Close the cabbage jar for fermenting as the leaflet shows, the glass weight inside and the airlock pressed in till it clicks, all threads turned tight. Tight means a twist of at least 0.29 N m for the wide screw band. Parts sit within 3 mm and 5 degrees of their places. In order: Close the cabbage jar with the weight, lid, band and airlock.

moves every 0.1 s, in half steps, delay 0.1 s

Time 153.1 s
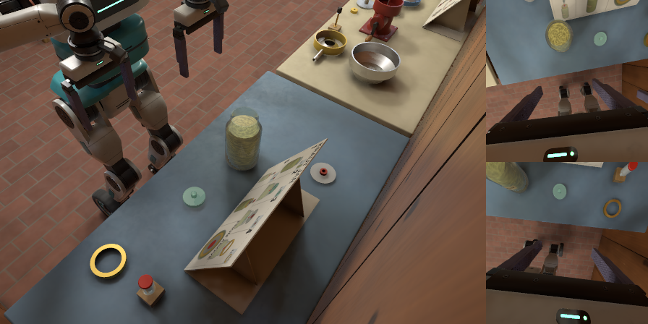C553 R423664411500600500439500421128e353608385 L477658456500600500439500421128e491593530

hold
B504500500
B514500501
B527500503
B540500504
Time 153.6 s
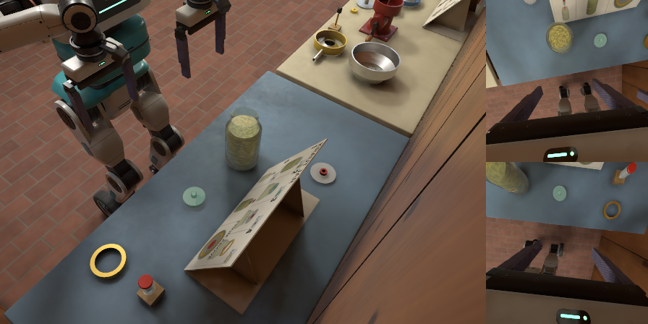C553 R425664409500600500439500421128e355608384 L479658454501600500439500421128e493593529

B550500505
B557500506
B561501506
B562501506
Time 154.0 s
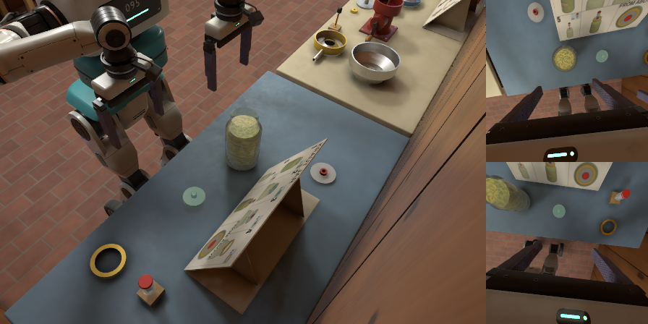C553 R448664394500600500440500420128e379608367 L501658440500600500441500420128e514593514

B559500506
B553500505
B544500504
B533500503
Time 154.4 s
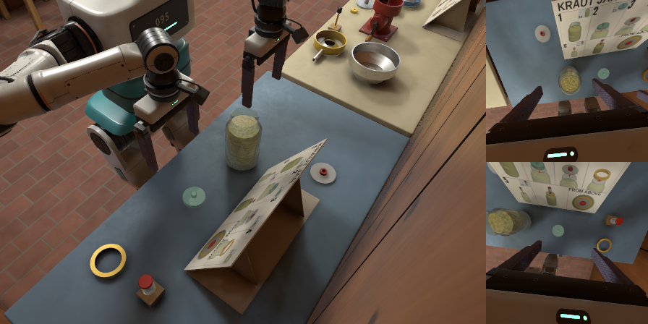C553 R467664382500600500441500419128e396608355 L520658428500600500442500419128e529593504

B520500502
hold
hold
hold
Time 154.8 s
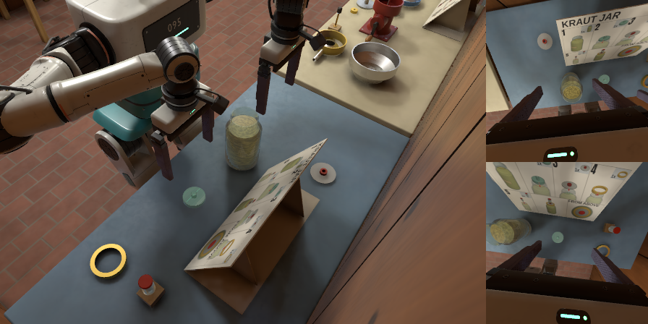C553 R474664378500600500442500419128e405608349 L526658425500600500442500418128e537593499

hold
hold
hold
hold
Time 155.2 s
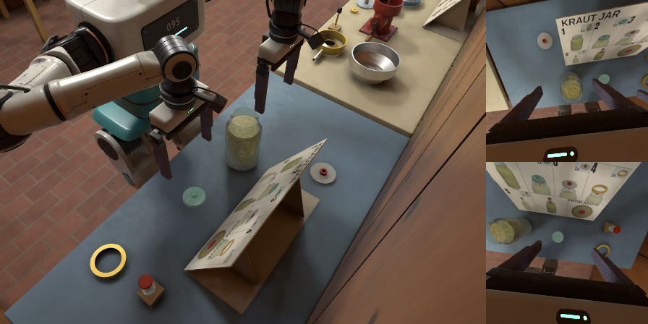C553 R473664378500600500442500419128e405608349 L525658425500600500442500418128e537593499

R500512504 L500488500500498500500
R500528511500500500460 L504474500500496500460
R498550521500500500460 L513454499500494500460
R496572529500500500460 L528438496500492500460
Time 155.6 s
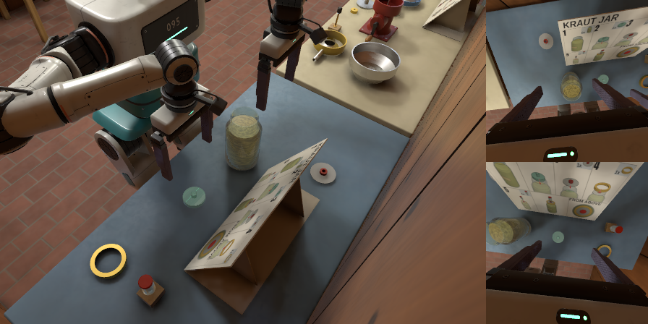C553 R473668380500600500442500419128e405609349 L526654425500600500444500417127e536592500

R497588533500500500460 L552434494500492500460
R496598535500500500460e518526493 L575442493500492500460
R497602533502500501460e522528494 L588470492500492500475
R498604532501500498460e526532496 L595500492500492500500
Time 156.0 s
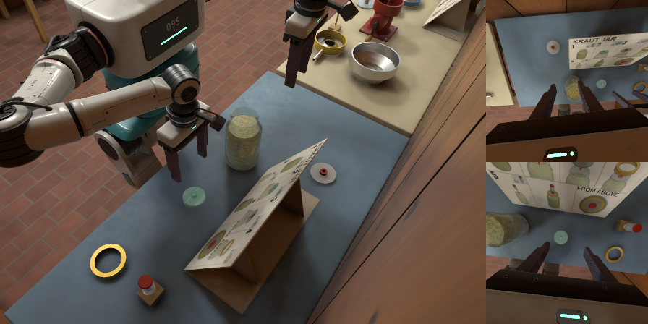C553 R472688387499600499442499419085e409614348 L539641424500600500449500414051e534590498

R498604530501500498471 L593532491501492498500
R498602525 L584556492501490498500
R499596519 L571574491501490498500
R499584513 L561584493499492497500e518536493
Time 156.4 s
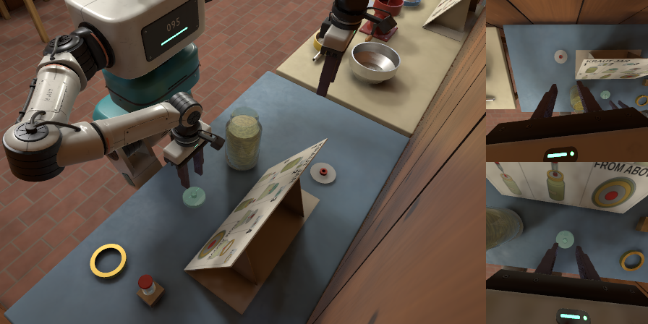C553 R472711393500600500442500419045e415623347 L558649422499600500455500411051e536596493

R500560506 L550592495499492497500
R498538504 L540596497498492499500
R499518502 L534598497500492500500
L528598496500492500500
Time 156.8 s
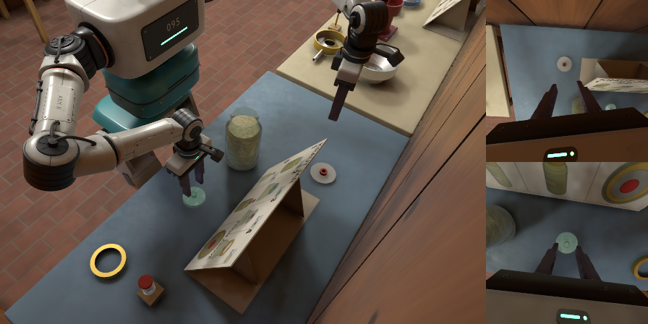C553 R471723394500600500442500419045e419630347 L568670422500600500461500408051e541605492

L521600496499490497500
L518602499499490497500
L516602498500492500500
L513602499500492500500e505546489
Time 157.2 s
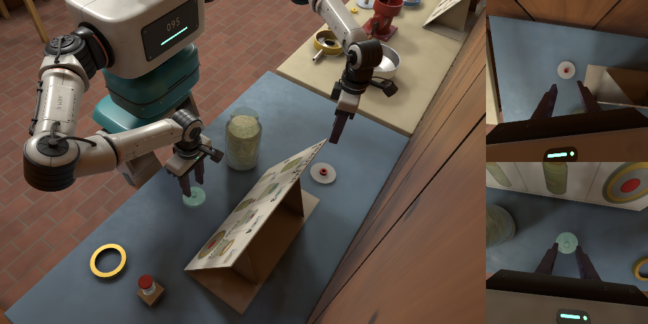C553 R472723394500600500442500419045e419630347 L573692421500600500467500406051e544616490

L510602498498492499500
L505598498498492499500
L504582500500492500500
L503564499500492500500
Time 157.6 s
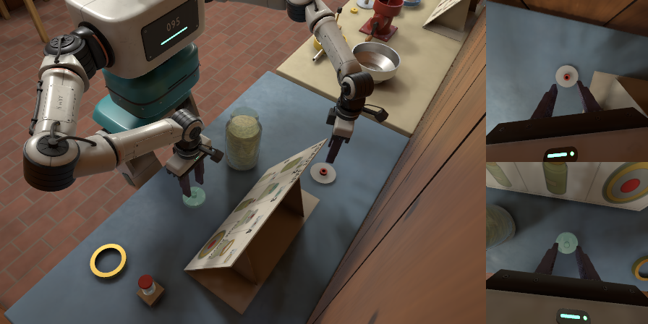C553 R472723394500600500442500419045e419630347 L575715421499600500473500404051e544630487

L503554499499492497500
L500546500
L500528500500498500500
hold
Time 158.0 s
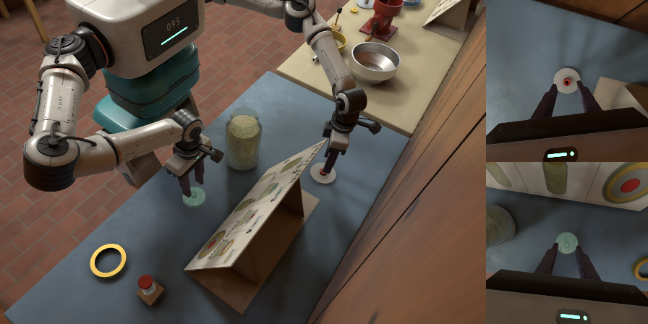C553 R472723394500600500442500419045e419630347 L575725421500600500477500403051e544635486

hold
hold
hold
hold
R500514500
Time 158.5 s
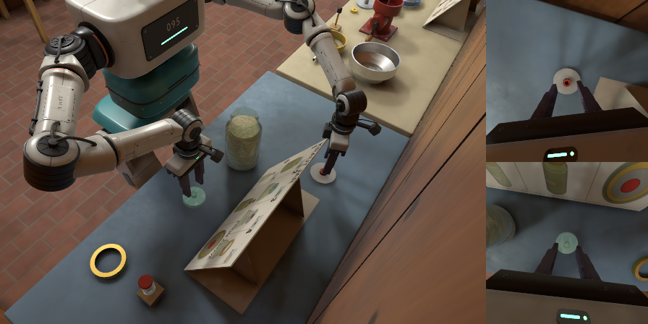C553 R472723394500600500442500419045e419630347 L575725421500600500477500403051e544636485

R499530502
R499540502
R500540500
R500532500
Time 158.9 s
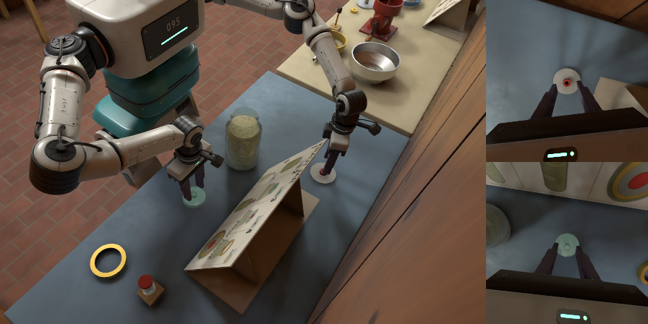C553 R471729394500600500442500419045e421633347 L575725421500600500477500403051e544636485

R500520500
R500510500
hold
R500500500
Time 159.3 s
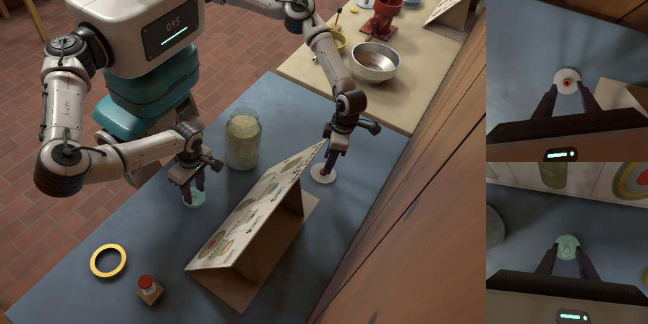C553 R471733394500600500442500419045e422636347 L575725421500600500477500403051e544636485

R500500500500500500460
R500500500500500500460
R500500500500500500460
hold
R500500500500500500470
hold
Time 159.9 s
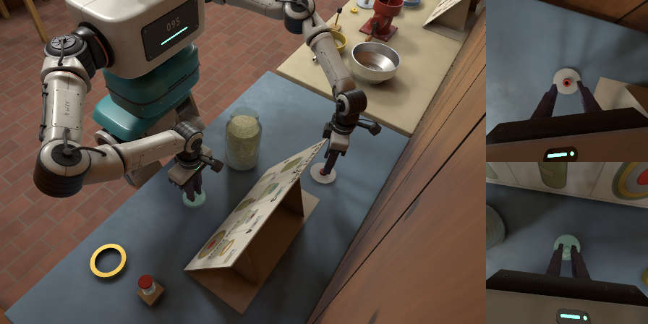C553 R471733394500600500442500419018e422636347 L575725421500600500477500403051e544636485

R500498500
R500488500e503486499
R500474500
R502450501
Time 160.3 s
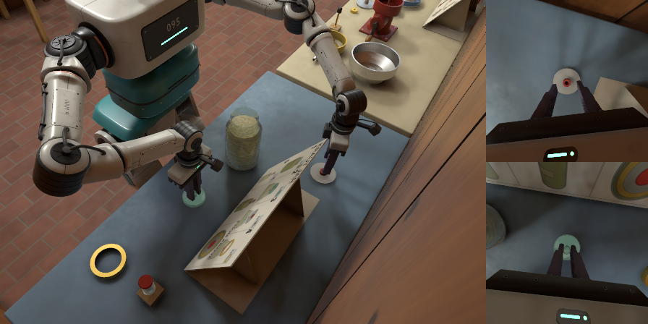C553 R471732394500600500442500419017e422635347 L575725421500600500477500403051e544636485

R503426503
R506410507
R509402510
R517400516
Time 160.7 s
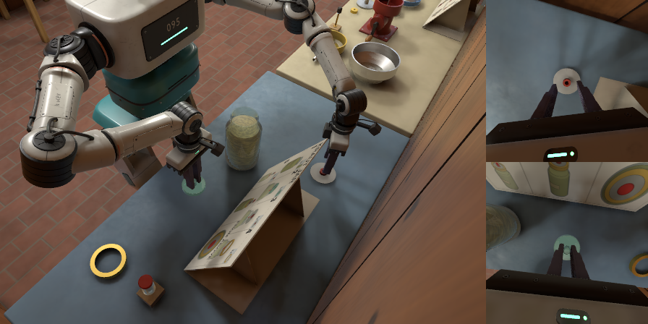C553 R473712396500600500442500419017e419625347 L575725421500600500477500403051e544636485

R523402523e521446513
R530408532e533446518
R537414542e544450523
R546422550e559458529
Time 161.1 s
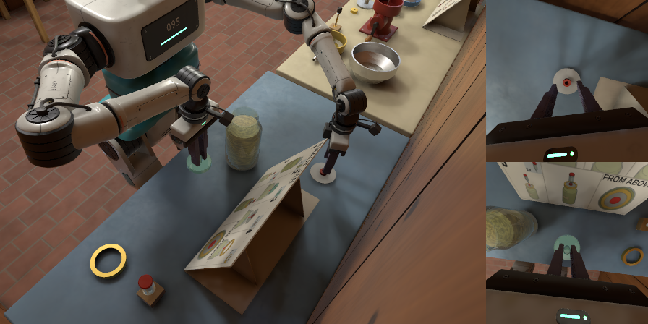C553 R479692403500600500442500419017e426613351 L575725421500600500477500403051e544636485

R555432556e567458537
R560446564e575464545
R564458568e577472550
R567472572e578480557
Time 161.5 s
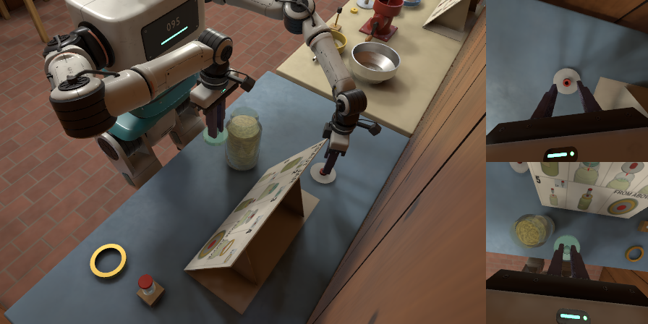C553 R490680414499600500442499419017e438607358 L575725421500600500477500403051e544636485

R567482574e575486560
R562492570e568494559
R555500560e556500552
R539504541e538504538
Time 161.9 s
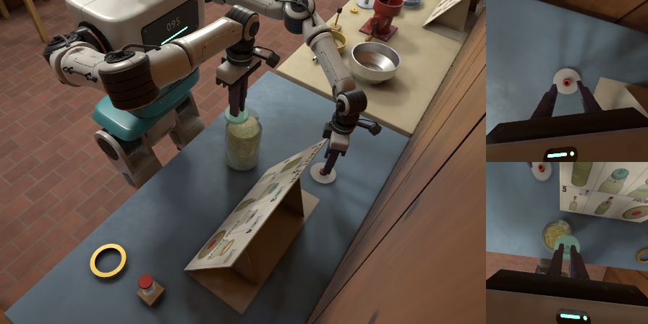C553 R505677431499600500442499419017e457604374 L575725421500600500477500403051e544636485

R525504524e521504522
R511502509e508502508
Re502500501
R500500500
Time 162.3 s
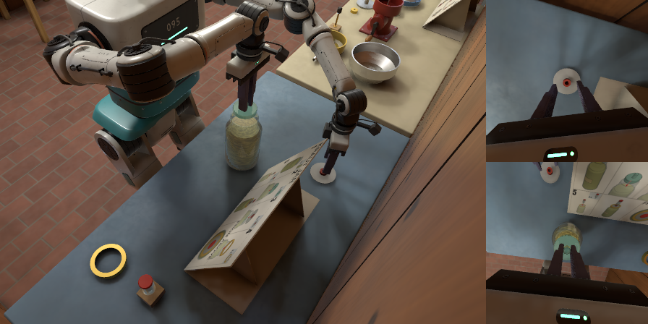C553 R508678435500600500442500419017e460604377 L575725421500600500477500403051e544636485

hold
R500502500 L499502502
R500512500 L499508502
R499526497 L498516504
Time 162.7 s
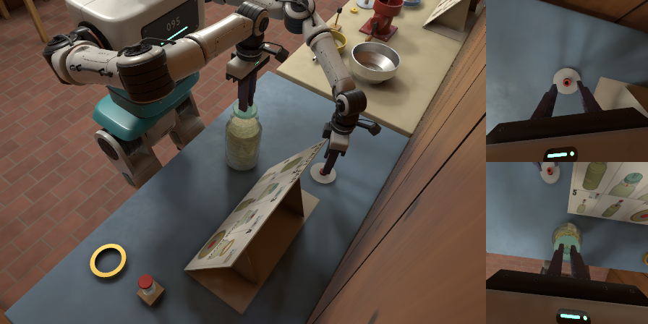C553 R508679435500600500442500419017e460605377 L575726421500600500477500403051e544636485

R499540497 L497526501
R501548498 L499530502
R500548500 L500530500
R499542502 L500528500
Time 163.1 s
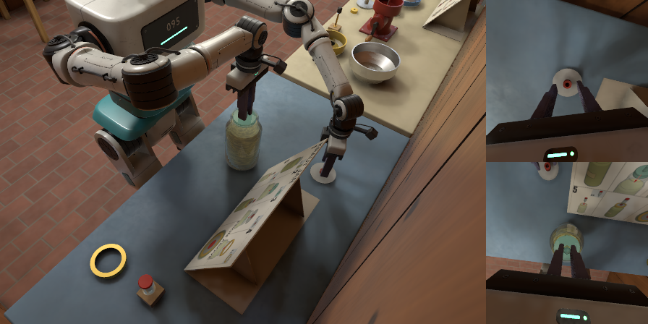C553 R508688434500600500442500419017e461608376 L575731422500600500477500403051e543638485

R500532500 L498520499
R500520500 L500512500
R500508500 L501506498
hold
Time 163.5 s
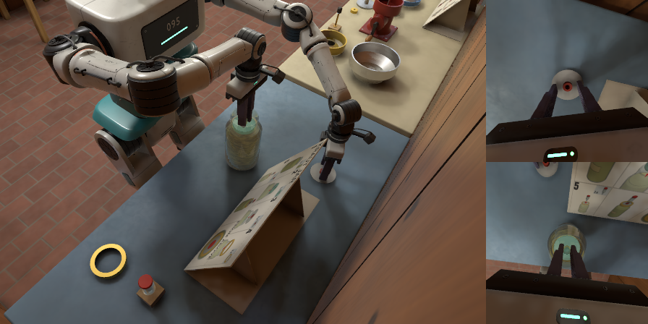C553 R508694434500600500442500419017e463612376 L575735421500600500477500403051e542642484

L500500500
R500502500500500500513 L500500500500500500460
L500500500500500500460
L500500500500500500460
hold
L502500501500500500460
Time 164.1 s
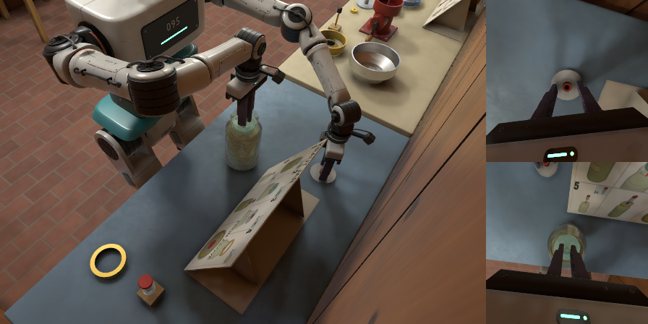C553 R508694434500600500442500419025e463612376 L575735421500600500477500403030e542642484

hold
R500498500 L500496500
R500488500 L498486499
R500474500 L500470500500498500500
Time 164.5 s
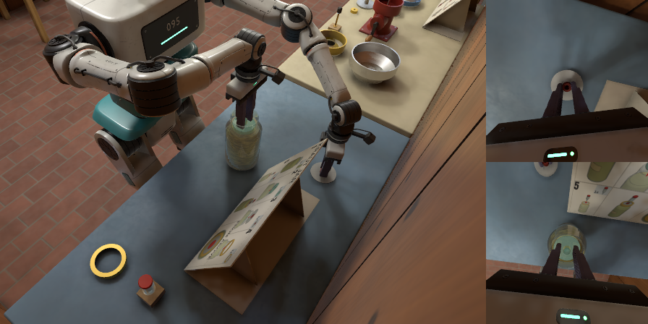C553 R508694434500600500442500419030e463612376 L575735421500600500477500403022e543641484

R500452500e490472502 L499444502500496500500
R497436497500500500540e486464503 L497422501500496500500
R485436485500502500540 L495404502500496500500
R468448467500502500540 L490394502500496500500e506430518
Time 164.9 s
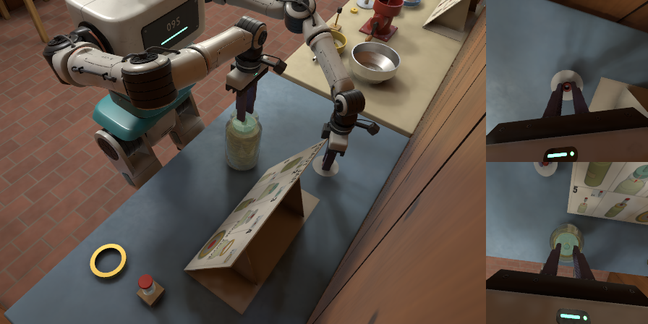C553 R507683434500600500442500419032e459605375 L574721421500600500480500402022e545631488

R448466448500502500540 L488390502502496501500
R434482435499502502540 L486390503501496503500
R429496427499504502540 L481390503501496503500
R427504426499504502540e413510439 L481392505500496500500
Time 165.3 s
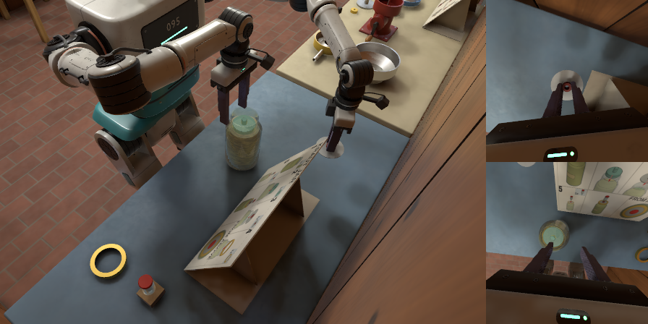C553 R496676422501600500440500420070e444604363 L572697422500600500483500401022e545617492

R425512425499502502540e406512445 L476392505500496500500
R425516425499502502534e404520451 L472392505502496501500
R427520426e401528456 L469394506502496501500
R427524426499502502500e397530465 L466396508502496501500
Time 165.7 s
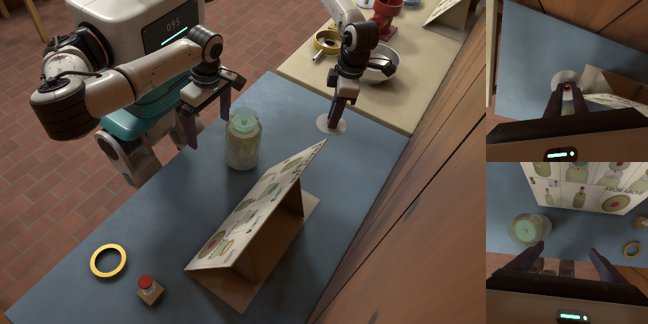C553 R482678407501600500439501421119e429607354 L567676423500600500485500401022e543608494

R426526428499504502500e395532475 L461398510499496502500
R428526428 L457398510499496502500
R430530429499502502500 L452400510502496501500
R430532429499502502500 L448404510502496501500
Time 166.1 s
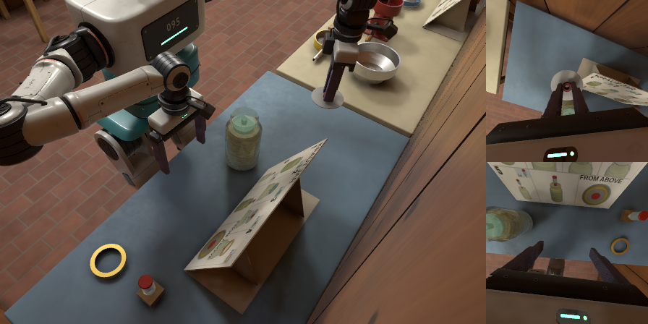C553 R464684389501600500437501422119e398617347 L558650425500600499489499401022e537594497

R428534428499502502500 L441408510
R430536429 L435412514500496500500e466452508
R432540430497504501500 L426420516502496501500e466452509
R434542431 L419430518502496501500e469458511
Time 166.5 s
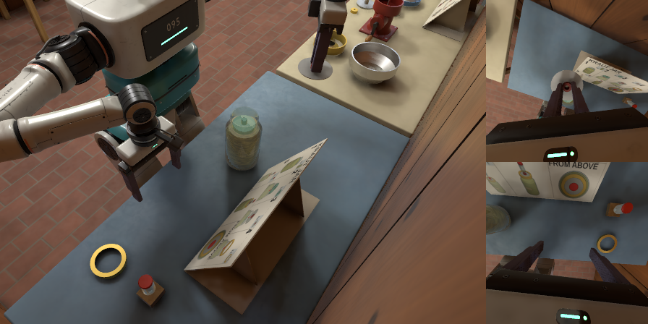C553 R449692374500600501436501423119e375628351 L544630427501600499492499400022e530584499

R433544433 L412454517500496500500e475466518
R435546433499502502500 L407482519499496502500e481474525
R437550434499504502500 L412518519501496503500
R438554435 L421552517501496503500
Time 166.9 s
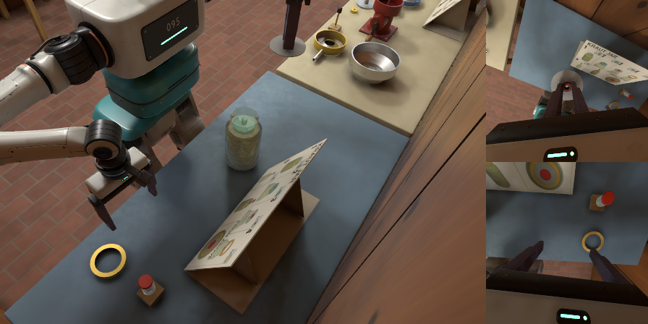C553 R436701361500600501435501424119e361635358 L527622431501600500495500400022e526579502

R441560438497504501500 L438580513501496503500
R446566442 L452596510499496502500
R456568455498502499500e478510521 L467606506499496502500e521518507
R468564467498502499500e489508511 L476608505499496502500e520518500
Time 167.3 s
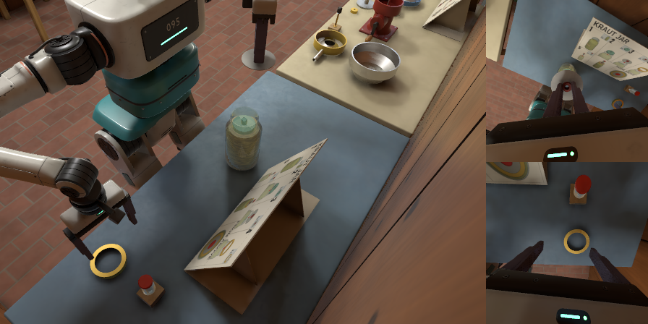C553 R422716346500600501433500426119e351638367 L512641434501600500498500400022e530581506

R483550480e499502502 L483608504499496502500e520524493
R492532492497502501500e503500497 L488606503499496502500e521528487
R498516499 L493592501500496500500e517526485
L496574500500496500500e513520486
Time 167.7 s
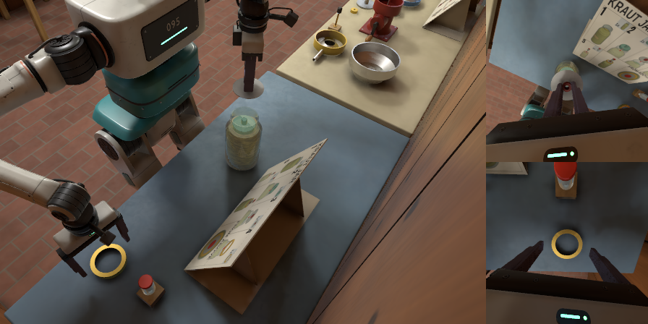C553 R419725343500600500432500427119e351639367 L509662434500600500501500400022e533585505

L497560501e509518489
L500550500500498500500e508514491
L500530500
hold
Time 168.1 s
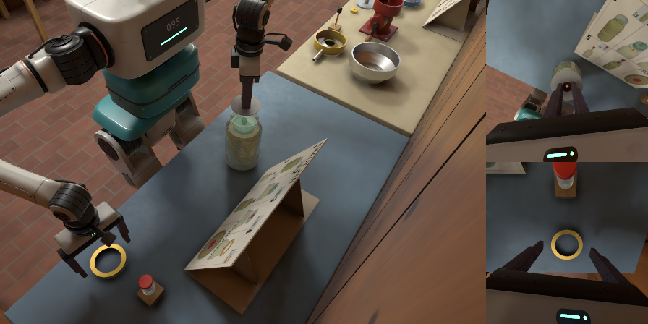C553 R419726343500600500432500427119e351639367 L508677435500600500503500400022e535589501

hold
hold
hold
R500514500 L500512500
R497530501 L500526500
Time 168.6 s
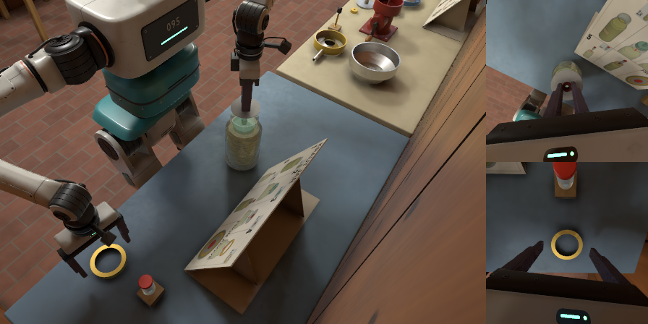C553 R419726343500600500432500427119e351639367 L508677434500600500503500400022e535589501

R497540501 L500534500
R500540500 L499536502
R500532500 L500528500
R500520500 L500518500
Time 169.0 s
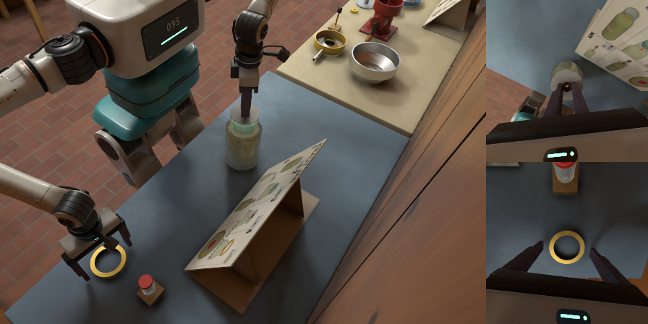C553 R419735343500600500432499427119e353638364 L508685435500600500503500400022e537593499

R500510500 L500508500
hold
L500500500
R500500500500500500460 L500500500500500500521
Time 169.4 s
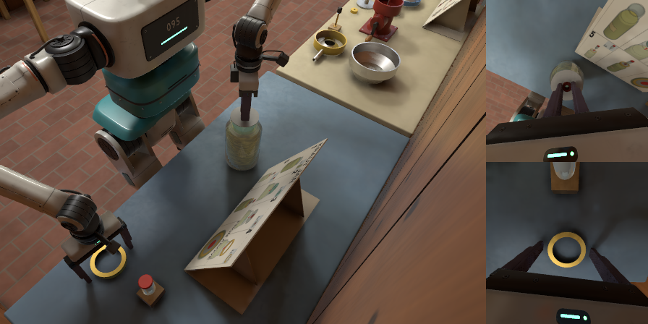C553 R418737343500600500432500427119e354638364 L508686434500600500503500400022e537593499

R500500500500500500460
R500500500500500500460
R500498500500500500460
R500498500500500500490
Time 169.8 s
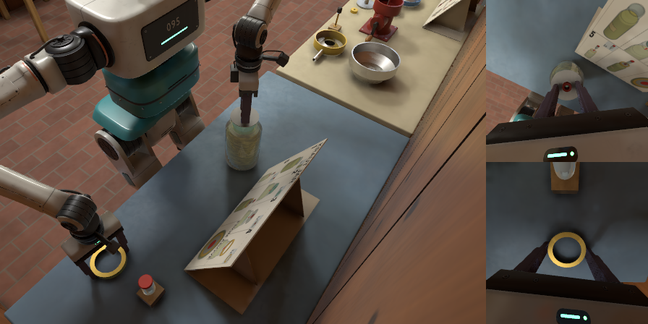C553 R419737343500600500432499427092e354638364 L508686434500600500503500400043e537593499

R500500500501500498490
R500498500500500500490 L500498500
R500488500500496500500 L500488500
R503472503500490500500 L502476501
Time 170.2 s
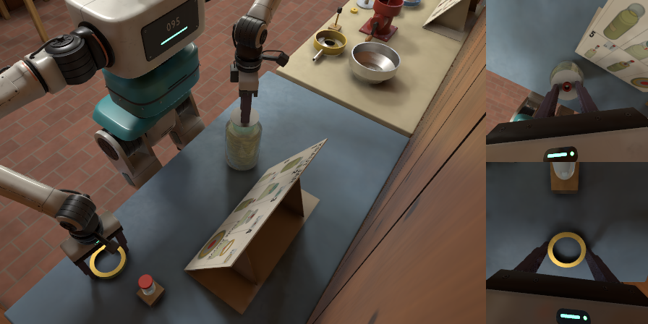C553 R418736343500600500432500427091e353638364 L508686435500600500503500400043e537593499

R513448514500484500500 L511458505
R526430526502480501500 L524444510e498480536
R541426541502478501500 L550446521
R555430556500478500500 L573456533
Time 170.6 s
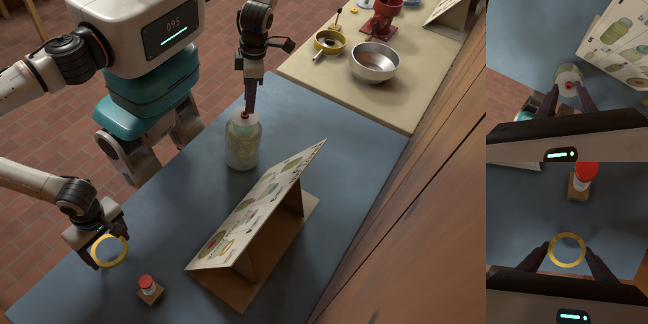C553 R424722348501600500444500417091e352638365 L514675437500600500503500400043e537590506

R564436564499478502500 L589470540
R567440567502478501500 L595482542e518516566
R569446568502478501500 L597492543e514518558
R568450570502478501500 L598494541e512520553
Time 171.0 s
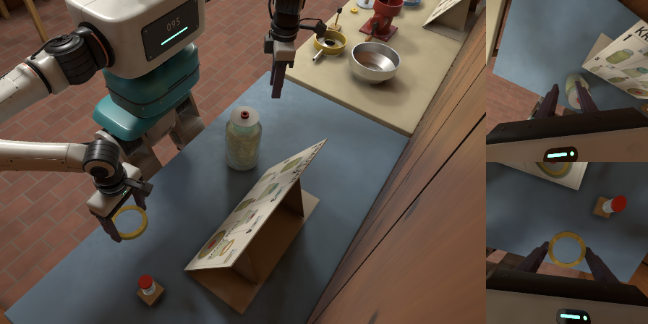C553 R436710361500600499456499410091e360635359 L531670445500600500503500400043e540592518

R572452572503478499500 L597500543e513522547
R571454573503478499500 L597504543e511522541
R574456572501478498500 L588506539e508520534
R574458572501478498500 L577506533e505518524
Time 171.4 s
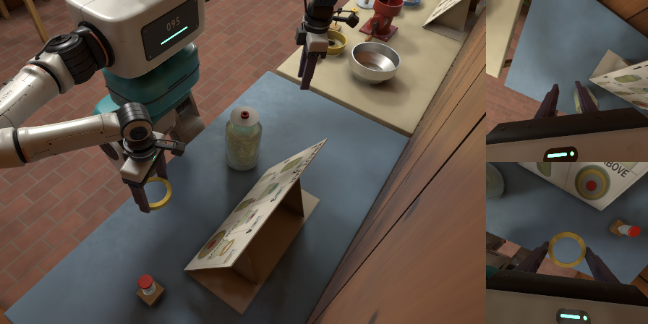C553 R451699377500600499472499404091e379628349 L552670455500600500503500400043e543597528

R573458574503478499500 L555504523
R573460574502478501500 L533502514
R573464574502478501500 L515502506
R575464575503478499500
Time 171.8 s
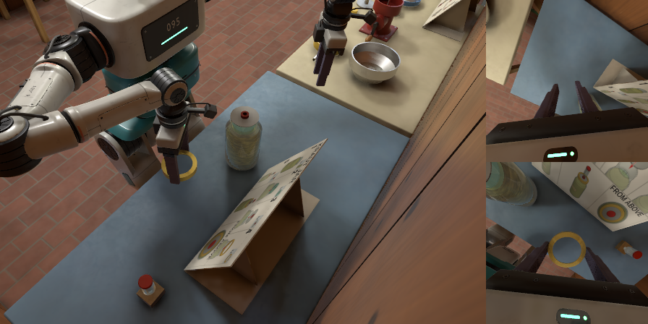C553 R469689395499600499490499400091e412617347 L563671460500600500503500400043e544601532

R575466575501478498500e608464528
R575468575501480498500e605466538
R577470576501480498500e601474545 L500498500
R577472576501478498500e594480550
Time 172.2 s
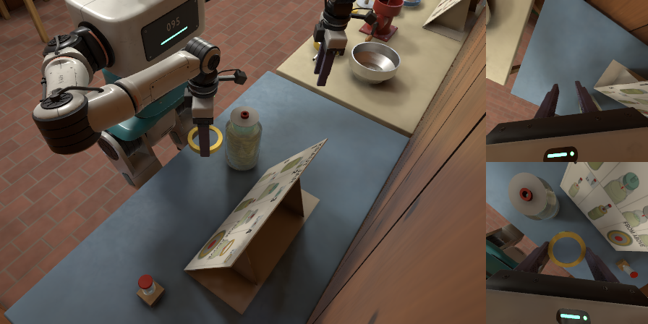C553 R483683410499600499504500400091e431612353 L562671459500600500503500400043e544601532

R577476576501478498500e589484557 L500500500
R574478577501478498500e583490561
R570486571501478498500e574496562
R563496561501478498500e561502556
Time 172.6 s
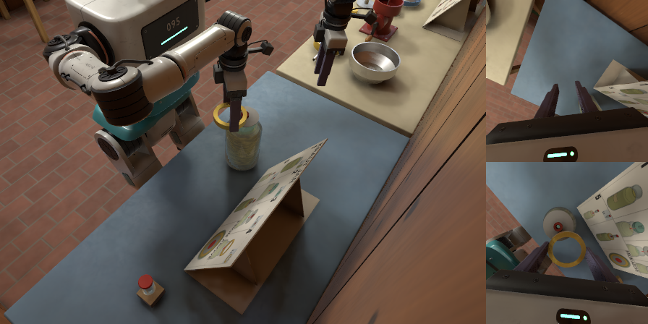C553 R501678428499600499523500403091e455608370 L563671460500600500503500400043e544600532

R545506543501482498500e540506539
R525514524501488498500
R510512507501494498500
hold
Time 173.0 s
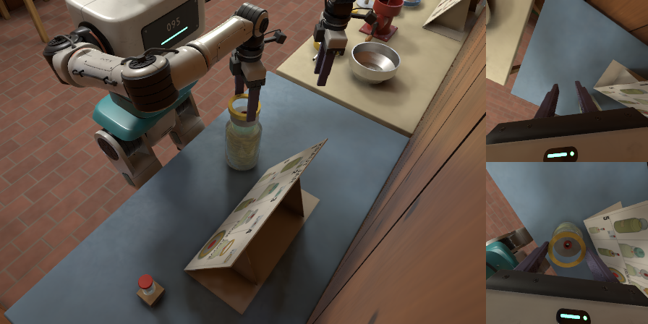C553 R508679435500600500533500405091e462609376 L562671459500600500503500400043e544601532

hold
hold
R500512500
R501526498
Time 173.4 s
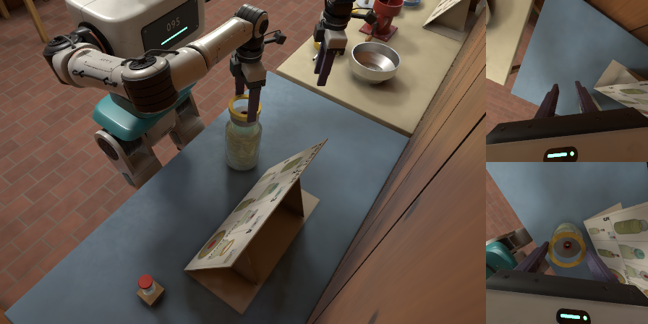C553 R508680435500600500533500406091e461609376 L562671459500600500503500400043e544601532

R500534500
R502534501
R500528500
R501518498501504498500
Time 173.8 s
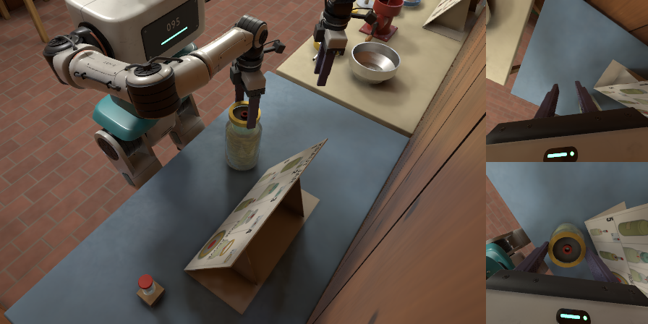C553 R508686435501600499533499405091e463613376 L562671460500600500503500400043e544600532

R501518498502522501500
R501516498503544503500
R499514497505572504500
R499512497506592502500e496488500
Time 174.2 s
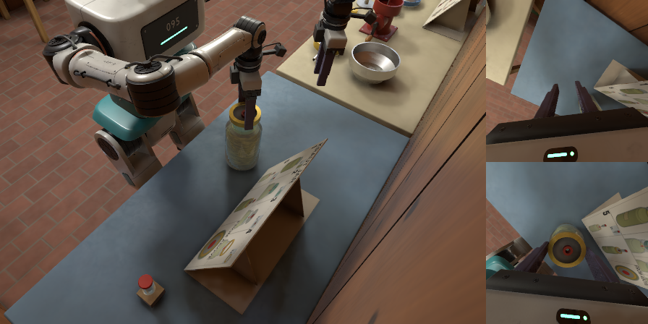C553 R508687435501600498510498401092e463612376 L562671460500600500503500400043e544601532

R499512497504602502500
R499512497504604502500
R499512497504604502500
R502504496501604498500
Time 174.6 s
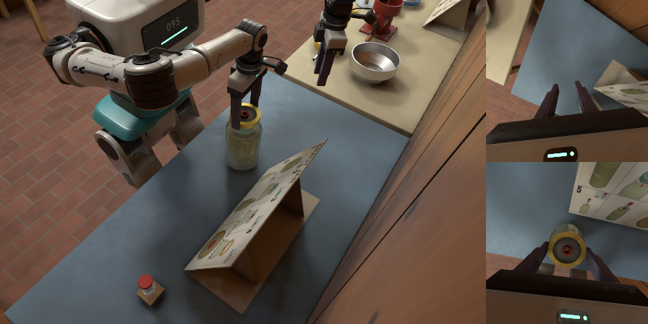C553 R508688434500600501432500427091e461608377 L562671459500600500503500400043e544601532

R502504496498604499500e496474509
R502502496498604504500
R502502496498604504500
R500502496498602504500e497474516
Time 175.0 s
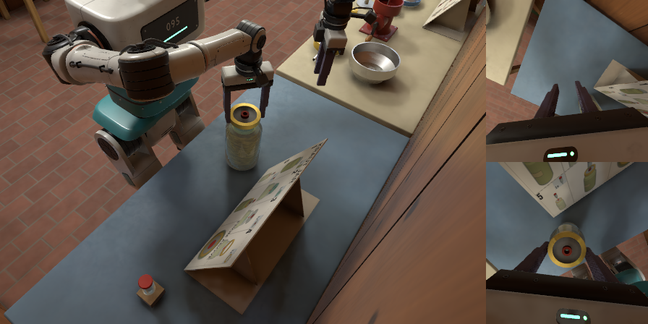C553 R508688434501600501400501495091e460603378 L562671460500600500503500400043e544600532

R499502497499602502500
R499502497499604502500
R499502497500604504500
R499502497500604504500e498472521
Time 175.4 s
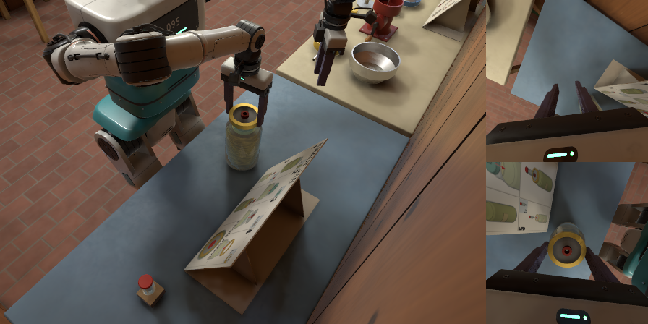C553 R508689434501600500425501566091e459598381 L562671460500600500503500400043e544601532

R497502497501604503500
R497502497501602503500
R498502499501602503500
R498502499501604503500
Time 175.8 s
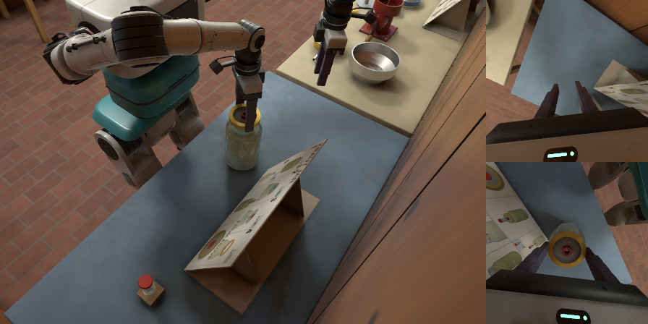C553 R508689434501600499483501599091e458593385 L562671460500600500503500400043e544601532

R498502499504604502500e493470527
R498502499504602502500
R498502499502602501500
R500502500502602501500
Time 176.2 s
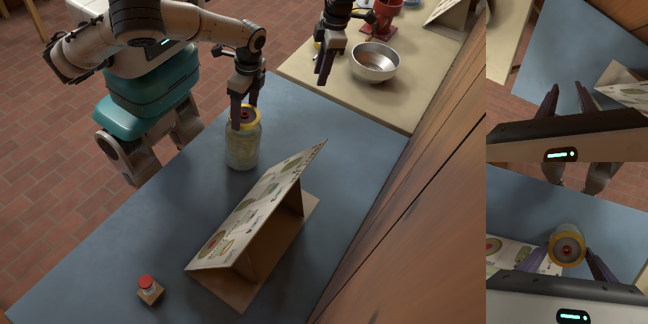C553 R507689434500600499557501582091e457586392 L562671460500600500503500400043e544601532

R500502500503602499500
R500502500501600498500
R500502500501582498500
R500502500501558498500
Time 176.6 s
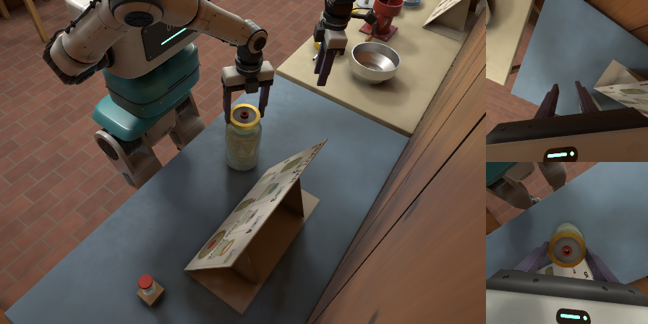C553 R508689435499600500598501522091e456581399 L563671460500600500503500400043e544601532

R498500499499532497500
hold
hold
R499500497499498497513
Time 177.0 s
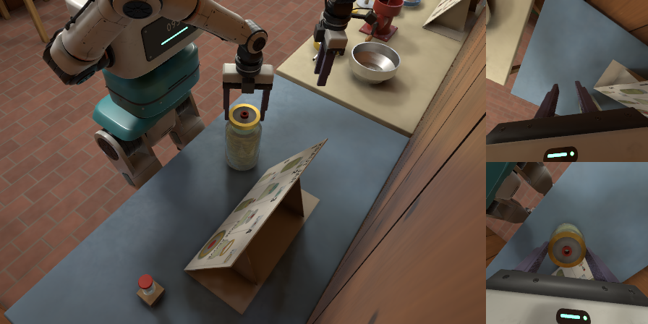C553 R508689435499600500600501502091e455579402 L563671460500600500503500400043e544601532

hold
hold
hold
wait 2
R501500503500496500500
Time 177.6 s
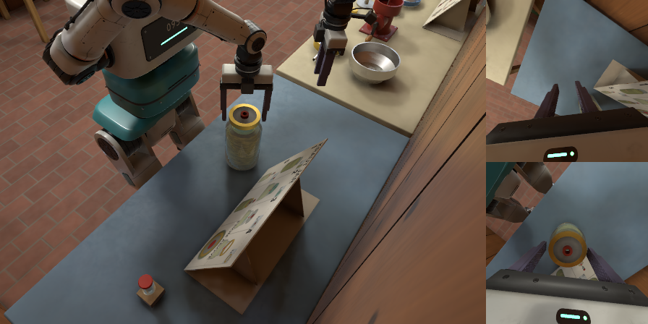C553 R507689434500600500600500502104e455578402 L562671459500600500503500400043e544601532

R499500502500480500500
R500500500500458500500
R499500497500430500500
R501500498500410500500
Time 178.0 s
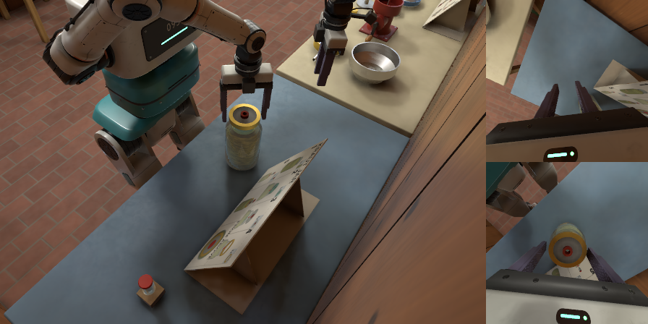C553 R507689435500600500598500518104e455580401 L562671460500600500503500400043e544601532

R499500497500402500500
R500500500500400500500
R501500498500400500500
R501500498502400501500e506526470
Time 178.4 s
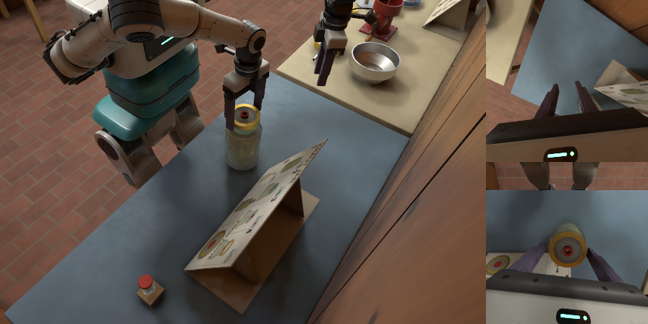C553 R507689434500600500554500584104e457587390 L562671459500600500503500400043e544601532

R501500498502400501500
R501500498501400498500
R501502498501402498500
R500502500500402500500
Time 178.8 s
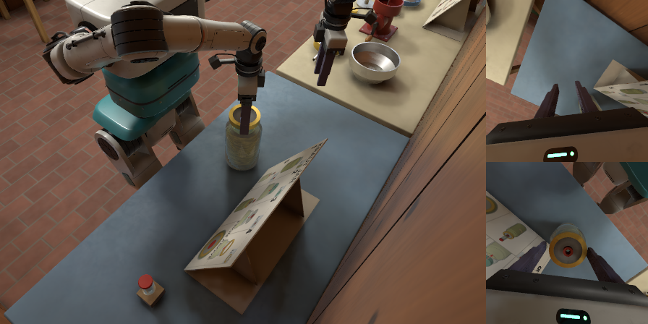C553 R507689434500600500491500600104e458592385 L563671460500600500503500400043e544600532

R502500501500400500500
R503500499500404500500
R503500499500422500500e503516493
R500500500500444500460
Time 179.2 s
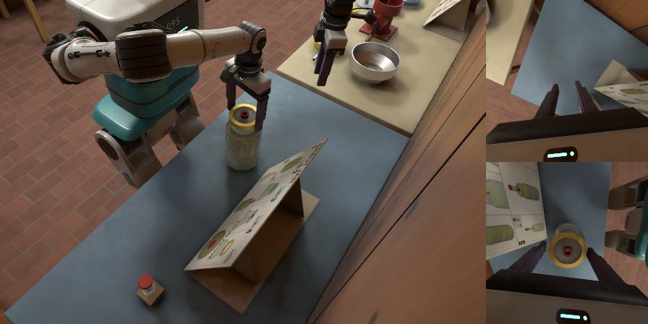C553 R508689434500600500426500567104e460599381 L562671460500600500503500400043e544600532

R499500502500470500460
R500500500500490500460
R501500498500498500460
R503500499500504500490
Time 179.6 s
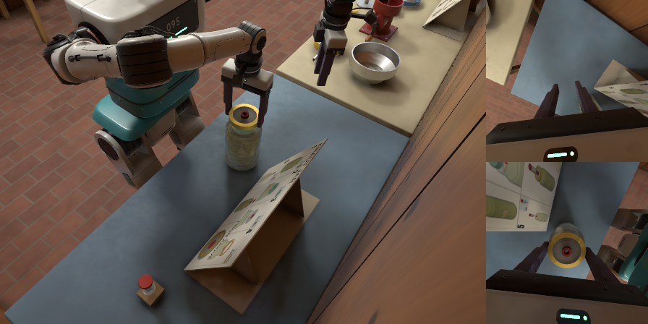C553 R508689434500600500411500545092e460600380 L562671460500600500503500400043e544601532

R503500499500524500490
R501500498500546500490
R501502498500572500500
R501502498500592500500
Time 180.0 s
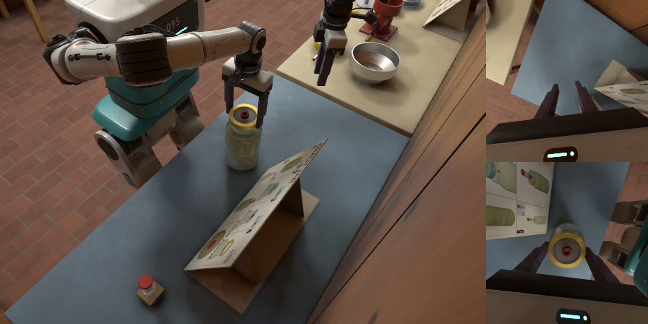C553 R507689434500600500419500559092e460599381 L562671460500600500503500400043e544601532

R501502498500602500500e495470522
R501502498500604500500
R501502498499606502500
R502504496499606502500
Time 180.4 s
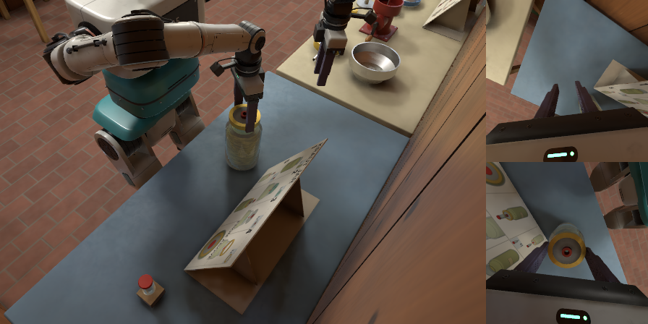C553 R507689434500600500477500597092e458593385 L562671460500600500503500400043e544601532

R502504496500604500500
R502504496498604499500e494466534
R502506496498604499500
R500506496498604499500
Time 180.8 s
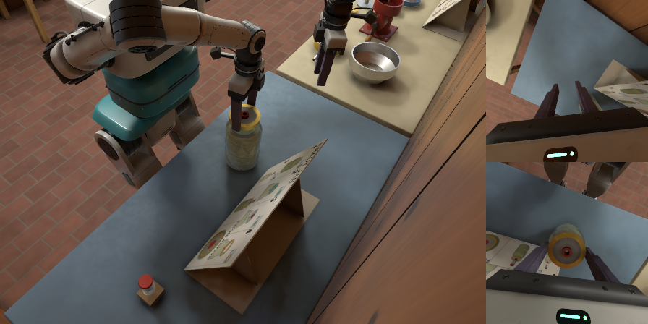C553 R507689435500600500552500586092e457587391 L562671460500600500503500400043e544600532

R500506496499606502500
R500508496499606502500
R500508496497604501500
R500510496497600501500
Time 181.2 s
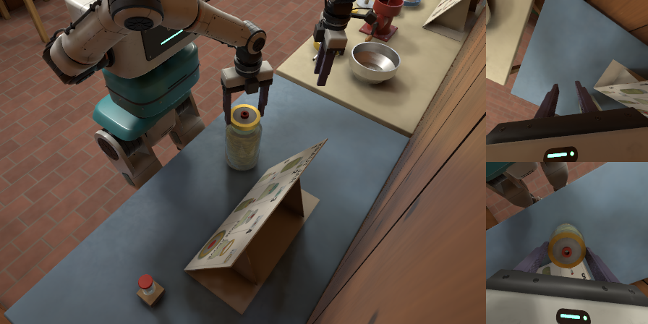C553 R508690435500600501597499525092e456581398 L562671460500600500503500400043e544600532

R498510495497578501500
R498510495499554502500
R498510495499528502500
hold
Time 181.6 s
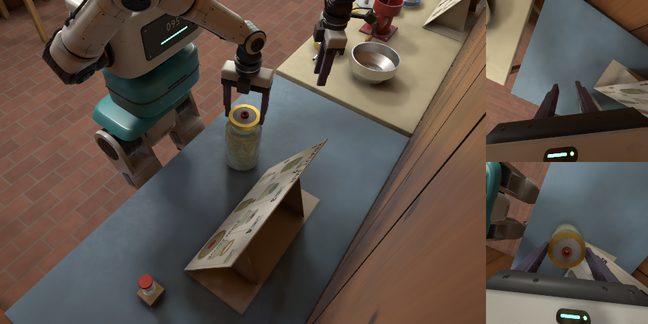C553 R508690435501600501594499466092e455577406 L562671460500600500503500400043e544600532

hold
R497512497499534502500
R497514497499560502500
R497514497499544502500
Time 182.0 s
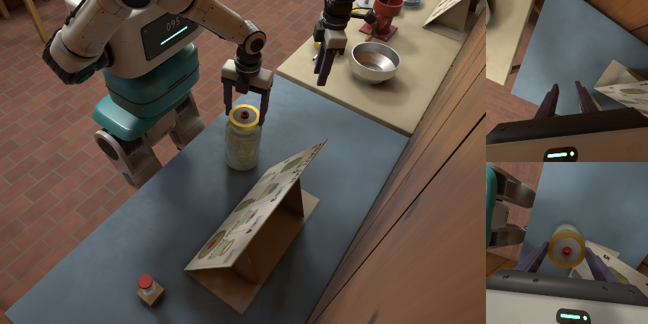C553 R508690435501600501587499451092e454576410 L562671460500600500503500400043e544600532

hold
hold
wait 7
R497514497499502502513
hold
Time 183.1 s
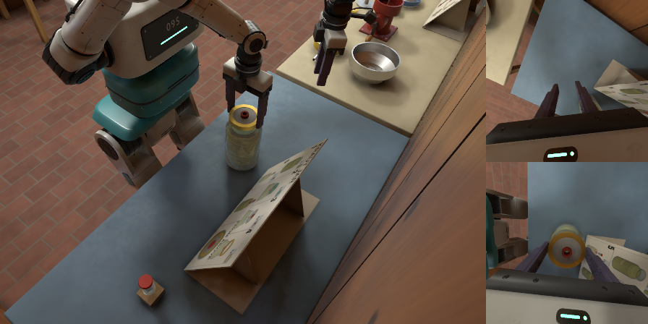C553 R508690435501600500581499441092e454575411 L562671460500600500503500400043e544600532

hold
R499512497499502502500
R500500500499498502500
R497498501500482500500
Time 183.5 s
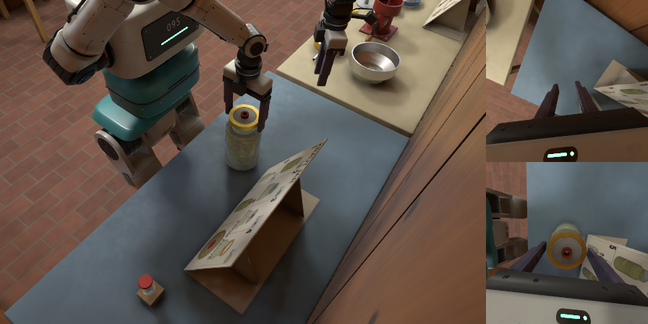C553 R508692434500600500580500440105e455576411 L563671459500600500503500400043e544601532

R500500500500462500500
R500500500500438500500
R500500500500418500500
R498500499500410500500
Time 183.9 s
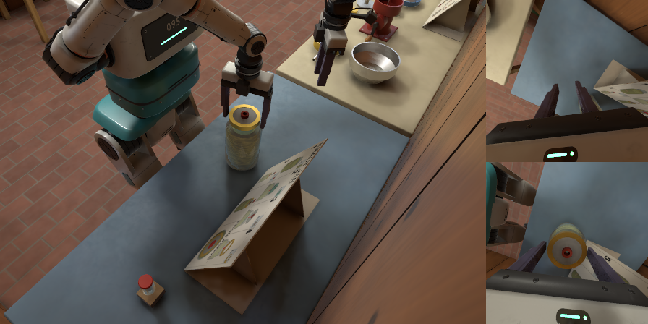C553 R508691435500600500596500473105e456577407 L563671459500600500503500400043e544600532

R499500497500410500500
R499500497500412500500
R498500499500412500500
R500500500500410500500
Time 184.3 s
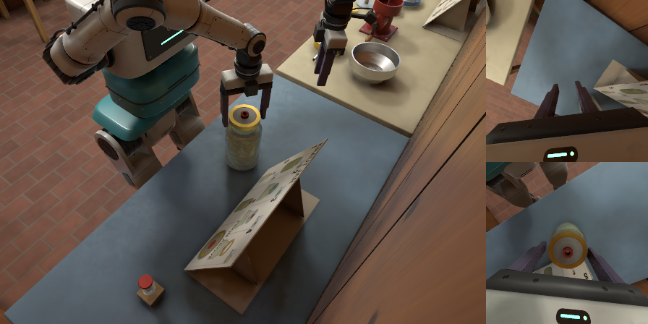C553 R507691434500600500588500547105e457583396 L562671459500600500503500400043e544600532

R500502500503412499500
R501502498503430499500
R501500498500450500460
R500500500498472499460
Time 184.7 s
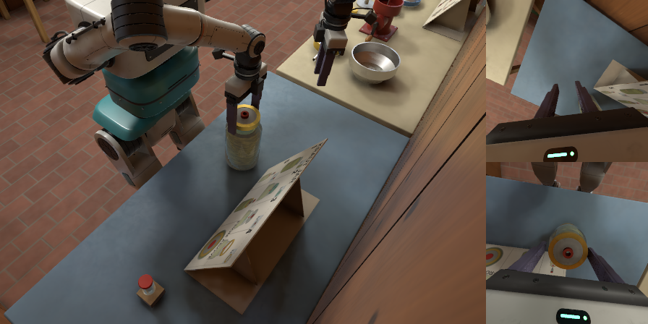C553 R507691434500600500551500586105e458588390 L562671459500600500503500400043e544600532

R499500502500492500460
hold
hold
R499500497499500502460
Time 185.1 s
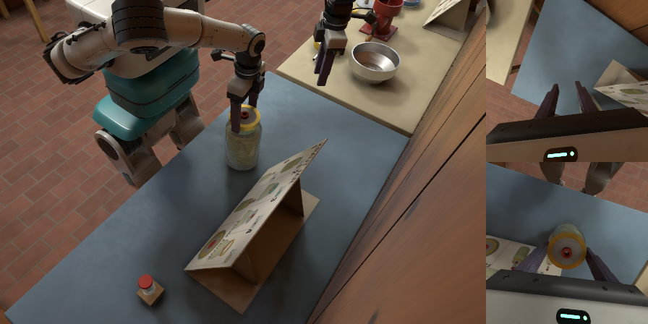C553 R508691435500600500548500588091e458588390 L563671460500600500503500400043e544600532

R499502497500500500490
R498504495500500500490
R499506497500506500490
R499508497500532500500
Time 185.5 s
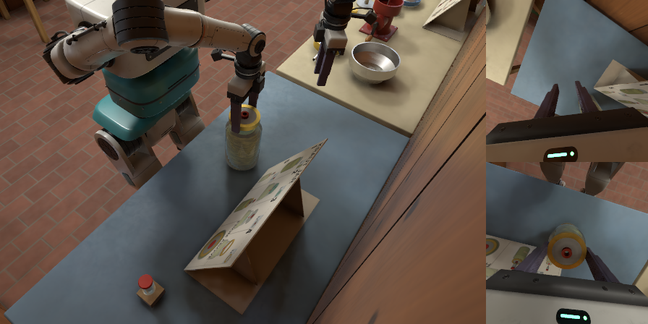C553 R508691435500600500548500588091e458588390 L562671460500600500503500400043e544600532

R499510497500554500500e497482523
R497510497500542500500
hold
hold
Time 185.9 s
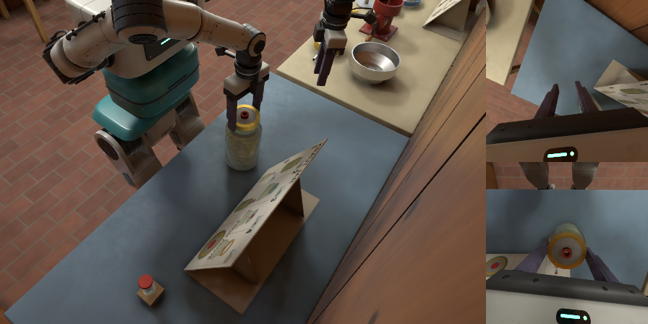C553 R508691435500600500570500572091e458586393 L562671460500600500503500400043e544601532

hold
hold
R497512497500532500500
R499514497500558500500
R497514497500544500500
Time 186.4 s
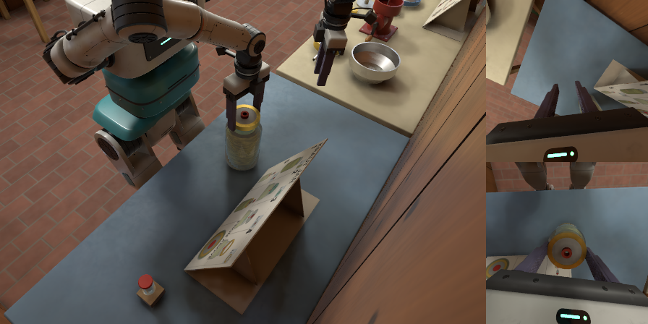C553 R508691435500600500576500565091e458585394 L562671460500600500503500400043e544601532

hold
R497514497500504500500
hold
R497514497500506500500
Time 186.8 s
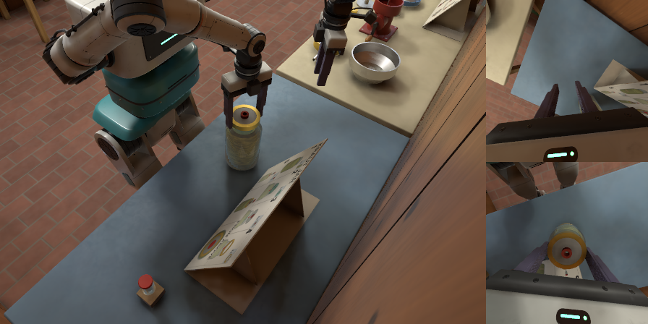C553 R508691435500600500587500549091e457583396 L562671460500600500503500400043e544601532

R497514497500524500500
R497514497500546500500
R499514497499574502500
R499514497499594502500
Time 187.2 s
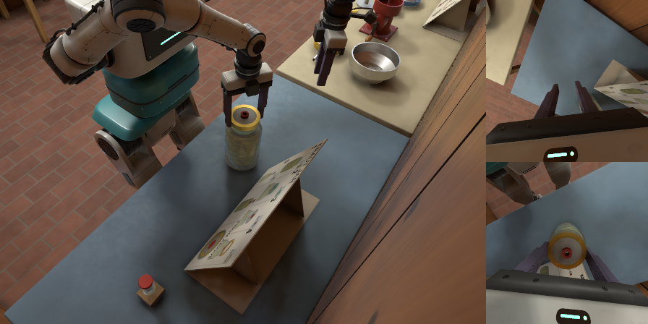C553 R508691435500600500594500534091e457582398 L562671460500600500503500400043e544601532

R498514499500586500500
R496512498499558502500
R497510501501532503500
R499508502500514500500
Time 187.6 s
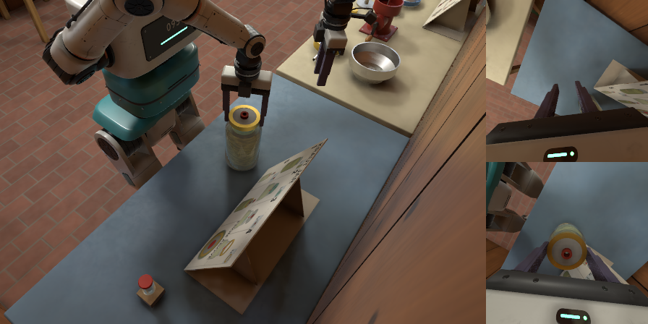C553 R508692434500600500598500481092e456579405 L562671460500600500503500400043e544601532

hold
hold
R498504499500504500500
R498500499500502500515
hold
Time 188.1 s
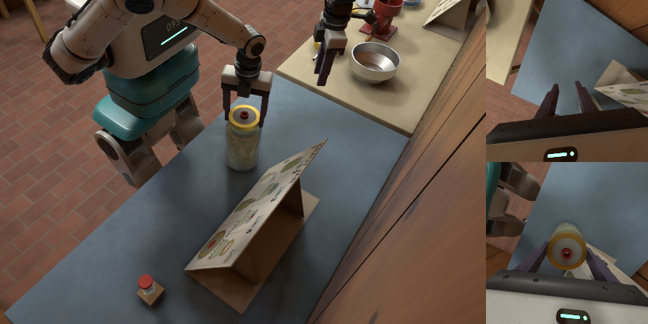C553 R508692435500600500597500477091e456578406 L562671460500600500503500400043e544601532

hold
hold
R502498501500500500500
R502488501
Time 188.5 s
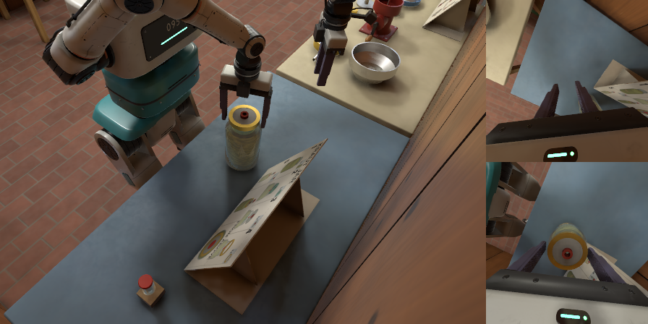C553 R508692434500600500597500476106e456578406 L562671459500600500503500400043e544601532

R500472500
R500450500
R498432495500500500460
R487432475500500500460
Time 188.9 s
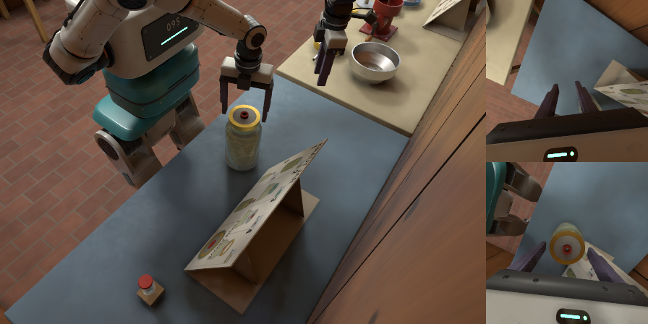C553 R507684434500600500597500476106e453576405 L562671459500600500503500400043e544601532

R475442452500500500460
R462460430501500503460
R456472414499500502477e441498423
R451484405e438514406
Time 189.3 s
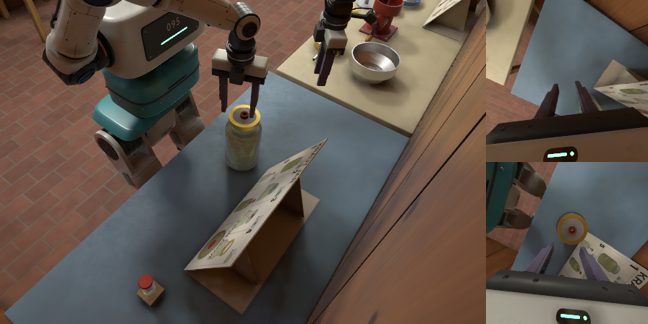C553 R501673422500600500597500476066e442571397 L562671460500600500503500400043e544601532

R450494403e434530398
R450502403e434540405
R452506404e432550410
R451508405499500502500e431562412
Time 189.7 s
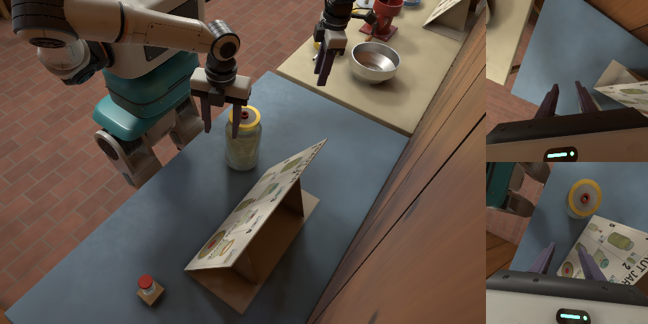C553 R489672399501600500597500476060e424580371 L562671460500600500503500400043e544601532

R450512403e429570420
R450516403e429572433
R451518405e429568448
R451520405e430566460
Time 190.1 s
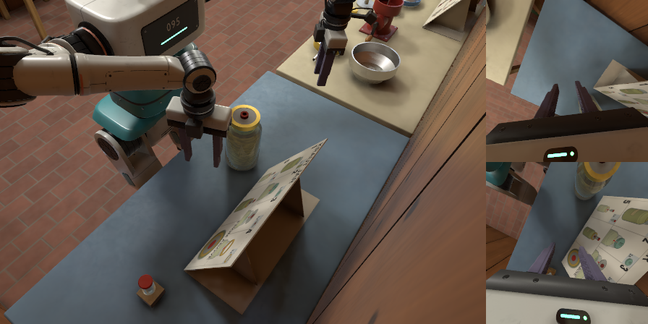C553 R479675378500600501597500476060e408595355 L562671459500600500503500400043e544600532

R452524404e433564469
R454526404e436564477
R453528406e442560484
R453532406
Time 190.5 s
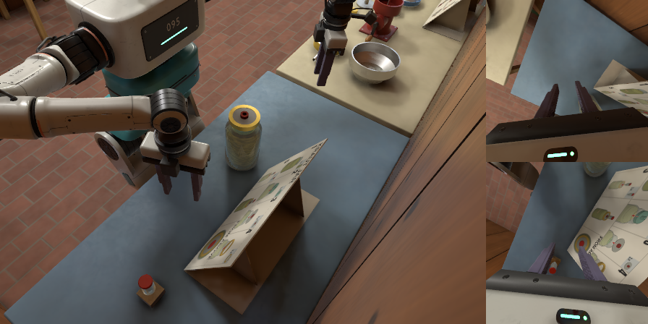C553 R470680360500600501597500476060e397606350 L562671459500600500503500400043e544601532

R452536408
R453540411e460546498
R457546412498500499500
R458552415
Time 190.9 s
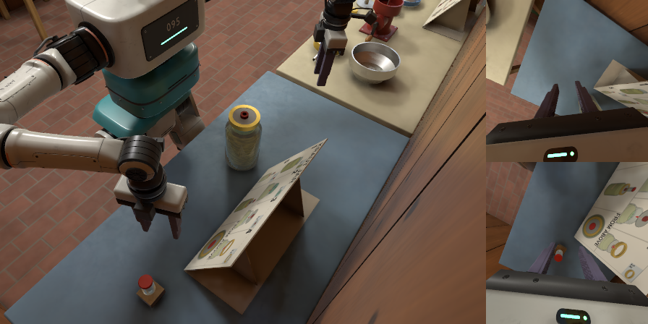C553 R459688340500600501597500476060e386617349 L562671460500600500503500400043e544601532

R459558422
R466564436
R476566453
R488552473
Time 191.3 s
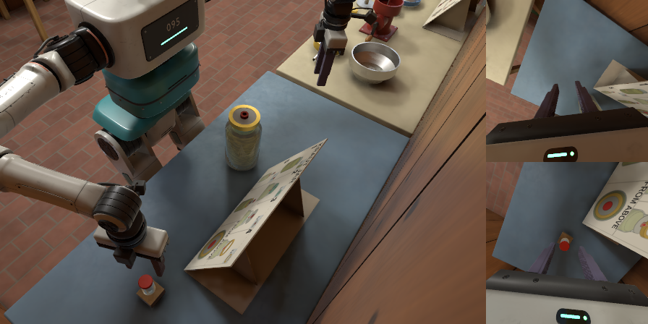C553 R451701324500600501597500477060e382624349 L562671459500600500503500400043e544601532

R496534490
R500516496
hold
hold
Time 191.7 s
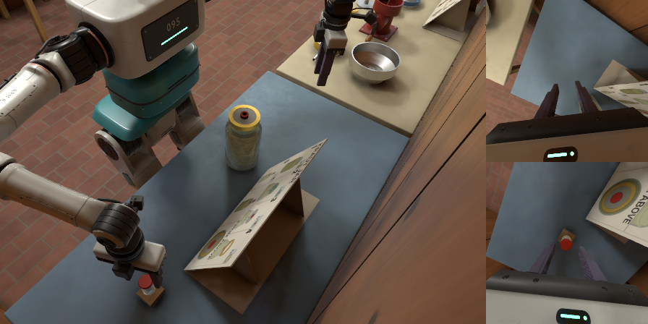C553 R450708321500600500597500476060e382626349 L562671459500600500503500400043e544601532

hold
R499512502
R498528504
R498542504
R499546502
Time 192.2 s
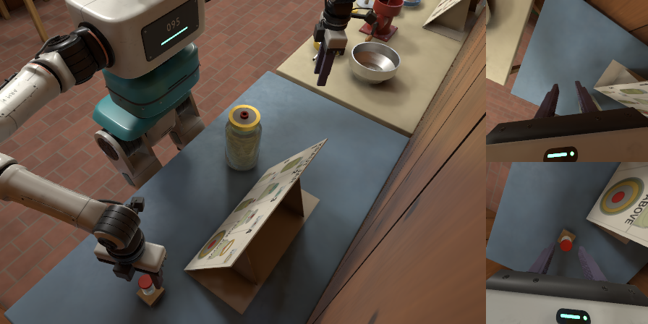C553 R450711322500600500597500476060e382626349 L562671460500600500503500400043e544601532

R499546502
R500542500
R500532500
R500520500e501514498
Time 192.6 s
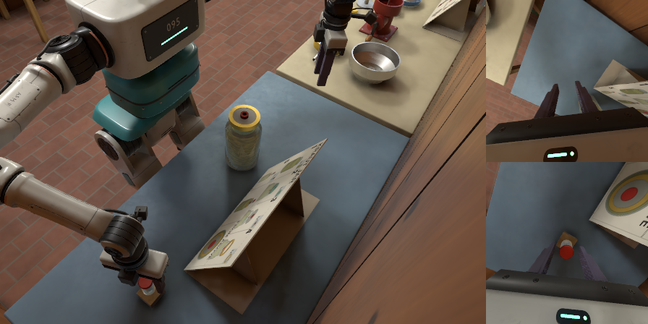C553 R450721322500600500597500476060e384629348 L562671459500600500503500400043e544601532

R500508500
hold
R500500500
R500500500500500500460
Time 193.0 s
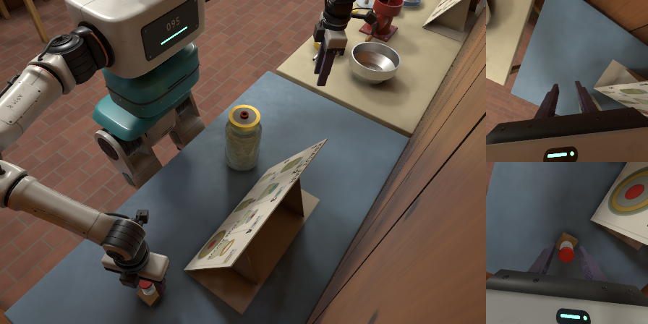C553 R450723322500600500597500476060e384630348 L562671460500600500503500400043e544600532

R500500500500500500460
R500500500500500500460
hold
R500500500500500500460
R500500500500500500467
R500498500
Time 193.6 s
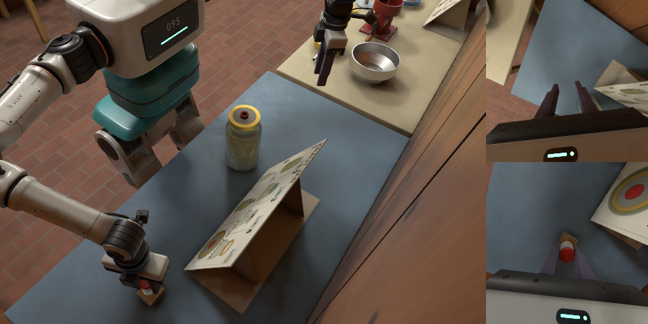C553 R450723322500600500597500476033e384630348 L562671460500600500503500400043e544600532

R500488500
R500474500
R501452503
R505432509500498500500
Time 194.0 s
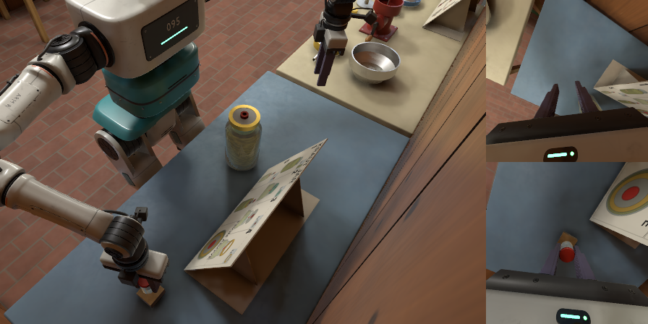C553 R450719322500600500597500476033e383630348 L563671459500600500503500400043e544600532

R514424528
R525424548502496501500
R534430564
R539438573501496503500e521476496
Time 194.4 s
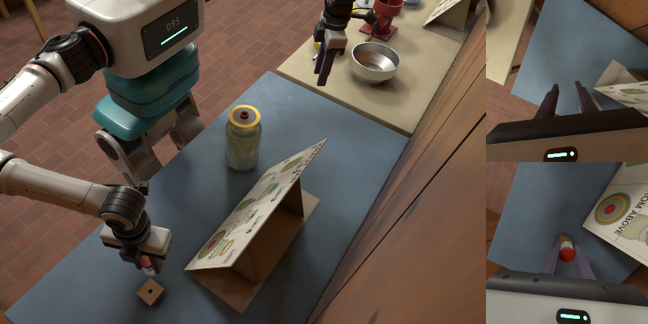C553 R455701332501600500598499479033e382626349 L562671459500600500503500400043e544600532

R541444578501496503500e530468495
R544448581502496501500
R543454583503496499500
R545456584501496498500
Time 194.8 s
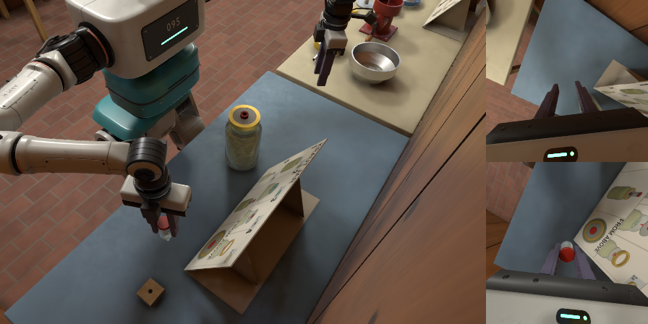C553 R464689349500600500598500482033e389620348 L562671460500600500503500400043e544601532

R546458587500494500500
R546460587e560460502
R546462587502496501500e565458506
R548462587503496499500e565458510
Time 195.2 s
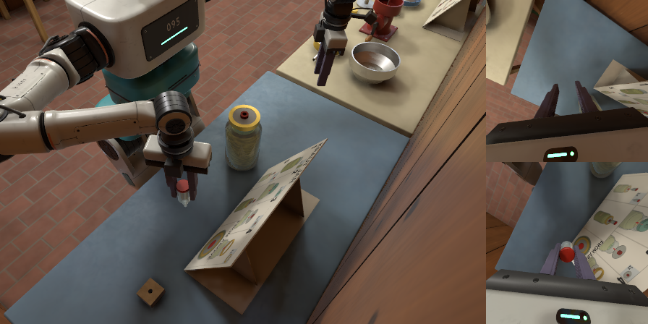C553 R474680368499600499599500485033e402612348 L563671459500600500503500400043e544600532

R547464589503496499500
R545466589503496499500
R547468589503496499500
R550468588500496500500
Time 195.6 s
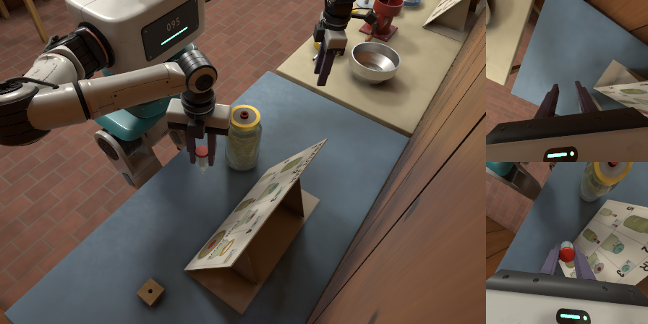C553 R482674385500600500599500488033e414605351 L562671460500600500503500400043e544601532

R549470590500496500500
R547472589503496499500
R547476589503496499500
R549478590501496498500
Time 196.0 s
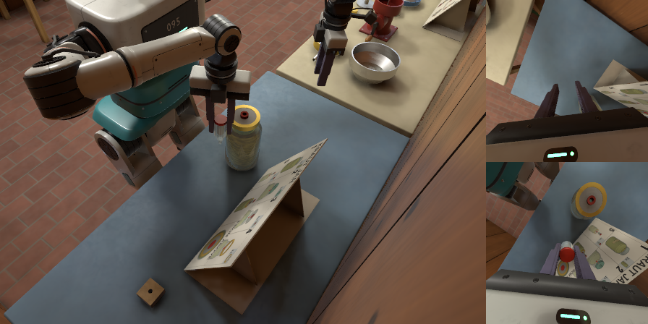C553 R493667405499600500600501490033e431598359 L563671460500600500503500400043e544601532

R548480592501496498500e570472560
R548484592501496498500
R543492583500496500500
R538500570501496498500
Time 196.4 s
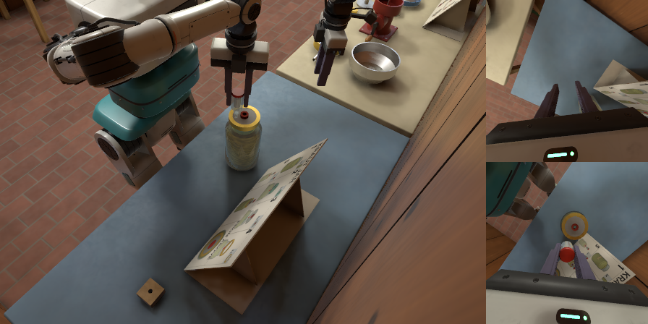C553 R504663427499600499600501494033e450592376 L562671460500600500503500400043e544600532

R525510548503496499500
R515514526
R507510509
hold
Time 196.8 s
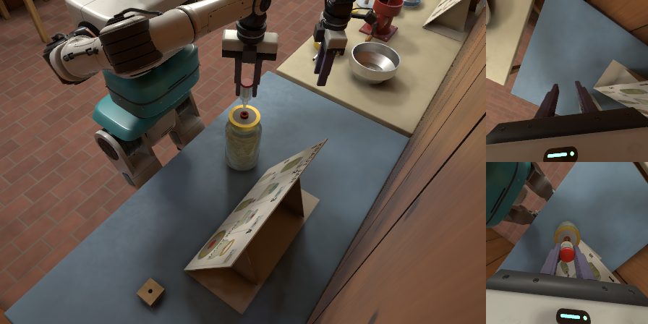C553 R508665434500600500600500496033e456593381 L562671459500600500503500400043e544600532

hold
hold
R498514499
R498528499
R499538497
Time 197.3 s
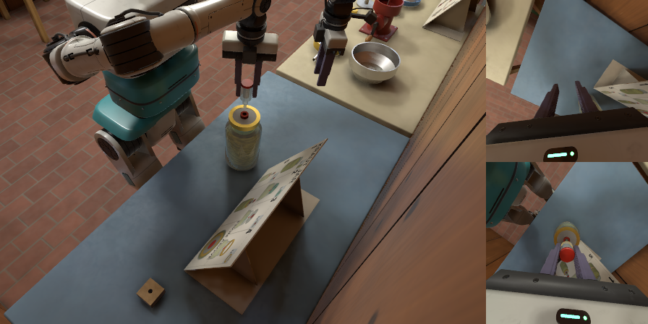C553 R508667434500600500600500496033e456593380 L562671460500600500503500400043e544600532

R499538497
R500530500
R498522499
R498518499
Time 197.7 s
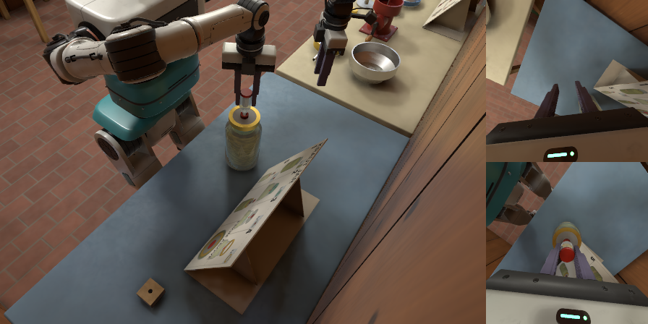C553 R508675434500600500600500496033e457597379 L563671460500600500503500400043e544600532

R498518499
R498522499
R498528499
R498528499499498502500
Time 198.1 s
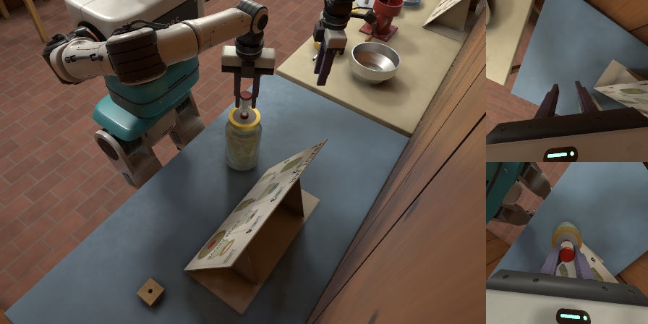C553 R508676434501600500600499496033e457597379 L562671460500600500503500400043e544600532

R498526499
R499518497
R499508497
R499500497
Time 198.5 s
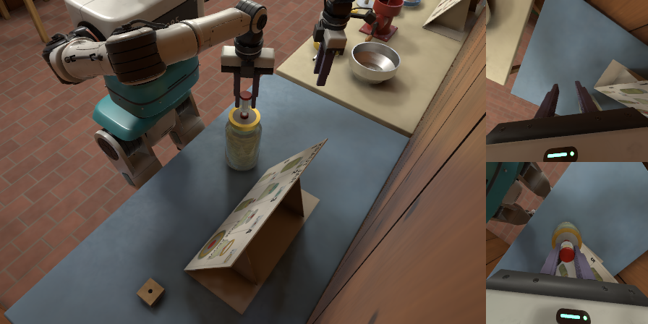C553 R508676434501600500600499496033e457597379 L562671460500600500503500400043e544601532

R498494499
hold
R498492499
hold
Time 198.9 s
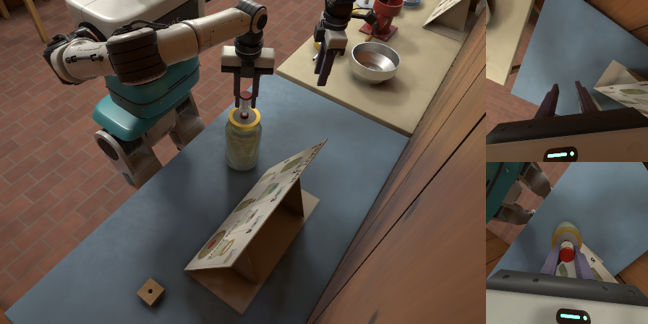C553 R508676434501600500600499496033e457597379 L563671459500600500503500400043e544601532

hold
R498492499499500502522
hold
hold
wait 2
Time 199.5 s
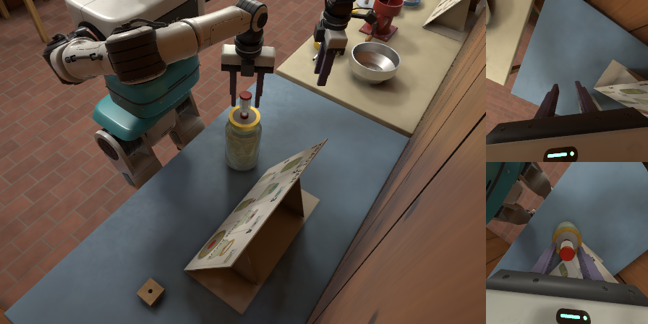C553 R507675434501600500600499496055e457596379 L562671459500600500503500400043e544600532

R500504500
R500498500
R500486500
R500466500
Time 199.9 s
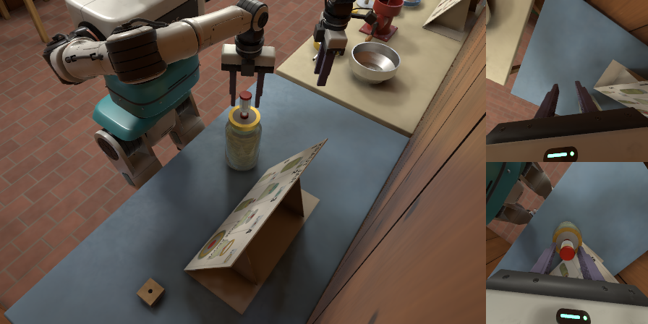C553 R507674434500600500600500496055e457596380 L562671459500600500503500400043e544600532

R500446500
R499440493
R494448482
R490464461
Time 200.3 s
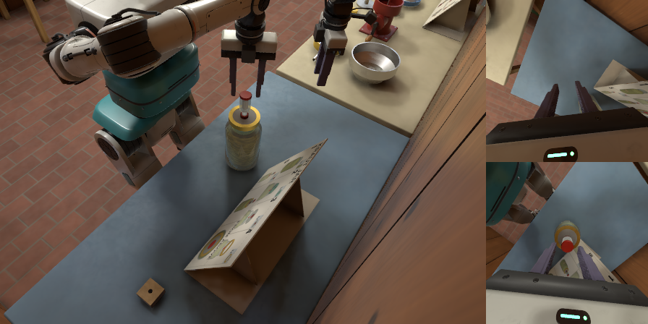C553 R507663433500600500600500496055e455593380 L562671460500600500503500400043e544600532

R482480436
R475494416
R472504406
R474512408
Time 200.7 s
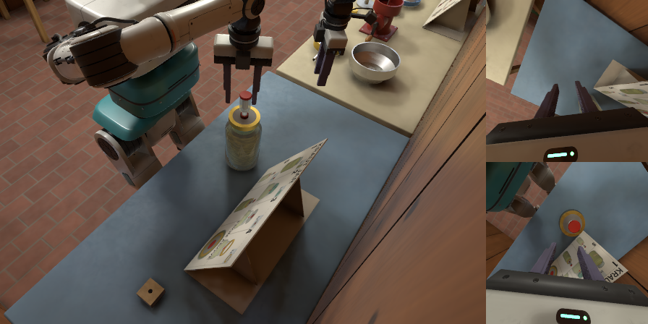C553 R502660415501600500600499496055e443593369 L562671459500600500503500400043e544601532

R478514419
R483512438
R487510458
R492506477
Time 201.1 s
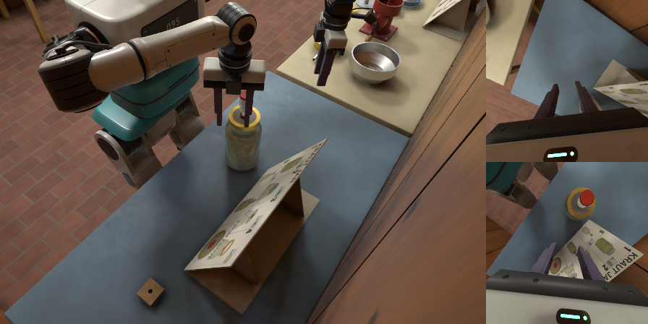C553 R499662402500600500600500496055e436597362 L562671459500600500503500400043e544601532

hold
R501500498
hold
hold
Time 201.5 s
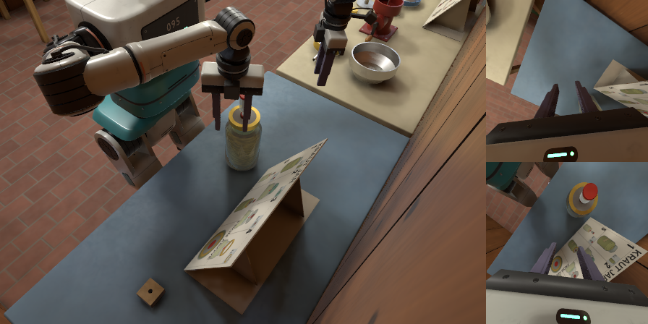C553 R498663400500600500600500496055e434598361 L562671460500600500503500400043e544600532

hold
hold
hold
hold
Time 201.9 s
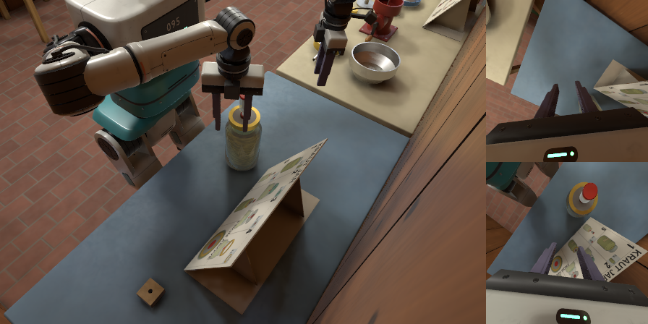C553 R498663400500600500600500496055e434597361 L562671459500600500503500400043e544600532

hold
hold
hold
hold
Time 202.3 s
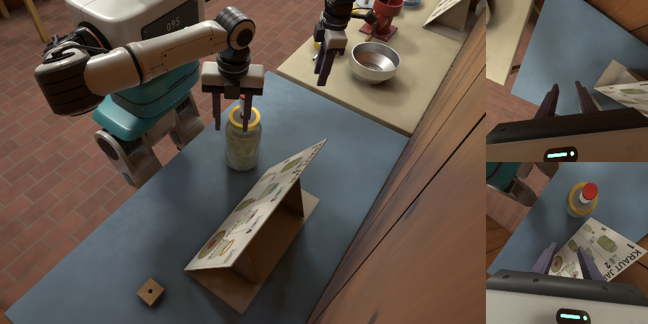C553 R498663400500600500600500496055e434597361 L562671459500600500503500400043e544600532

done
